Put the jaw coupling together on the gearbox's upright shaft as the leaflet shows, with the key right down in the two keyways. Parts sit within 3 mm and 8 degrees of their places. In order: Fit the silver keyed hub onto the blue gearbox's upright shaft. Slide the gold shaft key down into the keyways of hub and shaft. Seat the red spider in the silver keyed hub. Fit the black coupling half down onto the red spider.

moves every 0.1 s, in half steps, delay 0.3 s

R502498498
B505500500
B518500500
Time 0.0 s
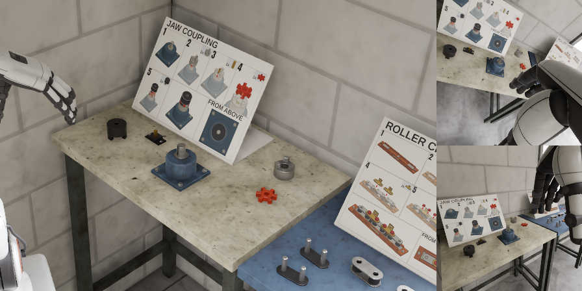C535 R401725595500600500593500538136t521485675i530648677m506649678r482650673l460647646e405645481

R504500498 B534500500
B546500500
B549500500
B546500500
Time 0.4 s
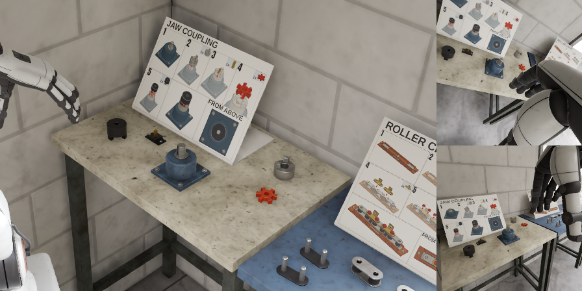C535 R407725598501600501593499538136t521484675i530648677m506649678r482650673l460647646e412645484

B535500500
B517500500
hold
hold
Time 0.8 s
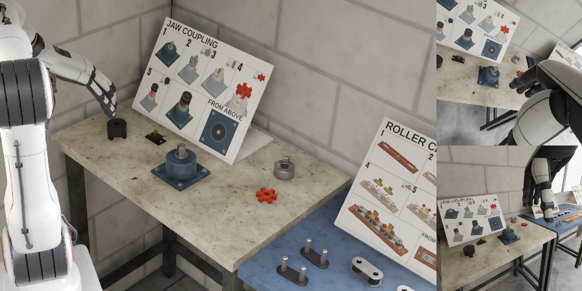C535 R426725605500600500593500538136t521484675i530648677m506649678r482650673l460647646e430645491

hold
hold
hold
hold
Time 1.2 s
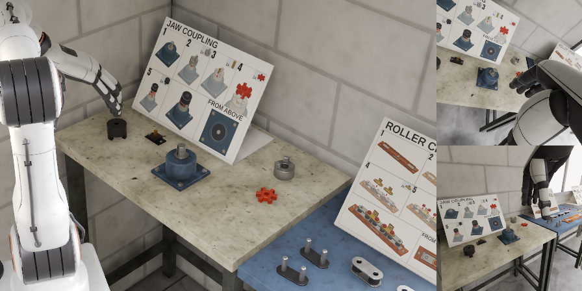C535 R425725605500600500593500538136t521484675i530649677m506649678r482650673l460647646e430645492

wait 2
Ri501500500r500495501
Ri502500500m501500500r500467498l502482507
Ri503500500m502500500r502420471l506440504
Rm503500500r503419436l510414471
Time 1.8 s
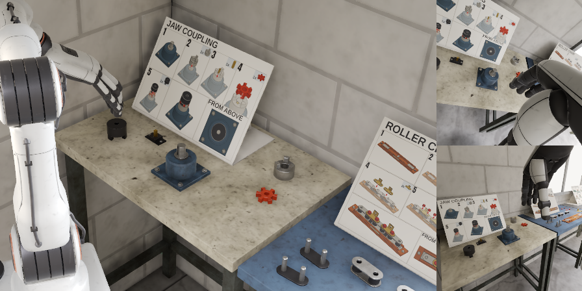C535 R426725605500600500593500538136t521484675i530649677m506649678r482650673l460647646e431645492

Rr502453429l507435435
Rr501489455l503474442
Rr501500484l500500473
Rr501500497l501500495
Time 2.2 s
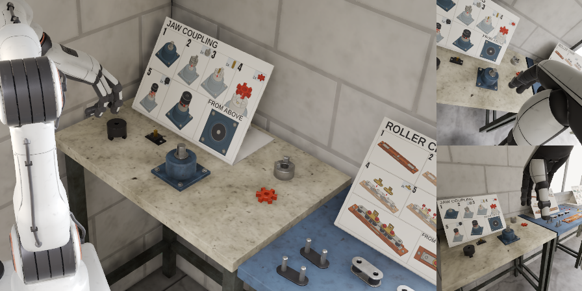C535 R426725605500600500593500538136t521484675i533648677m508649678r484560623l468565632e431645492

R506500499t500504501i501493501m500496500r501500498l501501495
R520506504500498500500t500509501i501488501m500491500
R537512510500496500500t500511501i500487500m500488500r500500499
R559520517500490500500t500513500i500489500m500488500
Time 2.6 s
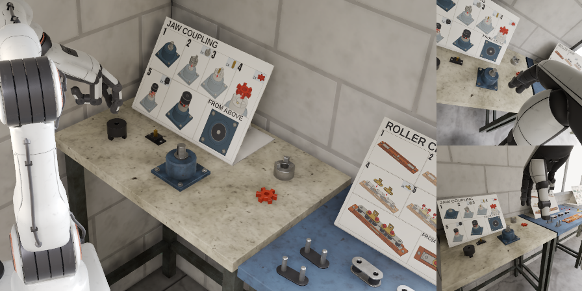C535 R426725605500600500593500538136t521484675i533648677m509649678r486557595l470554589e431645492

R576526521502482500500t500512500i500488500m500488500
R592530524502474500500t500512500i500487500m500488500
R598530525502470500500t500512500i500495500m500488500
R602532528502468498500t500505500i500495500m500495500
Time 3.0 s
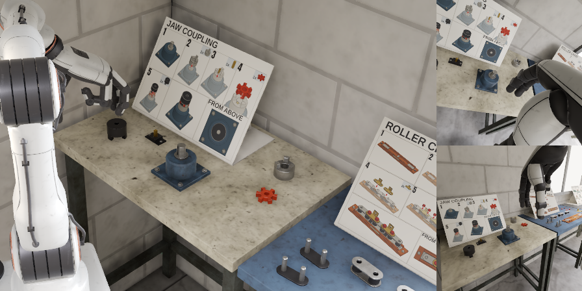C535 R435729609500600499590501543112t522500677i534631678m509634678r486557594l470556584e430645491

R600532527504468498500t500504500m500495500
R600532527504468498500t500503500m500498500
R600532527504468498500t499500500m500499500
R602534528504468496500t500503500i500498500m500498500
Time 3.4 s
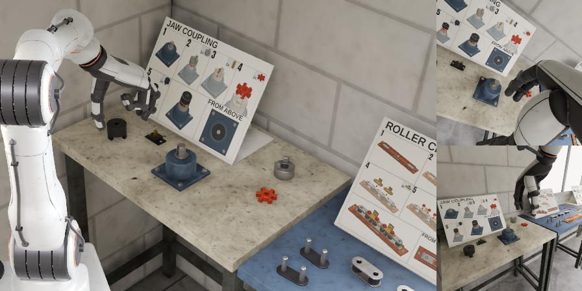C535 R455736615499600498578502563089t522511677i534620678m509622678r486557594l470556584e428645492

R600532527504468496500t500501500i500501500m500499500
R592528524504472498500i500501500
R584526522504474498500
R582526521504474496500
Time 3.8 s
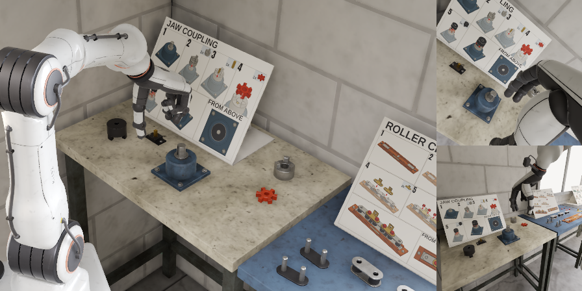C535 R476744622499600498560502580084t521514677i534618678m509620678r486557594l470556584e430645503

R582526521504476496500
R582526521502476498500
R586528522502472498500
R590530526502470498500
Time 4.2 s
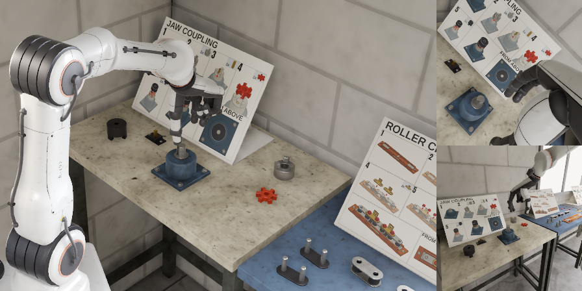C535 R494750628499600499542501591084t521514677i534619678m509619678r486557594l470556584e439647515

R592532526504470500500
R594534527504470500500
R600534527502468500500
R595534529502468498500
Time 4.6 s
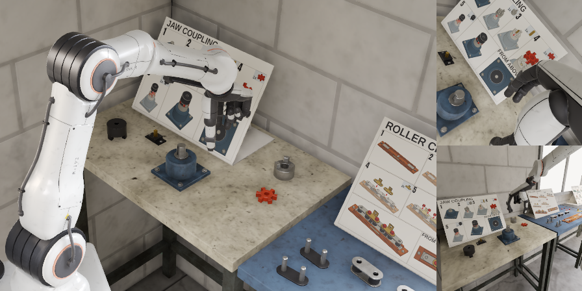C535 R512756633500600499522501598084t521514677i534619678m509619678r486557594l470556584e453654527

R593534529502468498500
R588532526504470500500
R578530521504474500500
R568530520502478498500
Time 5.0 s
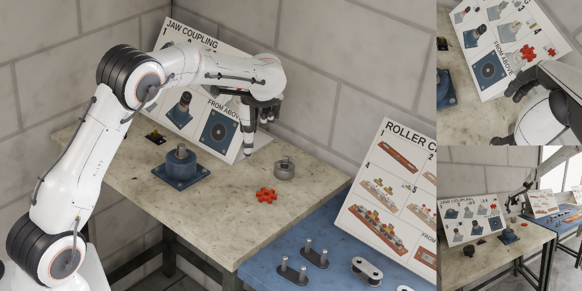C535 R533764640500600499497501600084t521514677i534619678m509619678r486557594l470556584e473669540

R558530519502482498500
R551536514502486498500
R541544509502492500500
R523536507502496500500
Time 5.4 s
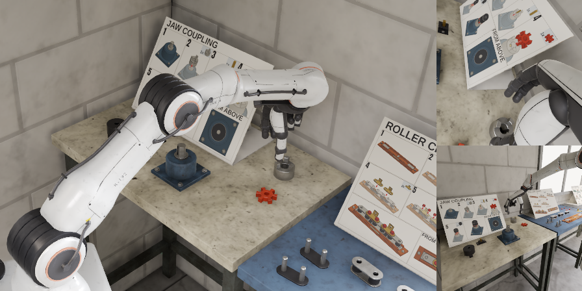C535 R551771646500600500476500597084t521514677i534619678m509619678r486557594l470556584e488691548

R510526501
R502512498500500498500
hold
hold
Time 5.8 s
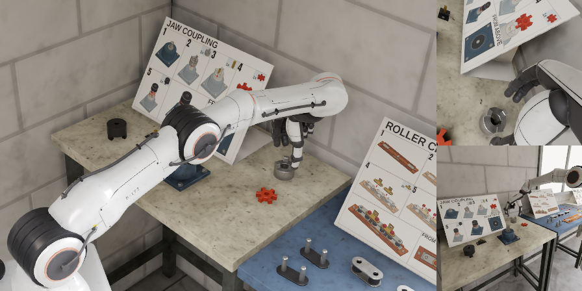C535 R557779648499600500472500596084t521514677i534619678m509619678r486557594l470556584e494705551

hold
hold
hold
R496494496
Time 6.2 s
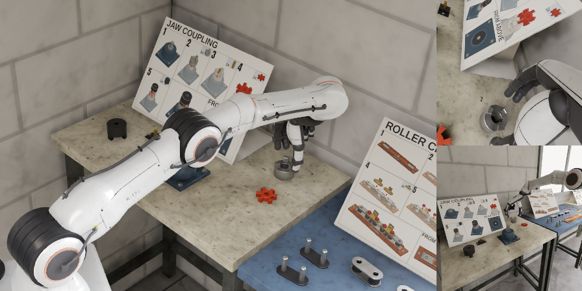C535 R558780648500600500472500596084t521514677i534619678m509619678r486557594l470556584e494705551

hold
hold
hold
R494510495t500502500i500498500m500498500
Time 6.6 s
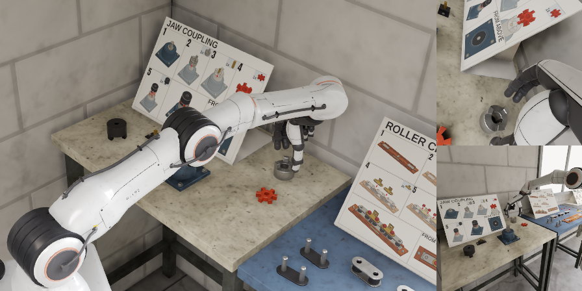C535 R557779648500600500472500596084t521514677i534619678m509619678r486557594l470556584e493704551

R491522495t500505500i500495500m500495500
R490532497
R492536497t500505500i500495500m500495500
R494534497t499500500i500499500m500499500
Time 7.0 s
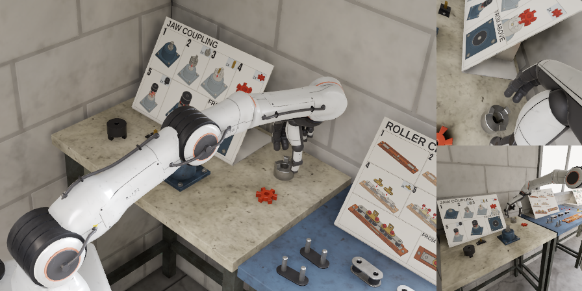C535 R556782648500600500472500596080t521516677i534617678m509617678r486557594l470556584e493703551

R498530498t500507500i500496500m500496500r500500499l500500499
R498520498t500501500i500498500m500498500r499500500l501500500
R498510498t500506500i500496500m500496500r500500499
R498502498t500499500i500499500m501500500r500500501l500500501
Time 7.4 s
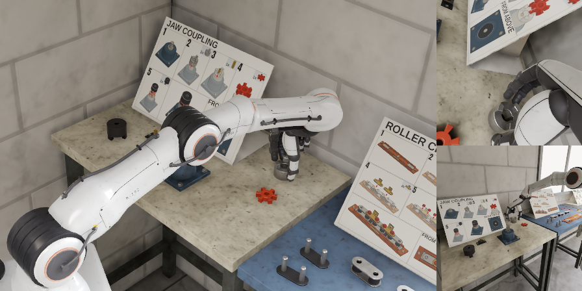C535 R556790648500600500472500596071t521520677i534613678m509613678r486557594l470556584e493705552

Ri500501500m500501500
Ri500501500m500501500
Rt500503500i500497500m500497500
Rt500509500i500491500m500491500
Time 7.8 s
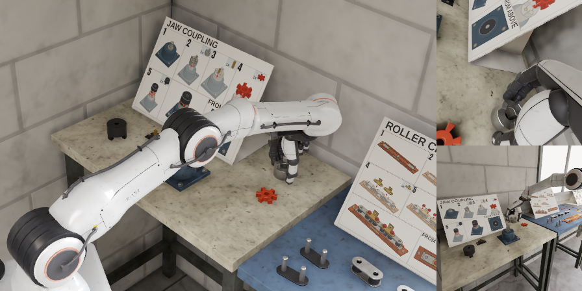C535 R556792648500600500472500596068t521522677i534611678m509611678r486557594l469556585e493706552

Rt500512500i500488500m500488500
Rt500511500i500488500m500488500
Rt500499500i500499500m500499500
Rt501510498i499497499m500496498r500500497l501500498
Rt502522495i499492498m500491496r500500496l501500496
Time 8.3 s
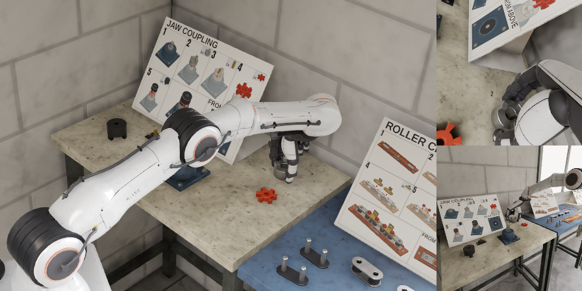C535 R555792648500600500472500596052t521529677i534602678m509603679r486557594l469556585e493705552

Rt502529493i498487497m499487495r500500496
R498494498r500500496l501501496
R498480498500502500500t502530493i498485497m500484496r500500496l501501496
R496464498500506500500t502529493r500500496
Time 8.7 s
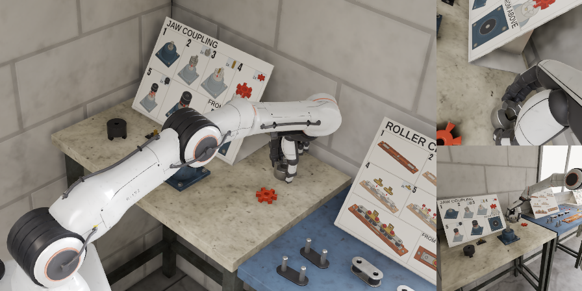C535 R556792648500600500472500596050t522530677i534601678m509602678r486557591l470556582e493705552

R492446499502516498500r500501496l500501497
R484438498502526498500m499485495r500501496l500501497
R478440496500534500500
R476452495500536500500r499501497l500501497
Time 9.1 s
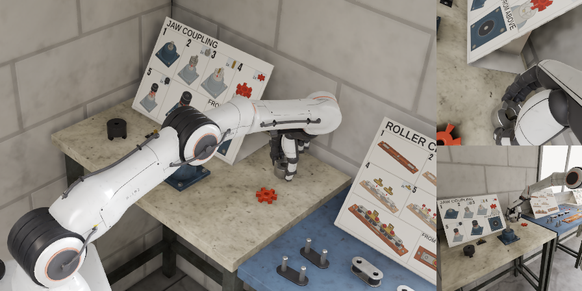C535 R555788648500600500475500597049t522531677i534600678m509602679r486557586l470557578e491699551

R474462497500536500500
R472462497500536498500m500485495r499502498l500501498
R470464497500536498500
R468464496500538500500
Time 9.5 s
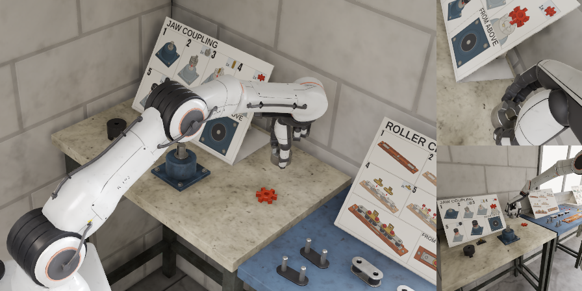C535 R551778647499600500501500600049t522531677i534600678m508602678r486558582l469558574e482682546

R466468498500536500500r500502499
R464470498498536498500
R462470498498536498500
R462470496498536500500
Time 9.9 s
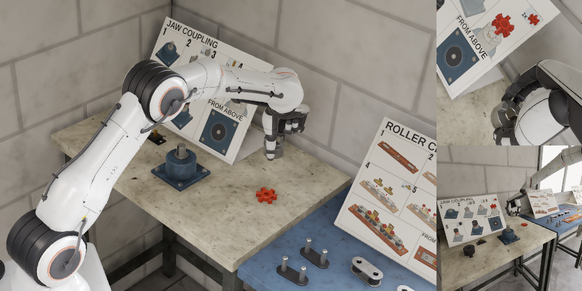C535 R544772647499600501529499596049t522531677i534600678m508602678r486559580l469559573e472671543

R464474496498536500500
R462476498498536500500
R462476498498534500500
R462476498498536500500
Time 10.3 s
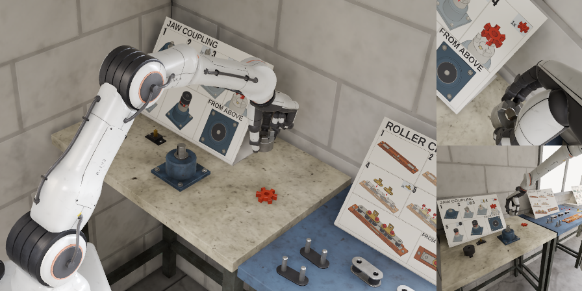C535 R537767647499600501554500584049t522531677i534600678m508602678r486561580l469559573e462664540

R462478496498538498500
R460478498498538498500
R460478496498538500500
R462478498498536500500
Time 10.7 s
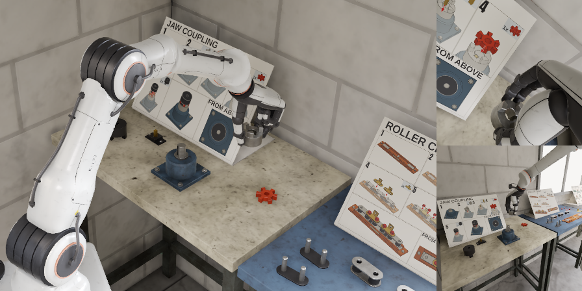C535 R529763646499600501575500566049t522531677i534600678m508602678r486561580l469559573e455660539

R462482496496536500500
R460482496496538500500
R460480498498538500500
R460482498498536500500
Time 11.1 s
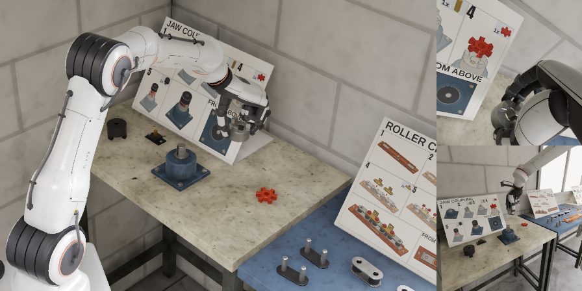C535 R520759646500600502590500543049t522531677i534600678m508602678r486561580l469559573e449659540

R460484496498538500500
R460484496498538500500
R460486496496538502500
R458486495496538502500
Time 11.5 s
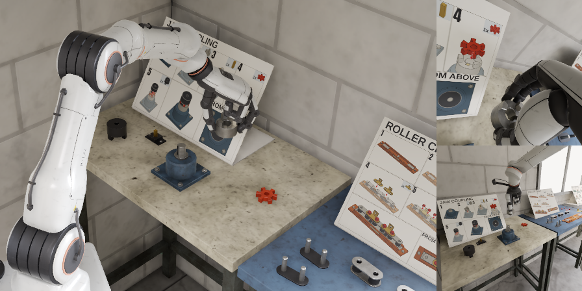C535 R512756646500600502599500515049t522531677i534600678m508602678r486561580l469559573e445659543

R458488495498538502500
R458490495498536500500
R458492495498536502500
R458496497498538502500
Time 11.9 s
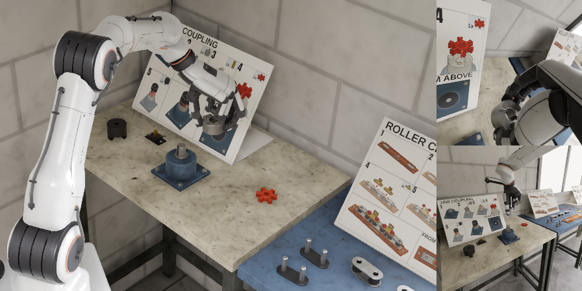C535 R503754645500600501599500487049t522531677i534600678m508602678r486561580l469559573e442662548

R458500497498538502500
R458504495498538502500
R460510496498538502500
R464518496498536502500
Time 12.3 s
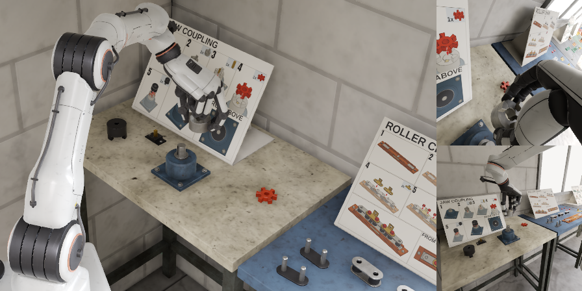C535 R494753645501600502592500460049t522531677i534600678m508602678r486561580l469559573e441667555

R470530495498532502500t501530493
R476538495498526502500
R486534496500516502500
R494526495500508502500
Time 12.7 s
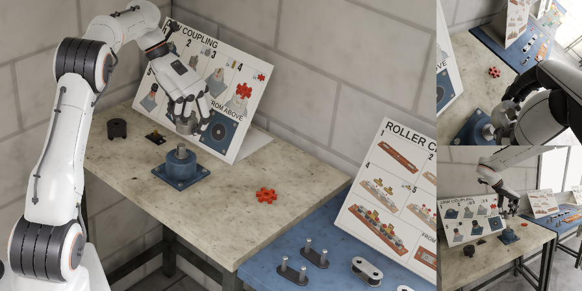C535 R486757644501600501577500437049t521531677i534600678m508602678r486561580l469559573e440673562

R498512496
hold
R500494498
hold
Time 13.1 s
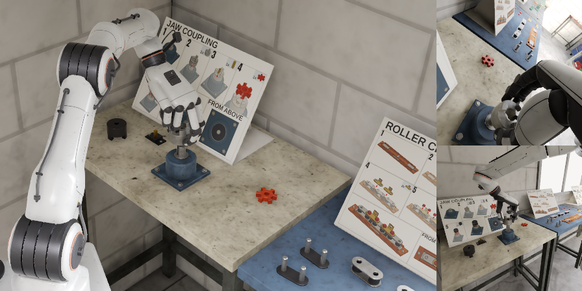C535 R484765644500600500570500429049t521531677i534600678m508602678r486561580l469559573e440677565

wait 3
R502498498
R504502498498500500500
R504502498498502500500
R502502498498502502500
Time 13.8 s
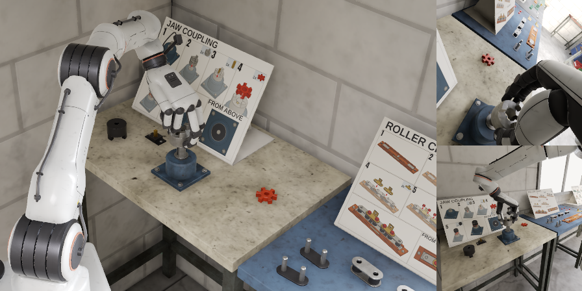C535 R484765644500600500570500429049t521531677i534600678m508602678r486561580l469559573e441677565

R500504496
R500506496
R498506496
R498506498
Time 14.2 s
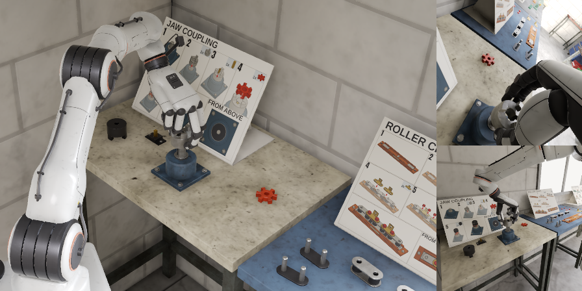C535 R485767644499600498570499428049t521531677i534600678m508602678r486561580l469559573e441679567

R498506498
R498506498
R498506496
R498506496
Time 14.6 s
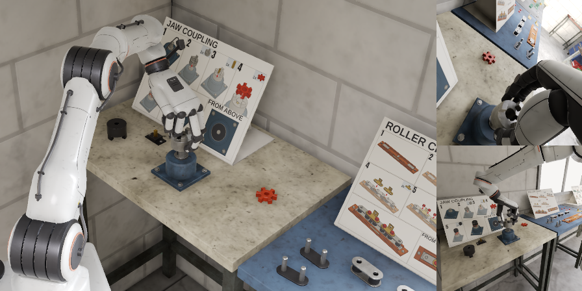C535 R485769644499600498570500428049t521531677i534600678m508602678r486561580l469559573e441679567

R498506498
R498506498
R498506498
R498506498
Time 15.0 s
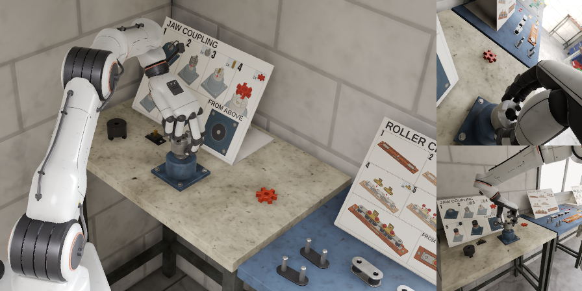C535 R485771644499600499570500428049t521531677i534600678m508602678r486561580l469559573e442680567

R500506498
R500504498
R498504496
R498504496
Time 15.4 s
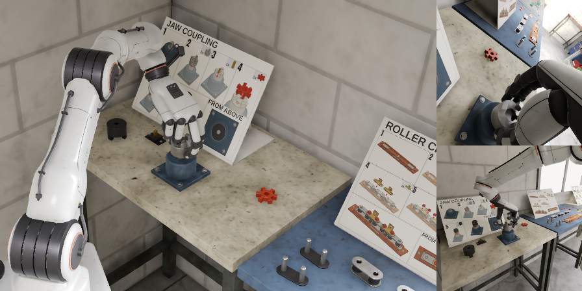C535 R485774644499600498570499428049t521531677i534600678m508602678r486561580l469559573e442681568

Rt503530492i498485496
hold
hold
R498500498t502517497i499492498m500491497
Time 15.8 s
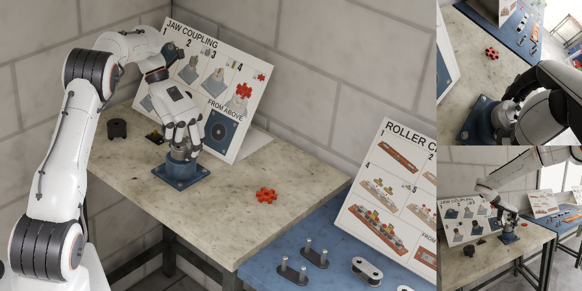C535 R485776644499600499570500428049t521531677i534600678m508602678r486561580l469559573e442681568

Rt500502500i500499500m500499500
R498498498t500499500i500501500m500501500
Rt500498500i500501500m500501500
Rt500498500i500502500m500502500
R500496498t500498500i500502500m500502500
R500488498t500494500i500508500m500507500r500498503l501498503
R500476496t500489500i500512500m500511499r500499505l500498505
R498462496t501490500i500510500r500496507l501496506
R500454498r500498509l501498507
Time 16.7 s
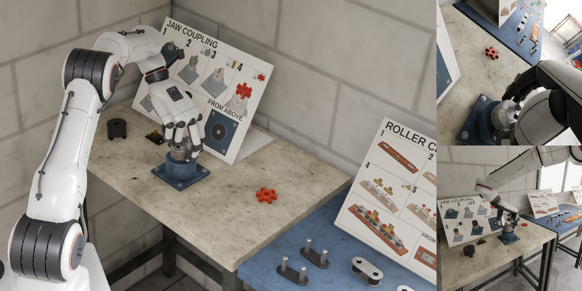C535 R485775644499600498570500428057t521527677i534604678m508606679r486561580l469559573e442681568

R498456498t501498500
R500460498r500501505l500501504
R500466498r500500503l500500502
R498478498l500500502
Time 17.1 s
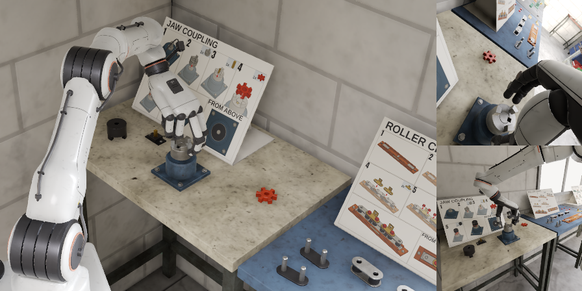C535 R485767644499600499570500428078t521516677i534616678m509616678r486557590l470555581e441678566

R498490498
hold
Rt500501500l501500500
hold
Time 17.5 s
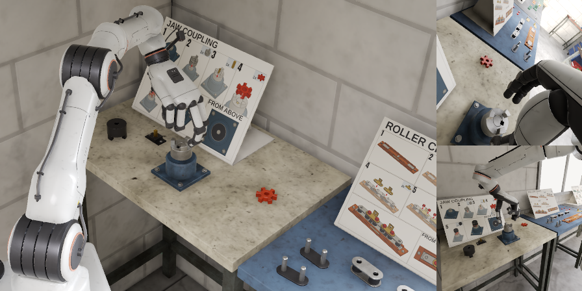C535 R485762644499600499570500428079t522516677i534616678m508616678r486557594l469555584e441678566

hold
hold
R500500496
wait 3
Rt499499500i499502500m500499500
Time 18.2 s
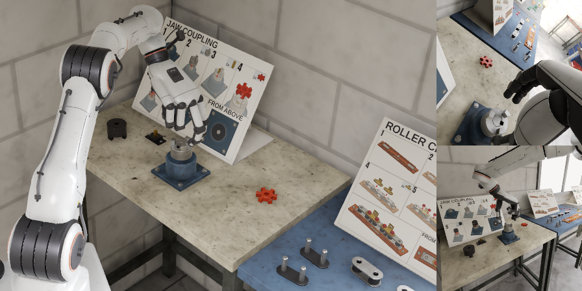C535 R485762644499600499570500428078t522517677i534616678m508616678r486557594l470555584e441678566

Rt500492501i497510501m499486496
Rt500481501i493517501m498458471
Rt501478500i491525499m500451445
Rt500478498i492522497m502468440
Rt500486497i495512497m502489462
Rm501498486
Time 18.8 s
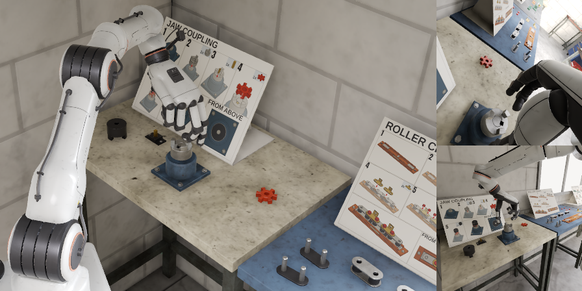C535 R485762644499600499570500428085t522498678i527636679m507573645r486557594l470555584e441678566

Rm500499495
hold
hold
R498484500500496500500t500508502i500498501
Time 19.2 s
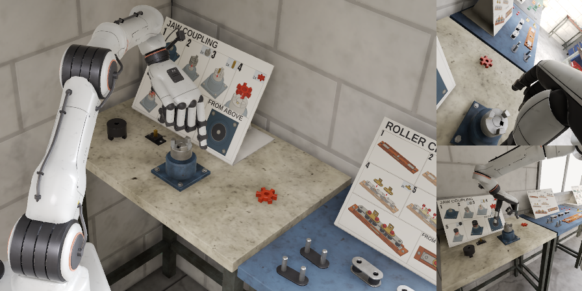C535 R485762644499600499570500428099t521485675i522648676m509562607r486557594l470555584e441678566

R495472506498490500500t500514502i500493502
R490466515498480502500t500516501i500489501
R487472523496472504500t500511500i500488501
R484480530496468504500t500510500i500489500
R480488536496464504500t500512500i500489500
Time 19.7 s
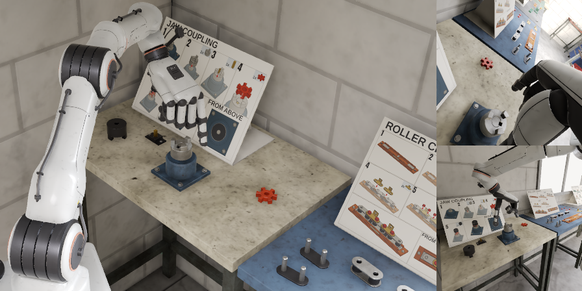C535 R484758645499600498573499432085t522496677i522643678m509562606r486557594l470555584e440677565

R478496538494464503500t500513500i500489500
R479500540494464503500t500510500i500489500
R479504540496464504500t500509500i500489500
R477504540496464504500t500509500i500489500
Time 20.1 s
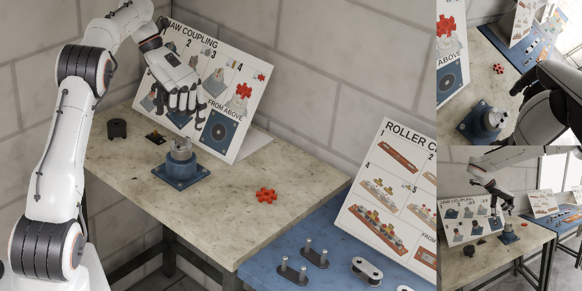C535 R480755653497600492590499455059t522513677i522625678m509562606r486557594l470555584e438679567

R478506538496464502500t500509500i500489500
R480508538496464502500t500509500i500488500
R478510538496464502500t500509500i500488500
R478512538494462499500t500510500i499487500
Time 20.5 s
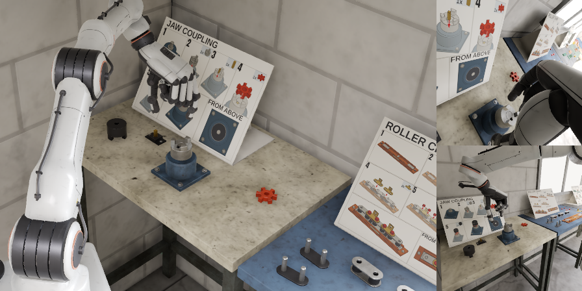C535 R476756661498599486598499478043t522523677i522612678m509562606r486557594l470555584e435682570

R478516536494464499500t500510500i500487500
R478518536496464500500t500511500i500487500
R480518534496464500500t500511500i500493500
R480520532496464500500t500503499i500495499
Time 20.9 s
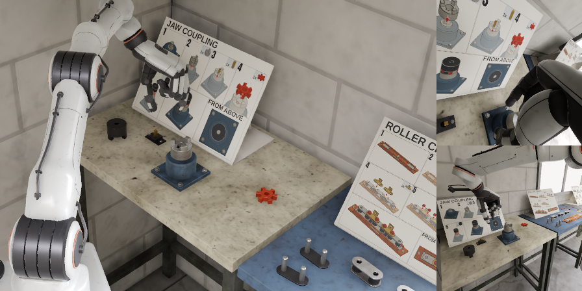C535 R472759669502598480600499506023t522535677i522596679m509562606r486557594l470555584e433686573

R480526532496464500500t501511497i502487496m500500497r500501497l500501498
R481528530496464498500t500501499i500497499m500501500r499500500l500500501
R481532524496464498500t500508498i501493498m500500498r500500498l500500499
R484536520496464498500t501512496i502490496m500500495r500500496l501500496
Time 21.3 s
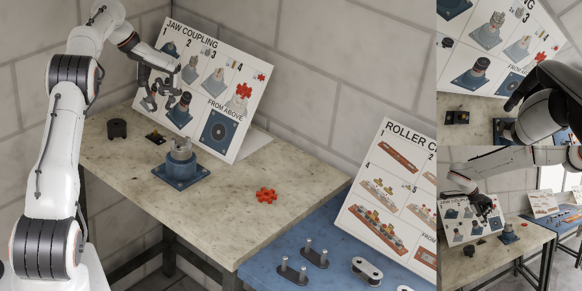C535 R467764678510597476593500536004t522547676i523582677m509562605r486557593l470556584e431688574

R488536517496464498500t501515496i502486495m500500495l501501496
R489538511496466498500t501508498i501494498m500500495r500500496l501501496
R491540505498472496500t499491503i498512504m500499505r500500503l500500503
R494542503500478498500t499490503i498513504m500499505r500500503l500499502
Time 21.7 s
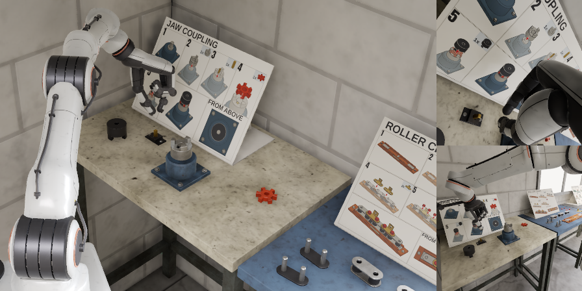C535 R465771683518595474582500557000t523556673i524574674m509562601r486557590l470556581e429688574

R498536500502486500500l500500502
R500526498502494500500m500501502r500500503l500500502
R500512498
hold
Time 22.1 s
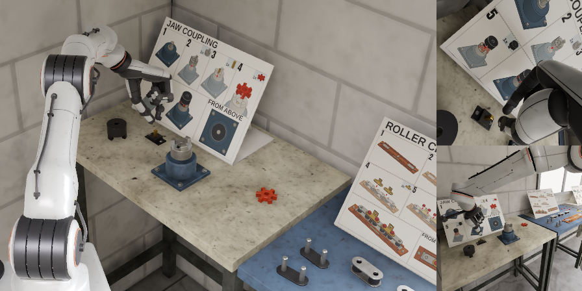C535 R463781685525594476569500573004t521548676i522585678m509561604r486557591l470556582e429687574

Rl501500501
R500498496
hold
hold
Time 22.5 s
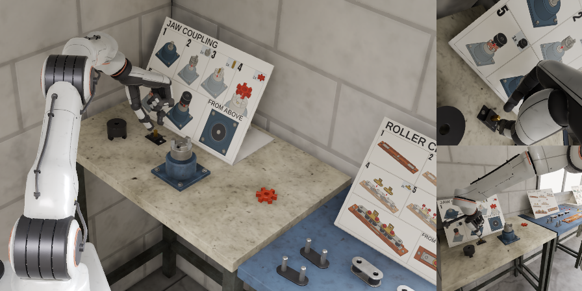C535 R463782685526594477568500573006t522547676i522586678m509562605r486557594l470556584e429688574

R502506496500502500500
R505514494
R503520494500502502500
R500520496
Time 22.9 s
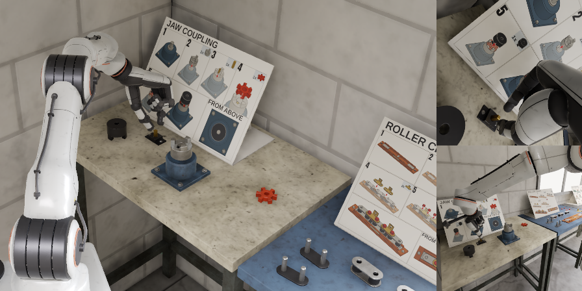C535 R464783685525594477569500573006t522547676i522586678m509562605r486557594l470556584e429688574

R500518498
R500514498
R500508498
R500504498
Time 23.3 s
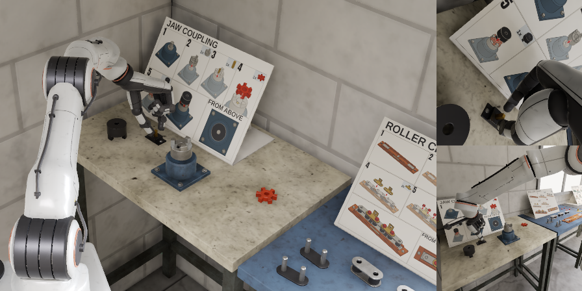C535 R464788684524594476569500572006t521547676i522586678m509562605r486557594l470556584e429690575

hold
hold
hold
Rt500505500i501495500
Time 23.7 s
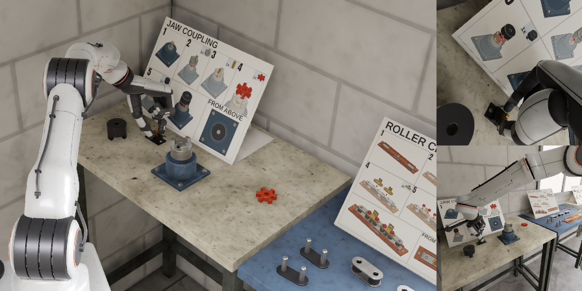C535 R464789684524594476569500572006t521547676i522586678m509562605r486557594l470556584e429690576

hold
Ri500494500
Rt500504500i500494500
Rt500504500i501494500
Rt500501500
Rt500504498i501493497m500500499r500500499l500500499
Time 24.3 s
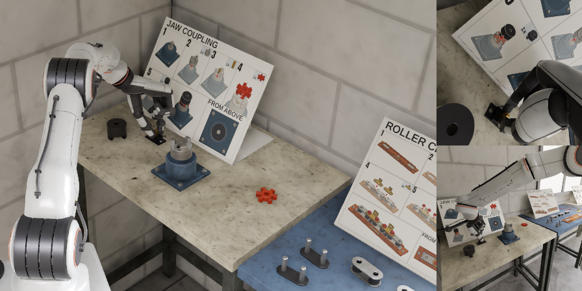C535 R464789684524594476569500572000t522552676i523581679m509562605r486557594l470556584e429690576

Rt501510496i502488495m500499495r500500496l500500496
Rt501516495i502485494l501500496
R498498496t501514496m500500495r500500496l501501496
R498492496m500500495r500500496l501501496
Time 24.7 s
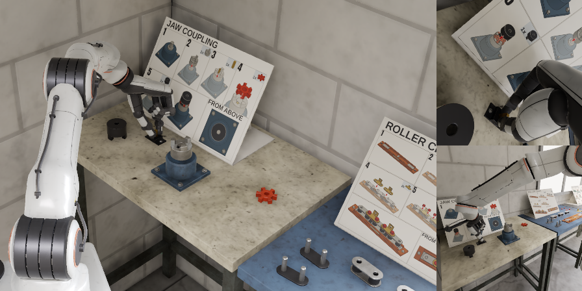C535 R464789684524594476569500572000t521552676i523578679m509562605r486557593l470556584e429690576

R498478496t502513496r500500496
R501464492m500500496r500501496l500501497
R504452486500500498500m500500496r500501496l500501497
R512446467
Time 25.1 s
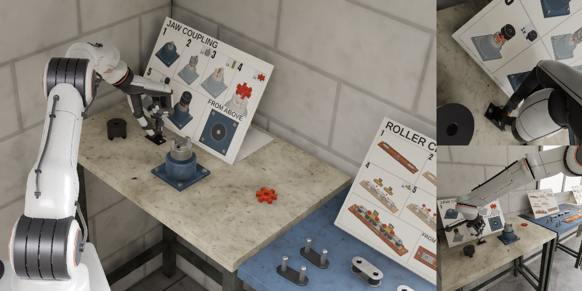C535 R464789684524594476569500572000t521554676i523578678m509562598r486557588l470557578e429689575

R522438446502500498500m500500496r499501496l500501497
R530438427504500498500
R533442417502500498500m500501497r499502498l500501498
R534448413500500496500
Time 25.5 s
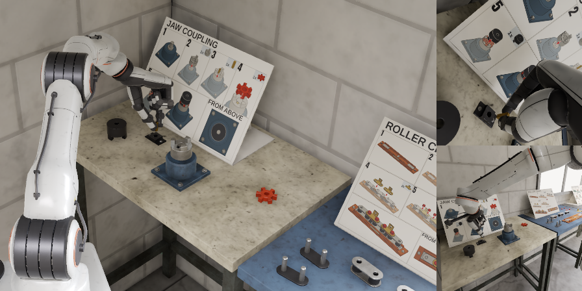C535 R466778680525594477569499572000t521554676i523577678m509562593r486558583l470558575e430679568

R536450411500500496500m500502498r500502499
R536452411502500496500
R536458413
R533474423500502498500
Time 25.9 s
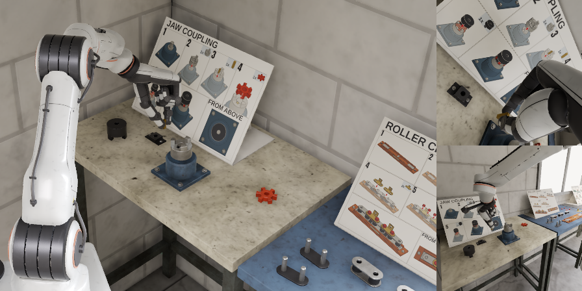C535 R474767662528594480569495573000t521554676i523577678m509563590r486559581l469559573e432663551

R525498440
R514516461
R506522483
R502518496
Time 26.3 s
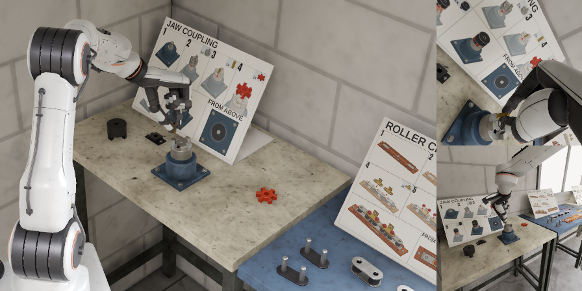C535 R481760646529594482569492572000t521554676i523577678m509565589r486560580l469559572e433654537

hold
hold
hold
hold
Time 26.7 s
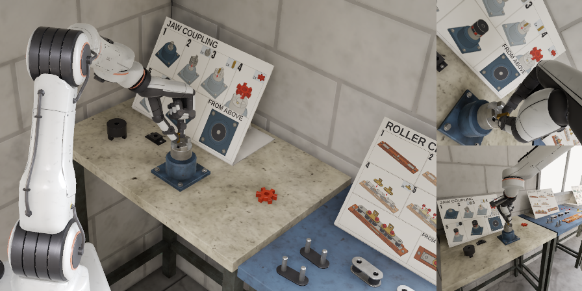C535 R483764642529594481569493572000t521554676i523577678m509565589r486560580l469559572e434655538

R498500496500500498500
R498502496500502498500
R501502494502502498500
R501502494502502496500
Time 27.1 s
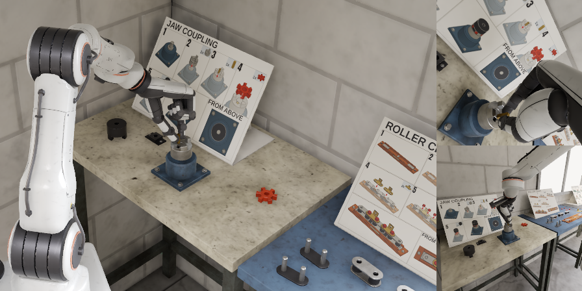C535 R483764642530594481569493572000t521554676i523577678m509565589r486560580l469559572e434655538

R501504494
R498508498500502498500
R500508498
R500506498
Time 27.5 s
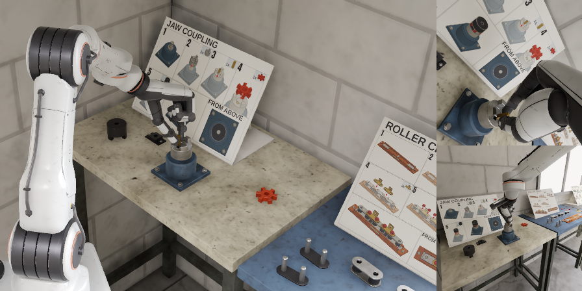C535 R483765642531593482570491571000t521554676i523577678m509565589r486560580l469559572e433655538

hold
R498502496
R498502498
R500502498
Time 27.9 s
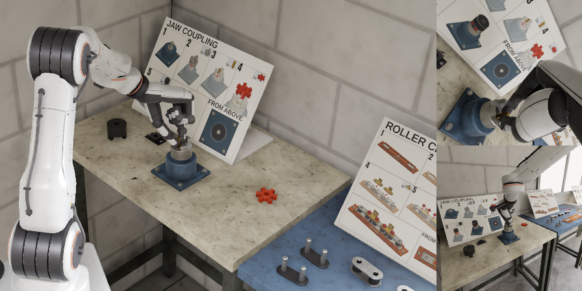C535 R483767642531593481570490570000t521554676i523577678m509565589r486560580l469559572e433655539

R500502498
hold
R500500498
hold
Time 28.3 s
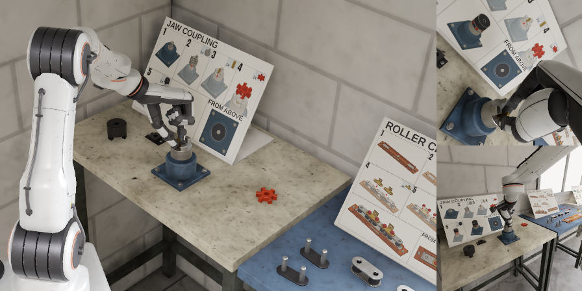C535 R483768642531593481570490570000t522554676i523577678m509565589r486560580l469559572e433655539

hold
hold
R500496498t501507498i501493498
Rt499500500i500499500
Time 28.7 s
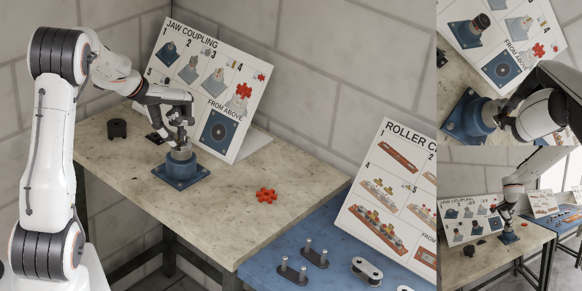C535 R483768642531593481570490570000t522554676i523577678m509565589r486560580l469559572e433655539

Rt500499500i500501500
Rt500498500i500501500
Rt501498500i500502500
R500494498t500498500i499503500
R500484498t500496500i499506499m500497504r500499502l500498504
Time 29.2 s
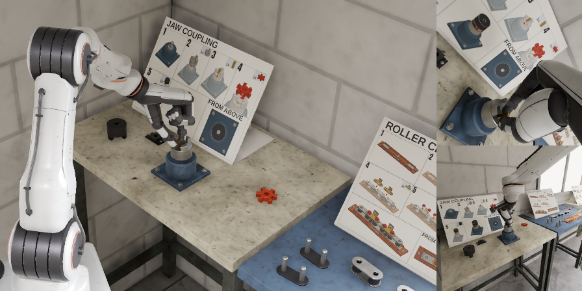C535 R483768642531593481570490570000t521552676i523579679m509564589r486560580l469559572e433655539

R498474498t500497500m500499505r500497509
R498472496t500499500m500498510r500498508l501497505
R500476498m500500507r500499504l501499506
R500486498m500500504r500500503
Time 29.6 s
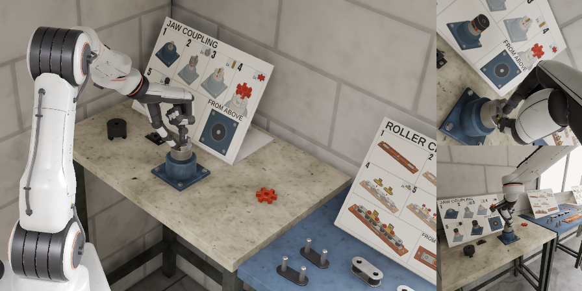C535 R483765642531593482570490570004t521548676i522584678m509562593r486559584l469557575e433655538

R500494498m499500503r500500503l500500504
Rm499500503
Rm500500503r500500503l500500502
R500496498t500496500i500503500m500500503l501500502
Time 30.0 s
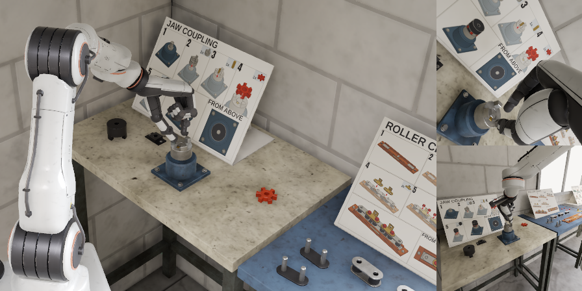C535 R483762641531593482570490570005t521548676i522586678m509562599r486557589l469556581e433654536

R502484496500498502500t500490500i500509500m499500503r500500502
R511470495502494502500t500486500i500514500
R532468485504486504500t500483500i500517500
R555476476503476508500t500483500i499517500
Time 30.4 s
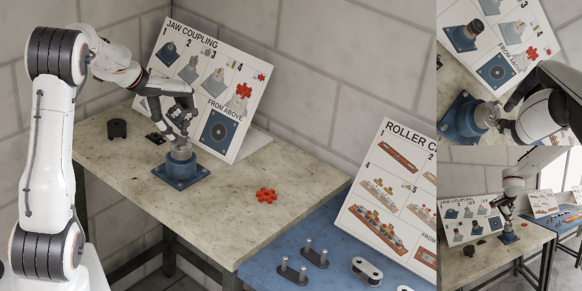C535 R483761641531593481570491571010t521544676i522589678m509562604r486558593l470556584e433654536

R568492471505470511500t500483500i499516500
R572506472507468511500m501500501
R559512474505472511500
R549512479503476508500
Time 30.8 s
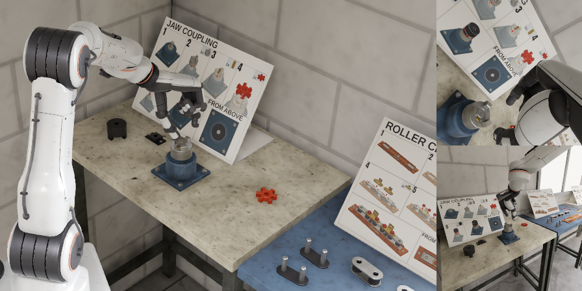C535 R491756639529595487560493579039t521525677i522608678m508562605r486558593l470556584e436650527

R542510483503480506500
R538512482503482506500
R536510484504484504500
R530510485502486504500
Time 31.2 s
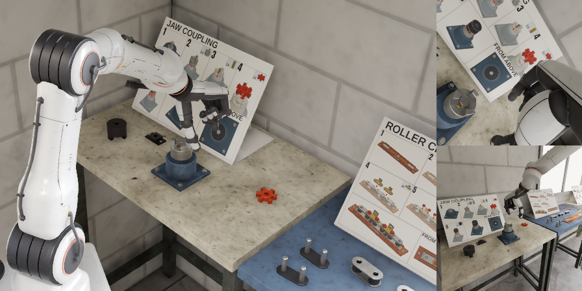C535 R503759635524597494543495590051t521517677i522616678m509562606r486558593l470556584e441650523

R530508487502488504500
R530508487502488504500
R530510485500486504500
R530512485499484506500
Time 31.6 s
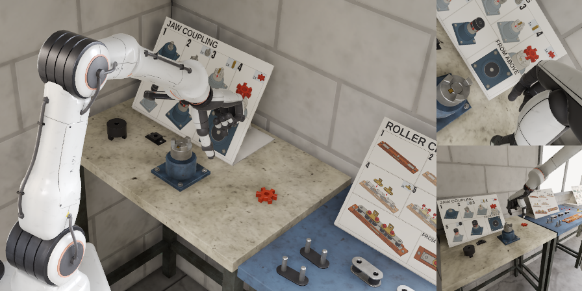C535 R510762632521598498532495595051t521517677i522616678m509562606r486558593l470556584e445650524

R532514487501482506500
R534514488501482506500
R542518483501480506500
R553526478499472510500
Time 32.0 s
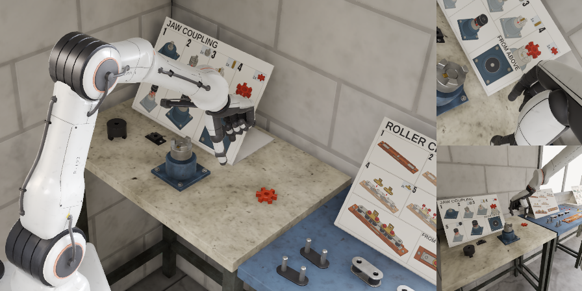C535 R516765630517599500522496598051t521517677i522616678m509562606r486558593l470556584e450652525

R561534477499466512500
R565538477499466512500
R563542477497466512500
R555546478497466510500
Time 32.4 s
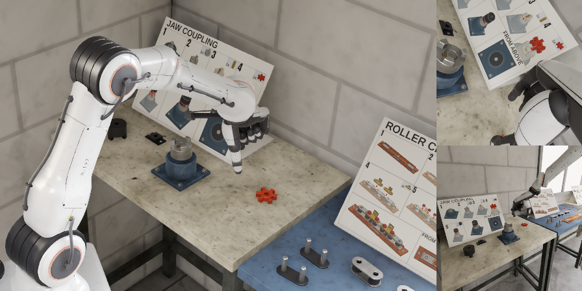C535 R526770627511599502503498600051t521517677i522616678m509562606r486558593l470556584e462658529

R546550481497470510500
R534554486497476508500
R519548492498486504500
R507536495
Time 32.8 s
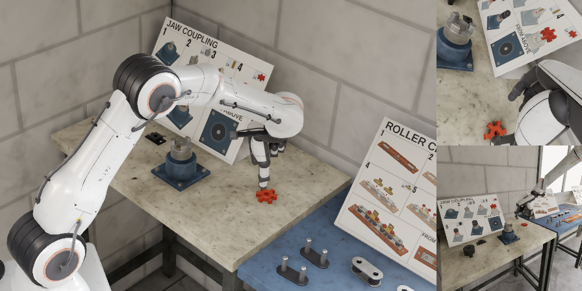C535 R539780623503600501477499597051t521517677i522616678m509562606r486558593l470556584e479671535

R502518496500498500500
R500506496
hold
hold
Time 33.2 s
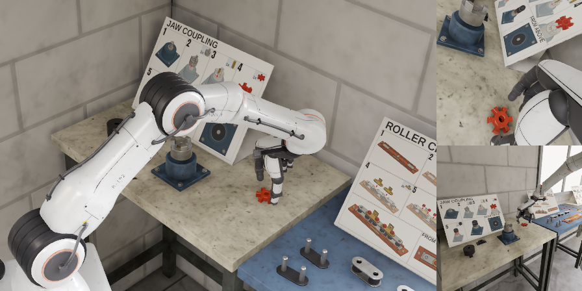C535 R542789622499600500468500595051t521517677i522616678m509562606r486558593l470556584e485678538

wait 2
Rt500505500i500497500
R498502500500502498500t500506500m500500499
R498506500t501514499i501488499m500500496r500500497l500500498
R496508500t500501500i500499500m499500500r500499500l500499500
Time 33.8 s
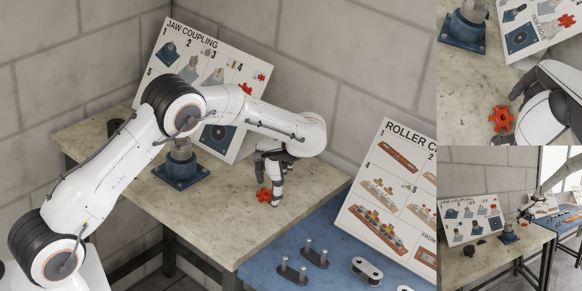C535 R543790622499600500468500595051t521517677i522616678m509562606r486558593l470556584e485678538

R498508498t500508499i500491499m500500499r500500499l500500499
R498508498t499495501i499504501m500500502r500500502l500500501
R500508496
R498506496
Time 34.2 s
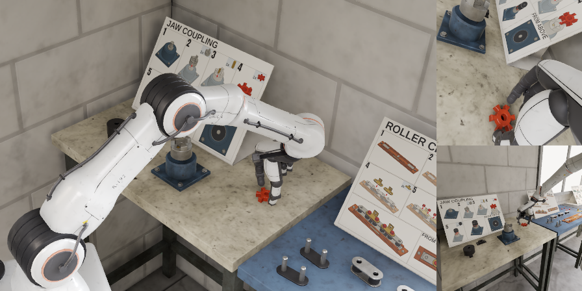C535 R542791622500600500469500595039t522526676i522609678m508562604r486557592l470555584e485679539

R498498498
Ri500504500
Ri500503500
Ri500501500
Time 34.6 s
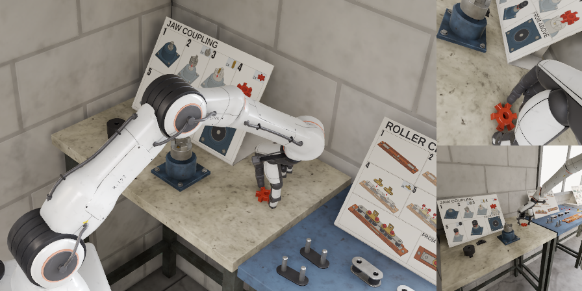C535 R542792622500600500469500595041t521523677i521609678m509562605r486557594l469555584e485679539

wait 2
Rt501506500i500496500
Ri500495500
Rt500506500i500495500
Rt500506500i500495500
Rt500506500i500495500
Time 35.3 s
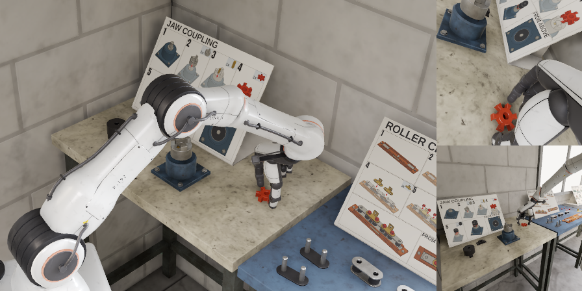C535 R542792622500600500469500595040t521525677i521610678m509562605r486557594l469555584e485679539

Rt500506500i500494500
Rt500502499i500498499
Rt500505499i500494499m500500499r500500499l501500499
Rt501509498i501491499m500499495r500500496l501501496
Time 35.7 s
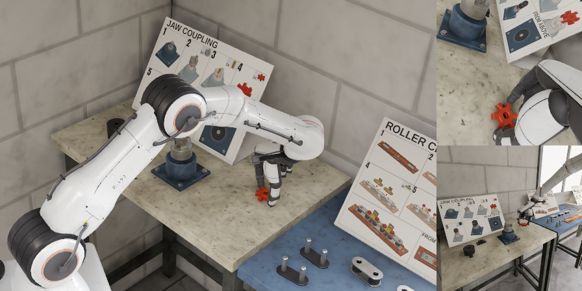C535 R542792622500600500469500595031t521531677i521606678m509562605r486557594l469555584e485679539

Rt501511498i501489499
R498494496m500500495r500500496l501501496
R498482496i501489498m500500495r500500496l501501497
R492464501500502500500r500500496l501501497
R477444507500508500500m500500496r499501496l500501497
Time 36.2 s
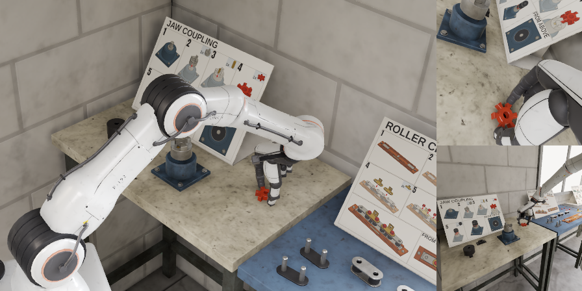C535 R542792622500600500469500595029t521532677i521605678m509561600r486557589l470557580e485679538

R458434513500514500500m500500496r499501496l500500497
R439432521500520498500m500500496r500501496l500501497
R424438528500522498500m500501496r500501496l500501497
R414446531500522500500
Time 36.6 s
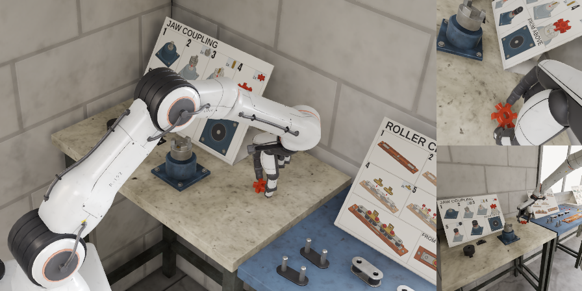C535 R538782624500600500474500597030t522532677i521604678m509561594r486558584l470558576e479672536

R412450532500524500500t500511498m500502498r499502498l500501498
R414456531500524500500
R412458532500522500500
R408460532500522500500m500501499r500502499
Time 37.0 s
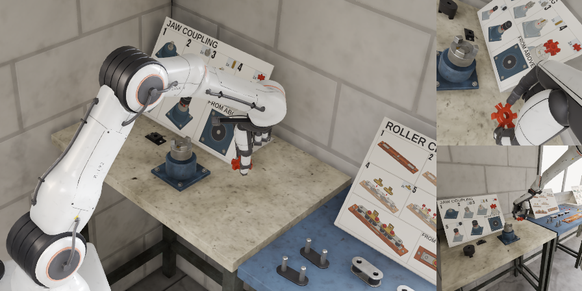C535 R520771630501600500492500600030t521532677i521604678m509563590r486559580l469559573e463660532

R410462532502522500500
R410464532502522500500
R416474529500520500500
R431492524500516502500
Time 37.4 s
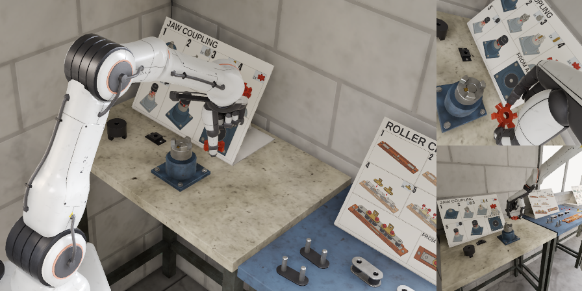C535 R501762638501600500510500600031t521532677i521604678m509564589r486561579l469560572e450653528

R448506518502510502500
R471518509
R490518501500502500500
R500510498
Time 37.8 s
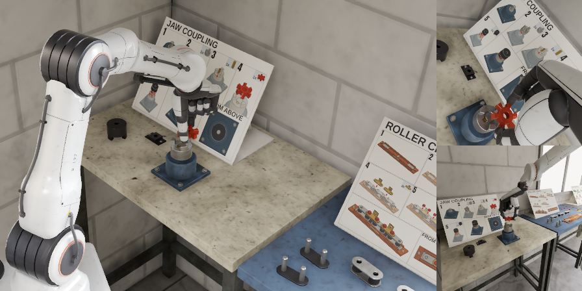C535 R486760643501600500521500598031t521532677i521604678m509564589r486561579l469560572e443651527

hold
hold
hold
R498500496502502500500
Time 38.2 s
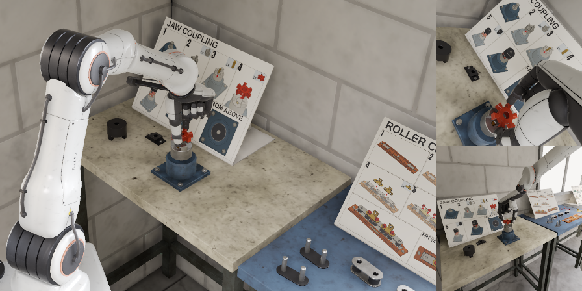C535 R485763644501600500522500597031t521532677i521604678m509564589r486561579l469560572e443651528

R495504493
R495504493
R498504496500500498500
R500504496
R498504498
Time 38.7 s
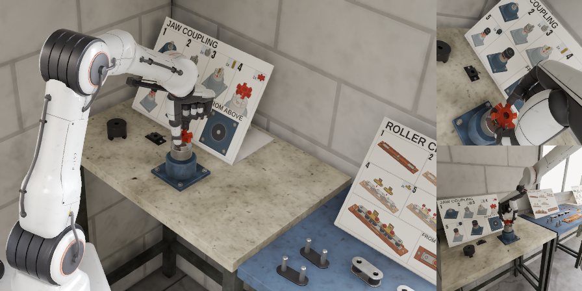C535 R484764643501600501523499597031t521532677i521604678m509564589r486561579l469560572e443651527

R498504498
R500504498
R500506496
R500508496
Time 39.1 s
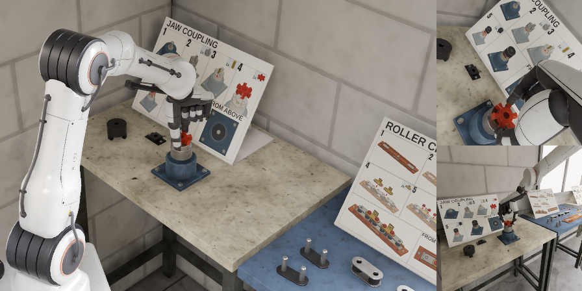C535 R484765643501600501523499597031t521532677i521604678m509564589r486561579l469560572e443651528

R498508498
R498508498
R498508498
R500508496
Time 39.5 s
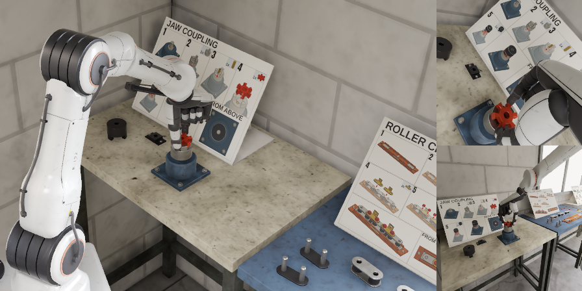C535 R484767643501600501523499597031t521532677i521604678m509564589r486561579l469560572e443652528

R500504496
hold
R498500498
hold
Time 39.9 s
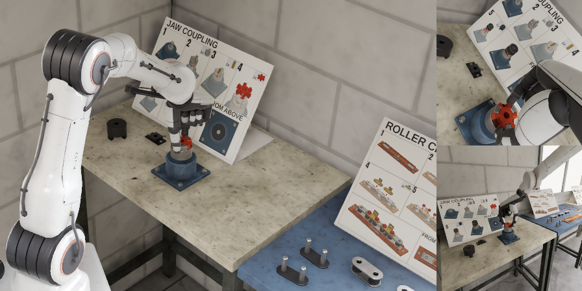C535 R484769643501600501523499597031t521532677i521604678m509564589r486561579l469560572e443652529

Rt502509499i501490499
Rt501504499i501496499
Rt500499500i500501500
R498498498
Rt500498500i500501500
R500486498t500498500i500502500
R500470496t500496500i500504500
R500460498t500490500i500508500m500498507r500498506l501498505
R500462498i500505500m500497510r500498505l500498504
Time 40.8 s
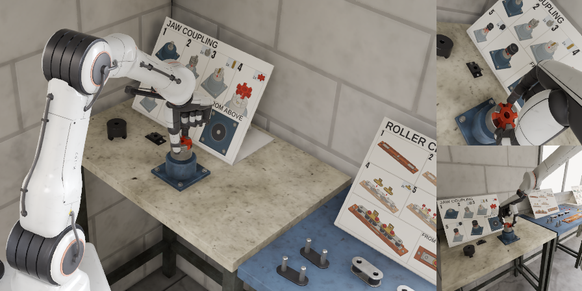C535 R484768643501600500523499597035t521530677i521607678m509564589r486561579l469560572e443652529

R500476498t501494500m500498511r500497509l501497508
Rm500500508r500500505l500499505
Rm500500506r500501505l500500504
Rr500500503l500500502
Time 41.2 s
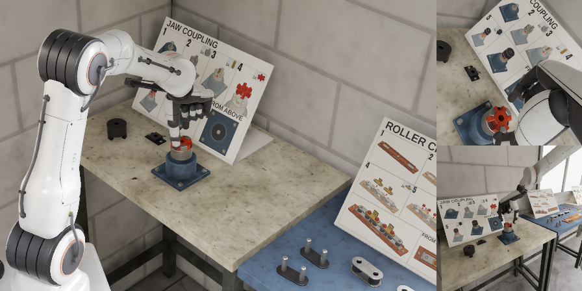C535 R484761643501600501523499597046t521521677i521613678m509561599r486559586l469557577e442651526

Rm500500502l501500502
Rt500498500i501503501m500500503
Rt500489502i503511502m499501521r500500501
Rt500477501i507525501m498525553l500500501
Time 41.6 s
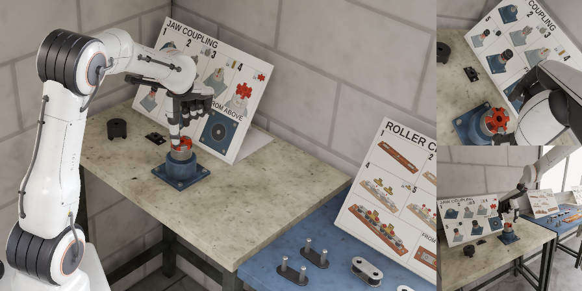C535 R484761643501600501523499597046t521520677i521613678m509561605r486559591l469556582e442651526

Rt500473499i509525499m499569565r500499502l500499501
Rt500479498i509521497m501580545l500499501
Rt500487497m502549515l501499501
Rm502525501
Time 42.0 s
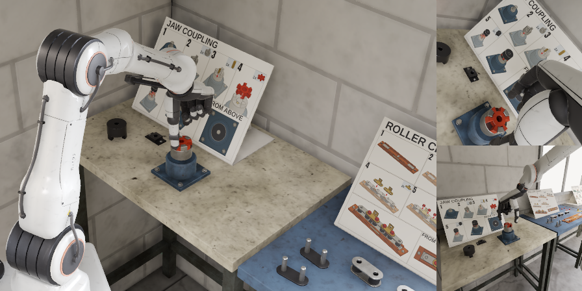C535 R484761643501600501523499597081t521502678i526634680m507574648r486558592l469556583e442651526

hold
Rt500499500
hold
R496498500t500509502i500497501m500497500
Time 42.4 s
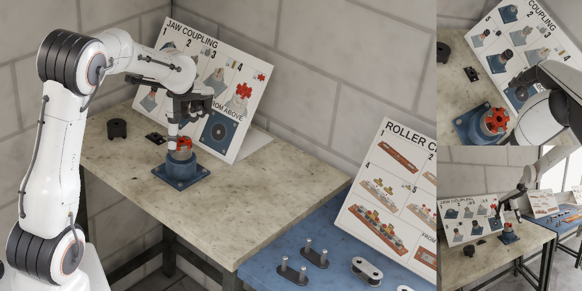C535 R484761643501600501523499597136t521485675i533649677m509645678r486557594l470555584e442651526

R487500509t500515502i500491501m500491500
R471504523t500515501i500488501m500489500
R453510539t500510500i500489500m500489500
R438512553t500509500i500490500m500489500
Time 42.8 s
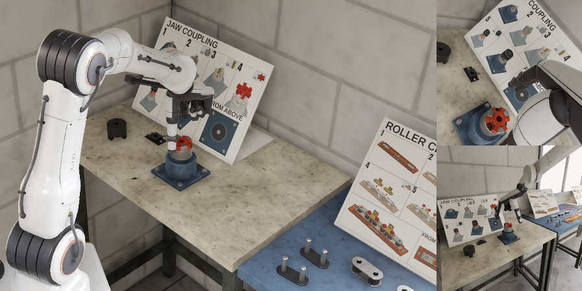C535 R484761643501600501523499597135t521490677i533647678m509647678r486557594l470555584e442651526

R426516564502500500500t500511500i500490500m500489500
R422516566t500510500i500490500m500488500
R418518567502500502500t500502500i500491500m500490500
R418516569t500501500i500497500m500495500
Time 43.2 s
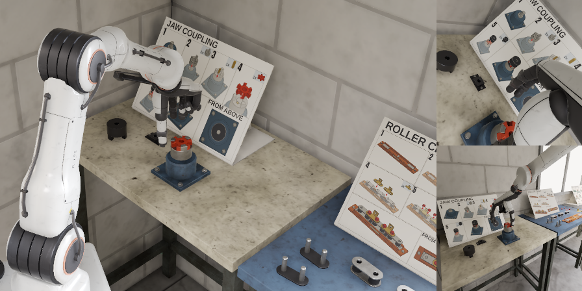C535 R473764653501600500523500597104t521506677i533630679m509631678r486557594l470555584e440653534

R418518569t500501500i500497500m500497500
R420518567
R422522566i500500499m500498500
R431526561502500502500t500510500i500495500m500494499r500500497l500501498
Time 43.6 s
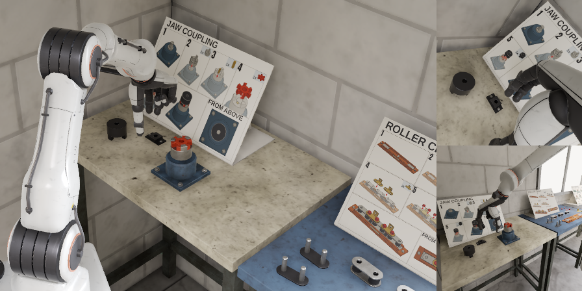C535 R455768668501600500524500597088t522512677i533621678m509621678r486557594l470555584e436659545

R444534548t500501500i500499500m500499500r499500500l500501500
R460538534t500509499i500495500m500497499r500500498l500500498
R478534516t500496499i500502500m500503500r500500502l500500501
R496524504m500503500
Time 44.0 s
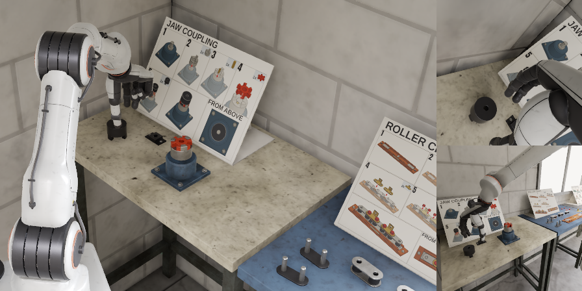C535 R439774682500600499524501597078t522518677i533618678m509616678r486557592l470556583e432667557

hold
R502502496
R500498498
hold
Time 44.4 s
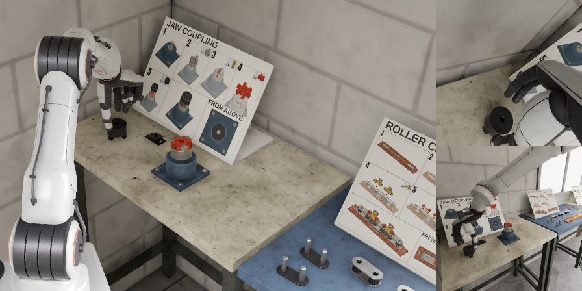C535 R435781686500600500524500597083t522515676i533619678m509619678r486557594l469556584e431670560

R500500498t500505500i500497500m500497500
R502510496t500506500i500496500m500495500
R502520496t500506500i500495500m500495500
R502528496i500495500m500495500
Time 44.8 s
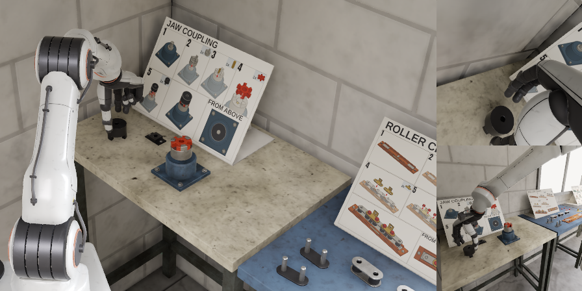C535 R435781686500600500524500597082t522515676i533618678m509618678r486557594l469556584e431670560

R500528496i500499500m500499500
R500522496t500511499i500495499m500494499r500500497l501500498
R500512498t500503500i500498500m500498500r500500499l501500500
Rt500510499i500493499m500494499r500500497l501500498
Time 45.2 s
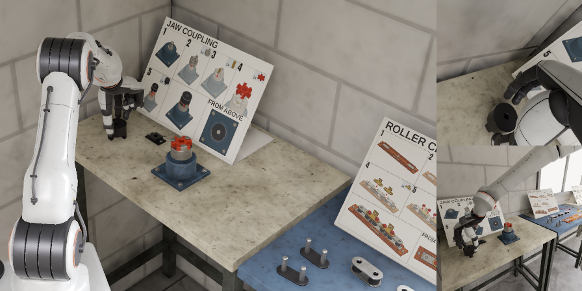C535 R435787686500600500524500597071t522521676i533613678m509613678r486557594l469556584e431672562

Rt500495501i501501501m500502501r500500502l500500502
Rt500497501i500500501m500500501
Ri500496501m500496501r500500502
Ri500488500m500488500
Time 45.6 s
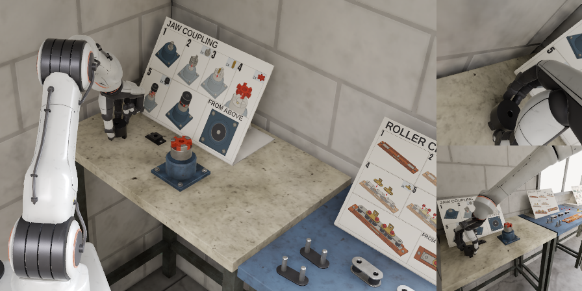C535 R435788686500600500524500597059t522528676i533608678m509608677r486557592l470556583e431673562

Ri500486499m500487500
Rt500503499i500498499m500500499
Rt500510499i499498499m500499498r500500498l501500498
Rt501521497i499494498m500495497r500500496l501500496
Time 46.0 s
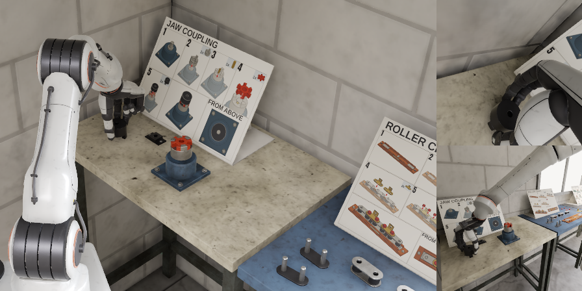C535 R436788686500600501524500597055t522524677i534600679m509601679r486557594l470556585e431673562

Rt502529494i499486497m499488496r500500496
Rr500500496l501501496
R500488498t502528494i498483496m499486496r500500496l501501496
R502472498m500486496r500500496
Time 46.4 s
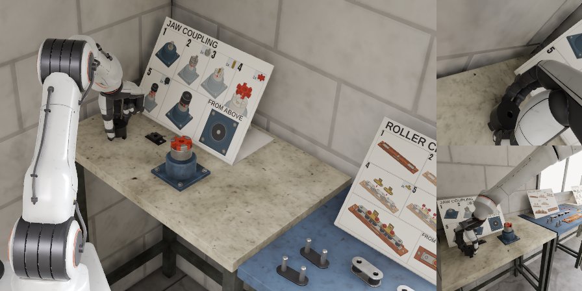C535 R435788685500600500524500597050t521529676i534600678m509601677r486557590l470556581e431673562

R511450489i498484496r500501496l500501497
R525430477r500501496l500501497
R543422461
R556428450r499501496l500501497
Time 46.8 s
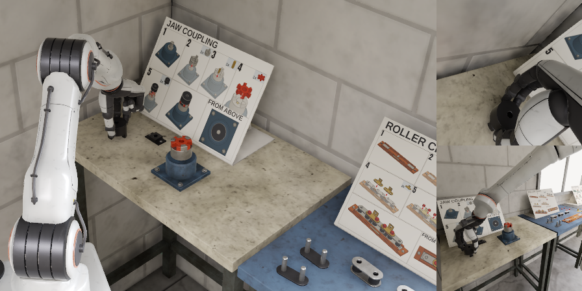C535 R436784685500600500524500597050t521529677i534599678m509600677r486557586l470557577e431670560

R565438441
R570446435498498500500
R574452432r500502499l500501499
R574454432498498500500
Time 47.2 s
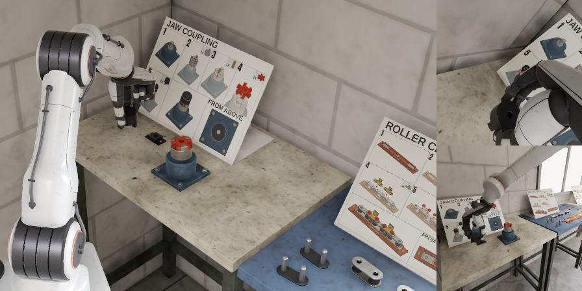C535 R448770675500600501524499597050t521529677i534599678m509600677r486558581l469559573e435661549

R574456432
R574458432t503529493r499502499
R576462432498498500500
R572466434
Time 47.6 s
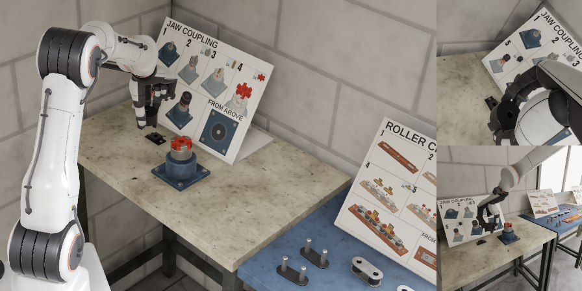C535 R463761661500600501522499597050t521529677i534599678m509600677r486560580l469560573e438654536

R565478439
R554494450
R534510468
R516518484
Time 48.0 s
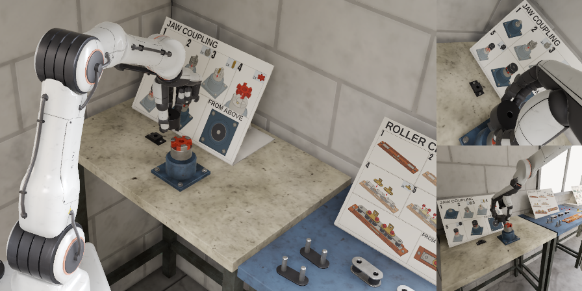C535 R479755648500600501521499598050t521529676i534599678m509600677r485561579l469560572e441651526

R503514494
hold
hold
hold
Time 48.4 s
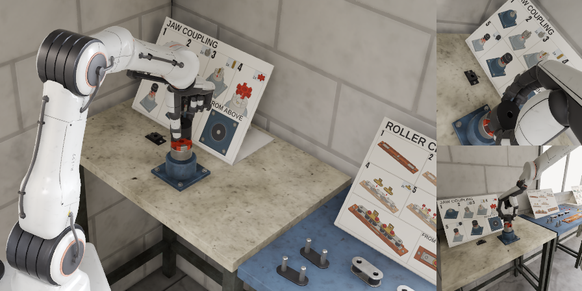C535 R484759644499600500521500598050t521529676i534599678m509600677r485561579l469560572e442651526

hold
hold
R500498498500500498500
R500502500500498496500
R498504498
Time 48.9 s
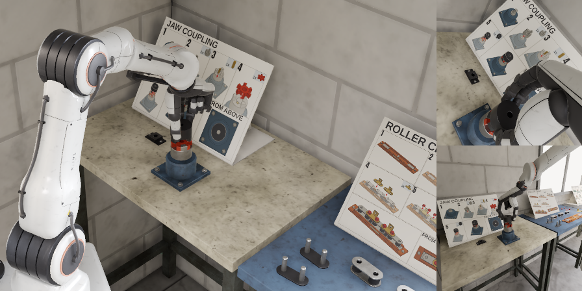C535 R484759644500600500521500598050t521529676i534599678m509600677r485561579l469560572e442651526

R498504498
R500504496
R500504498
R500504498
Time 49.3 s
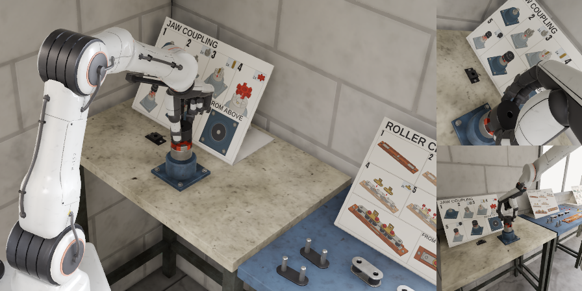C535 R484761644501600500520499598050t521529676i534599678m509600677r485561579l469560572e442651527

R498504496
R498504496
R498504496
R498506498
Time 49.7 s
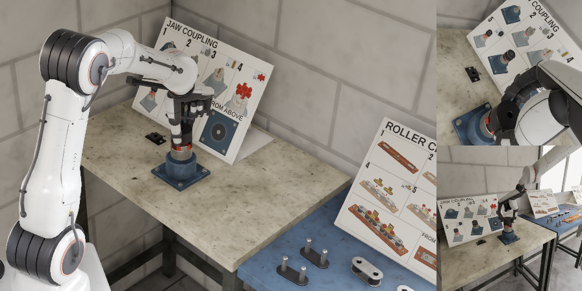C535 R484763644501600500520499598050t521529676i534599678m509600677r485561579l469560572e443651527

R498504498
hold
R498498496
hold
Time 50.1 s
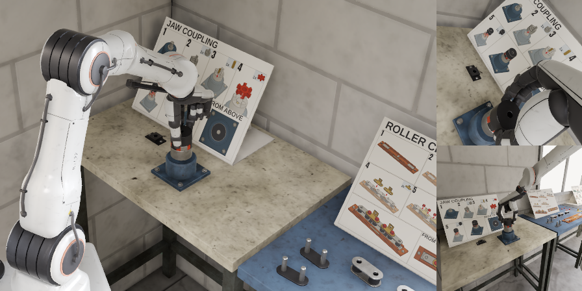C535 R484765644502600500520499598050t521529676i534599678m509600677r485561579l469560572e443652528

hold
R500500496t502520496i498489498m500491497
Rt501506499i499497499m500497499
Rt500499500i500501500m500501500
R498500498t500499500i500501500m500501500
R498498498t500498500i500501500m500502500
R498496498t500498500i500502500m500502500
R498482498t500495500i500508500m500507500r500499502l500499502
R498462496t500490500i500513500m500512500r501496505l501497504
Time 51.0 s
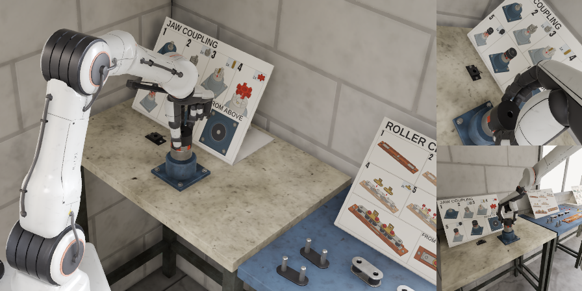C535 R484765644502600500520499598054t521526676i534601678m509602678r485561579l469560572e443652528

R497434490t500487500i500516500m500515500r500497509l501497508
R490418479t500489500i500513500m500512500r500500506l500499505
R479424453t500494500m500507500r500500504l500500504
R468440430r500500503l501500502
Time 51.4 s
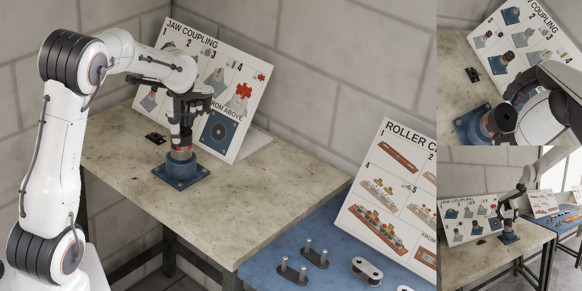C535 R484757643502600501520499598077t521516677i534615678m509615678r486558585l469557577e441650524

R464460424r500500503l501500502
R469474434r500500503l501500502
R477486453r500500503l500500502
R485490468r500499502l500499502
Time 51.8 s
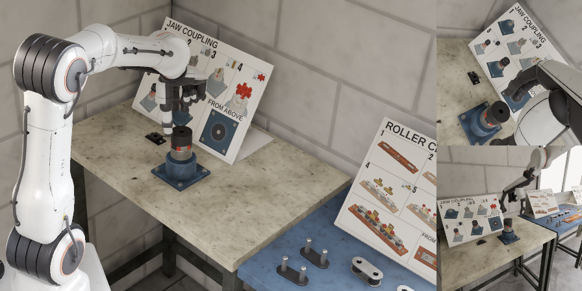C535 R478744631502600502521498598090t521510676i534622678m509622678r486558590l469557582e433646509

R494496483
R499498494r500499501l501499501
hold
hold
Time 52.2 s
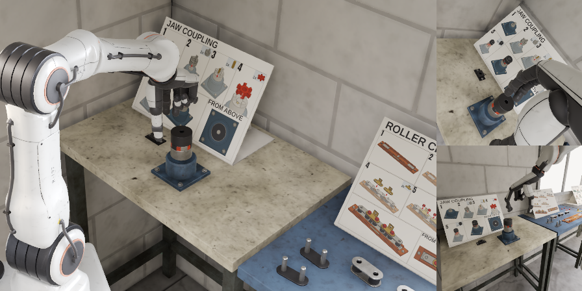C535 R475742623502600501521499598091t521510676i534622678m509622678r486557593l469556584e430645501

hold
hold
hold
hold
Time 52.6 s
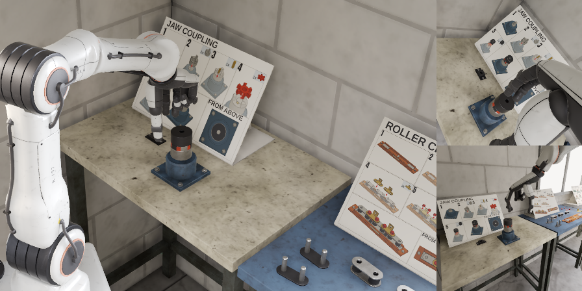C535 R474742623502600500521499598091t521510676i534622678m509622678r486557594l470555585e430645502

hold
hold
hold
hold
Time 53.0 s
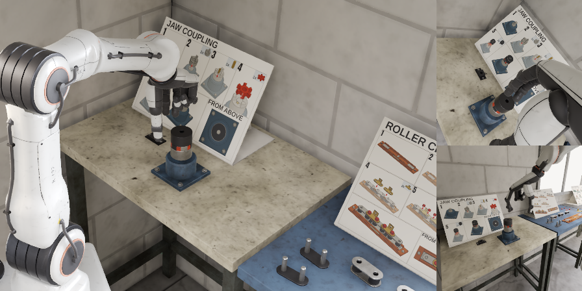C535 R474742623502600500521499598091t521510676i534622678m509622678r486557594l470555585e430645502

hold
hold
hold
hold
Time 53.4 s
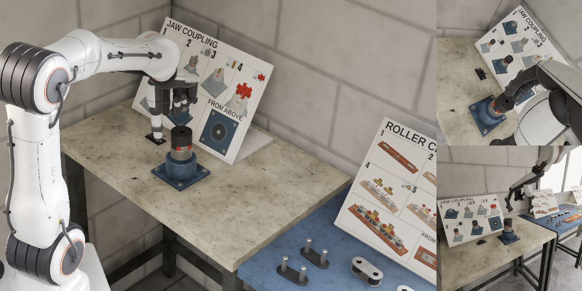C535 R474742623502600500521499598091t521510676i534622678m509622678r486557594l470555585e430645502

done
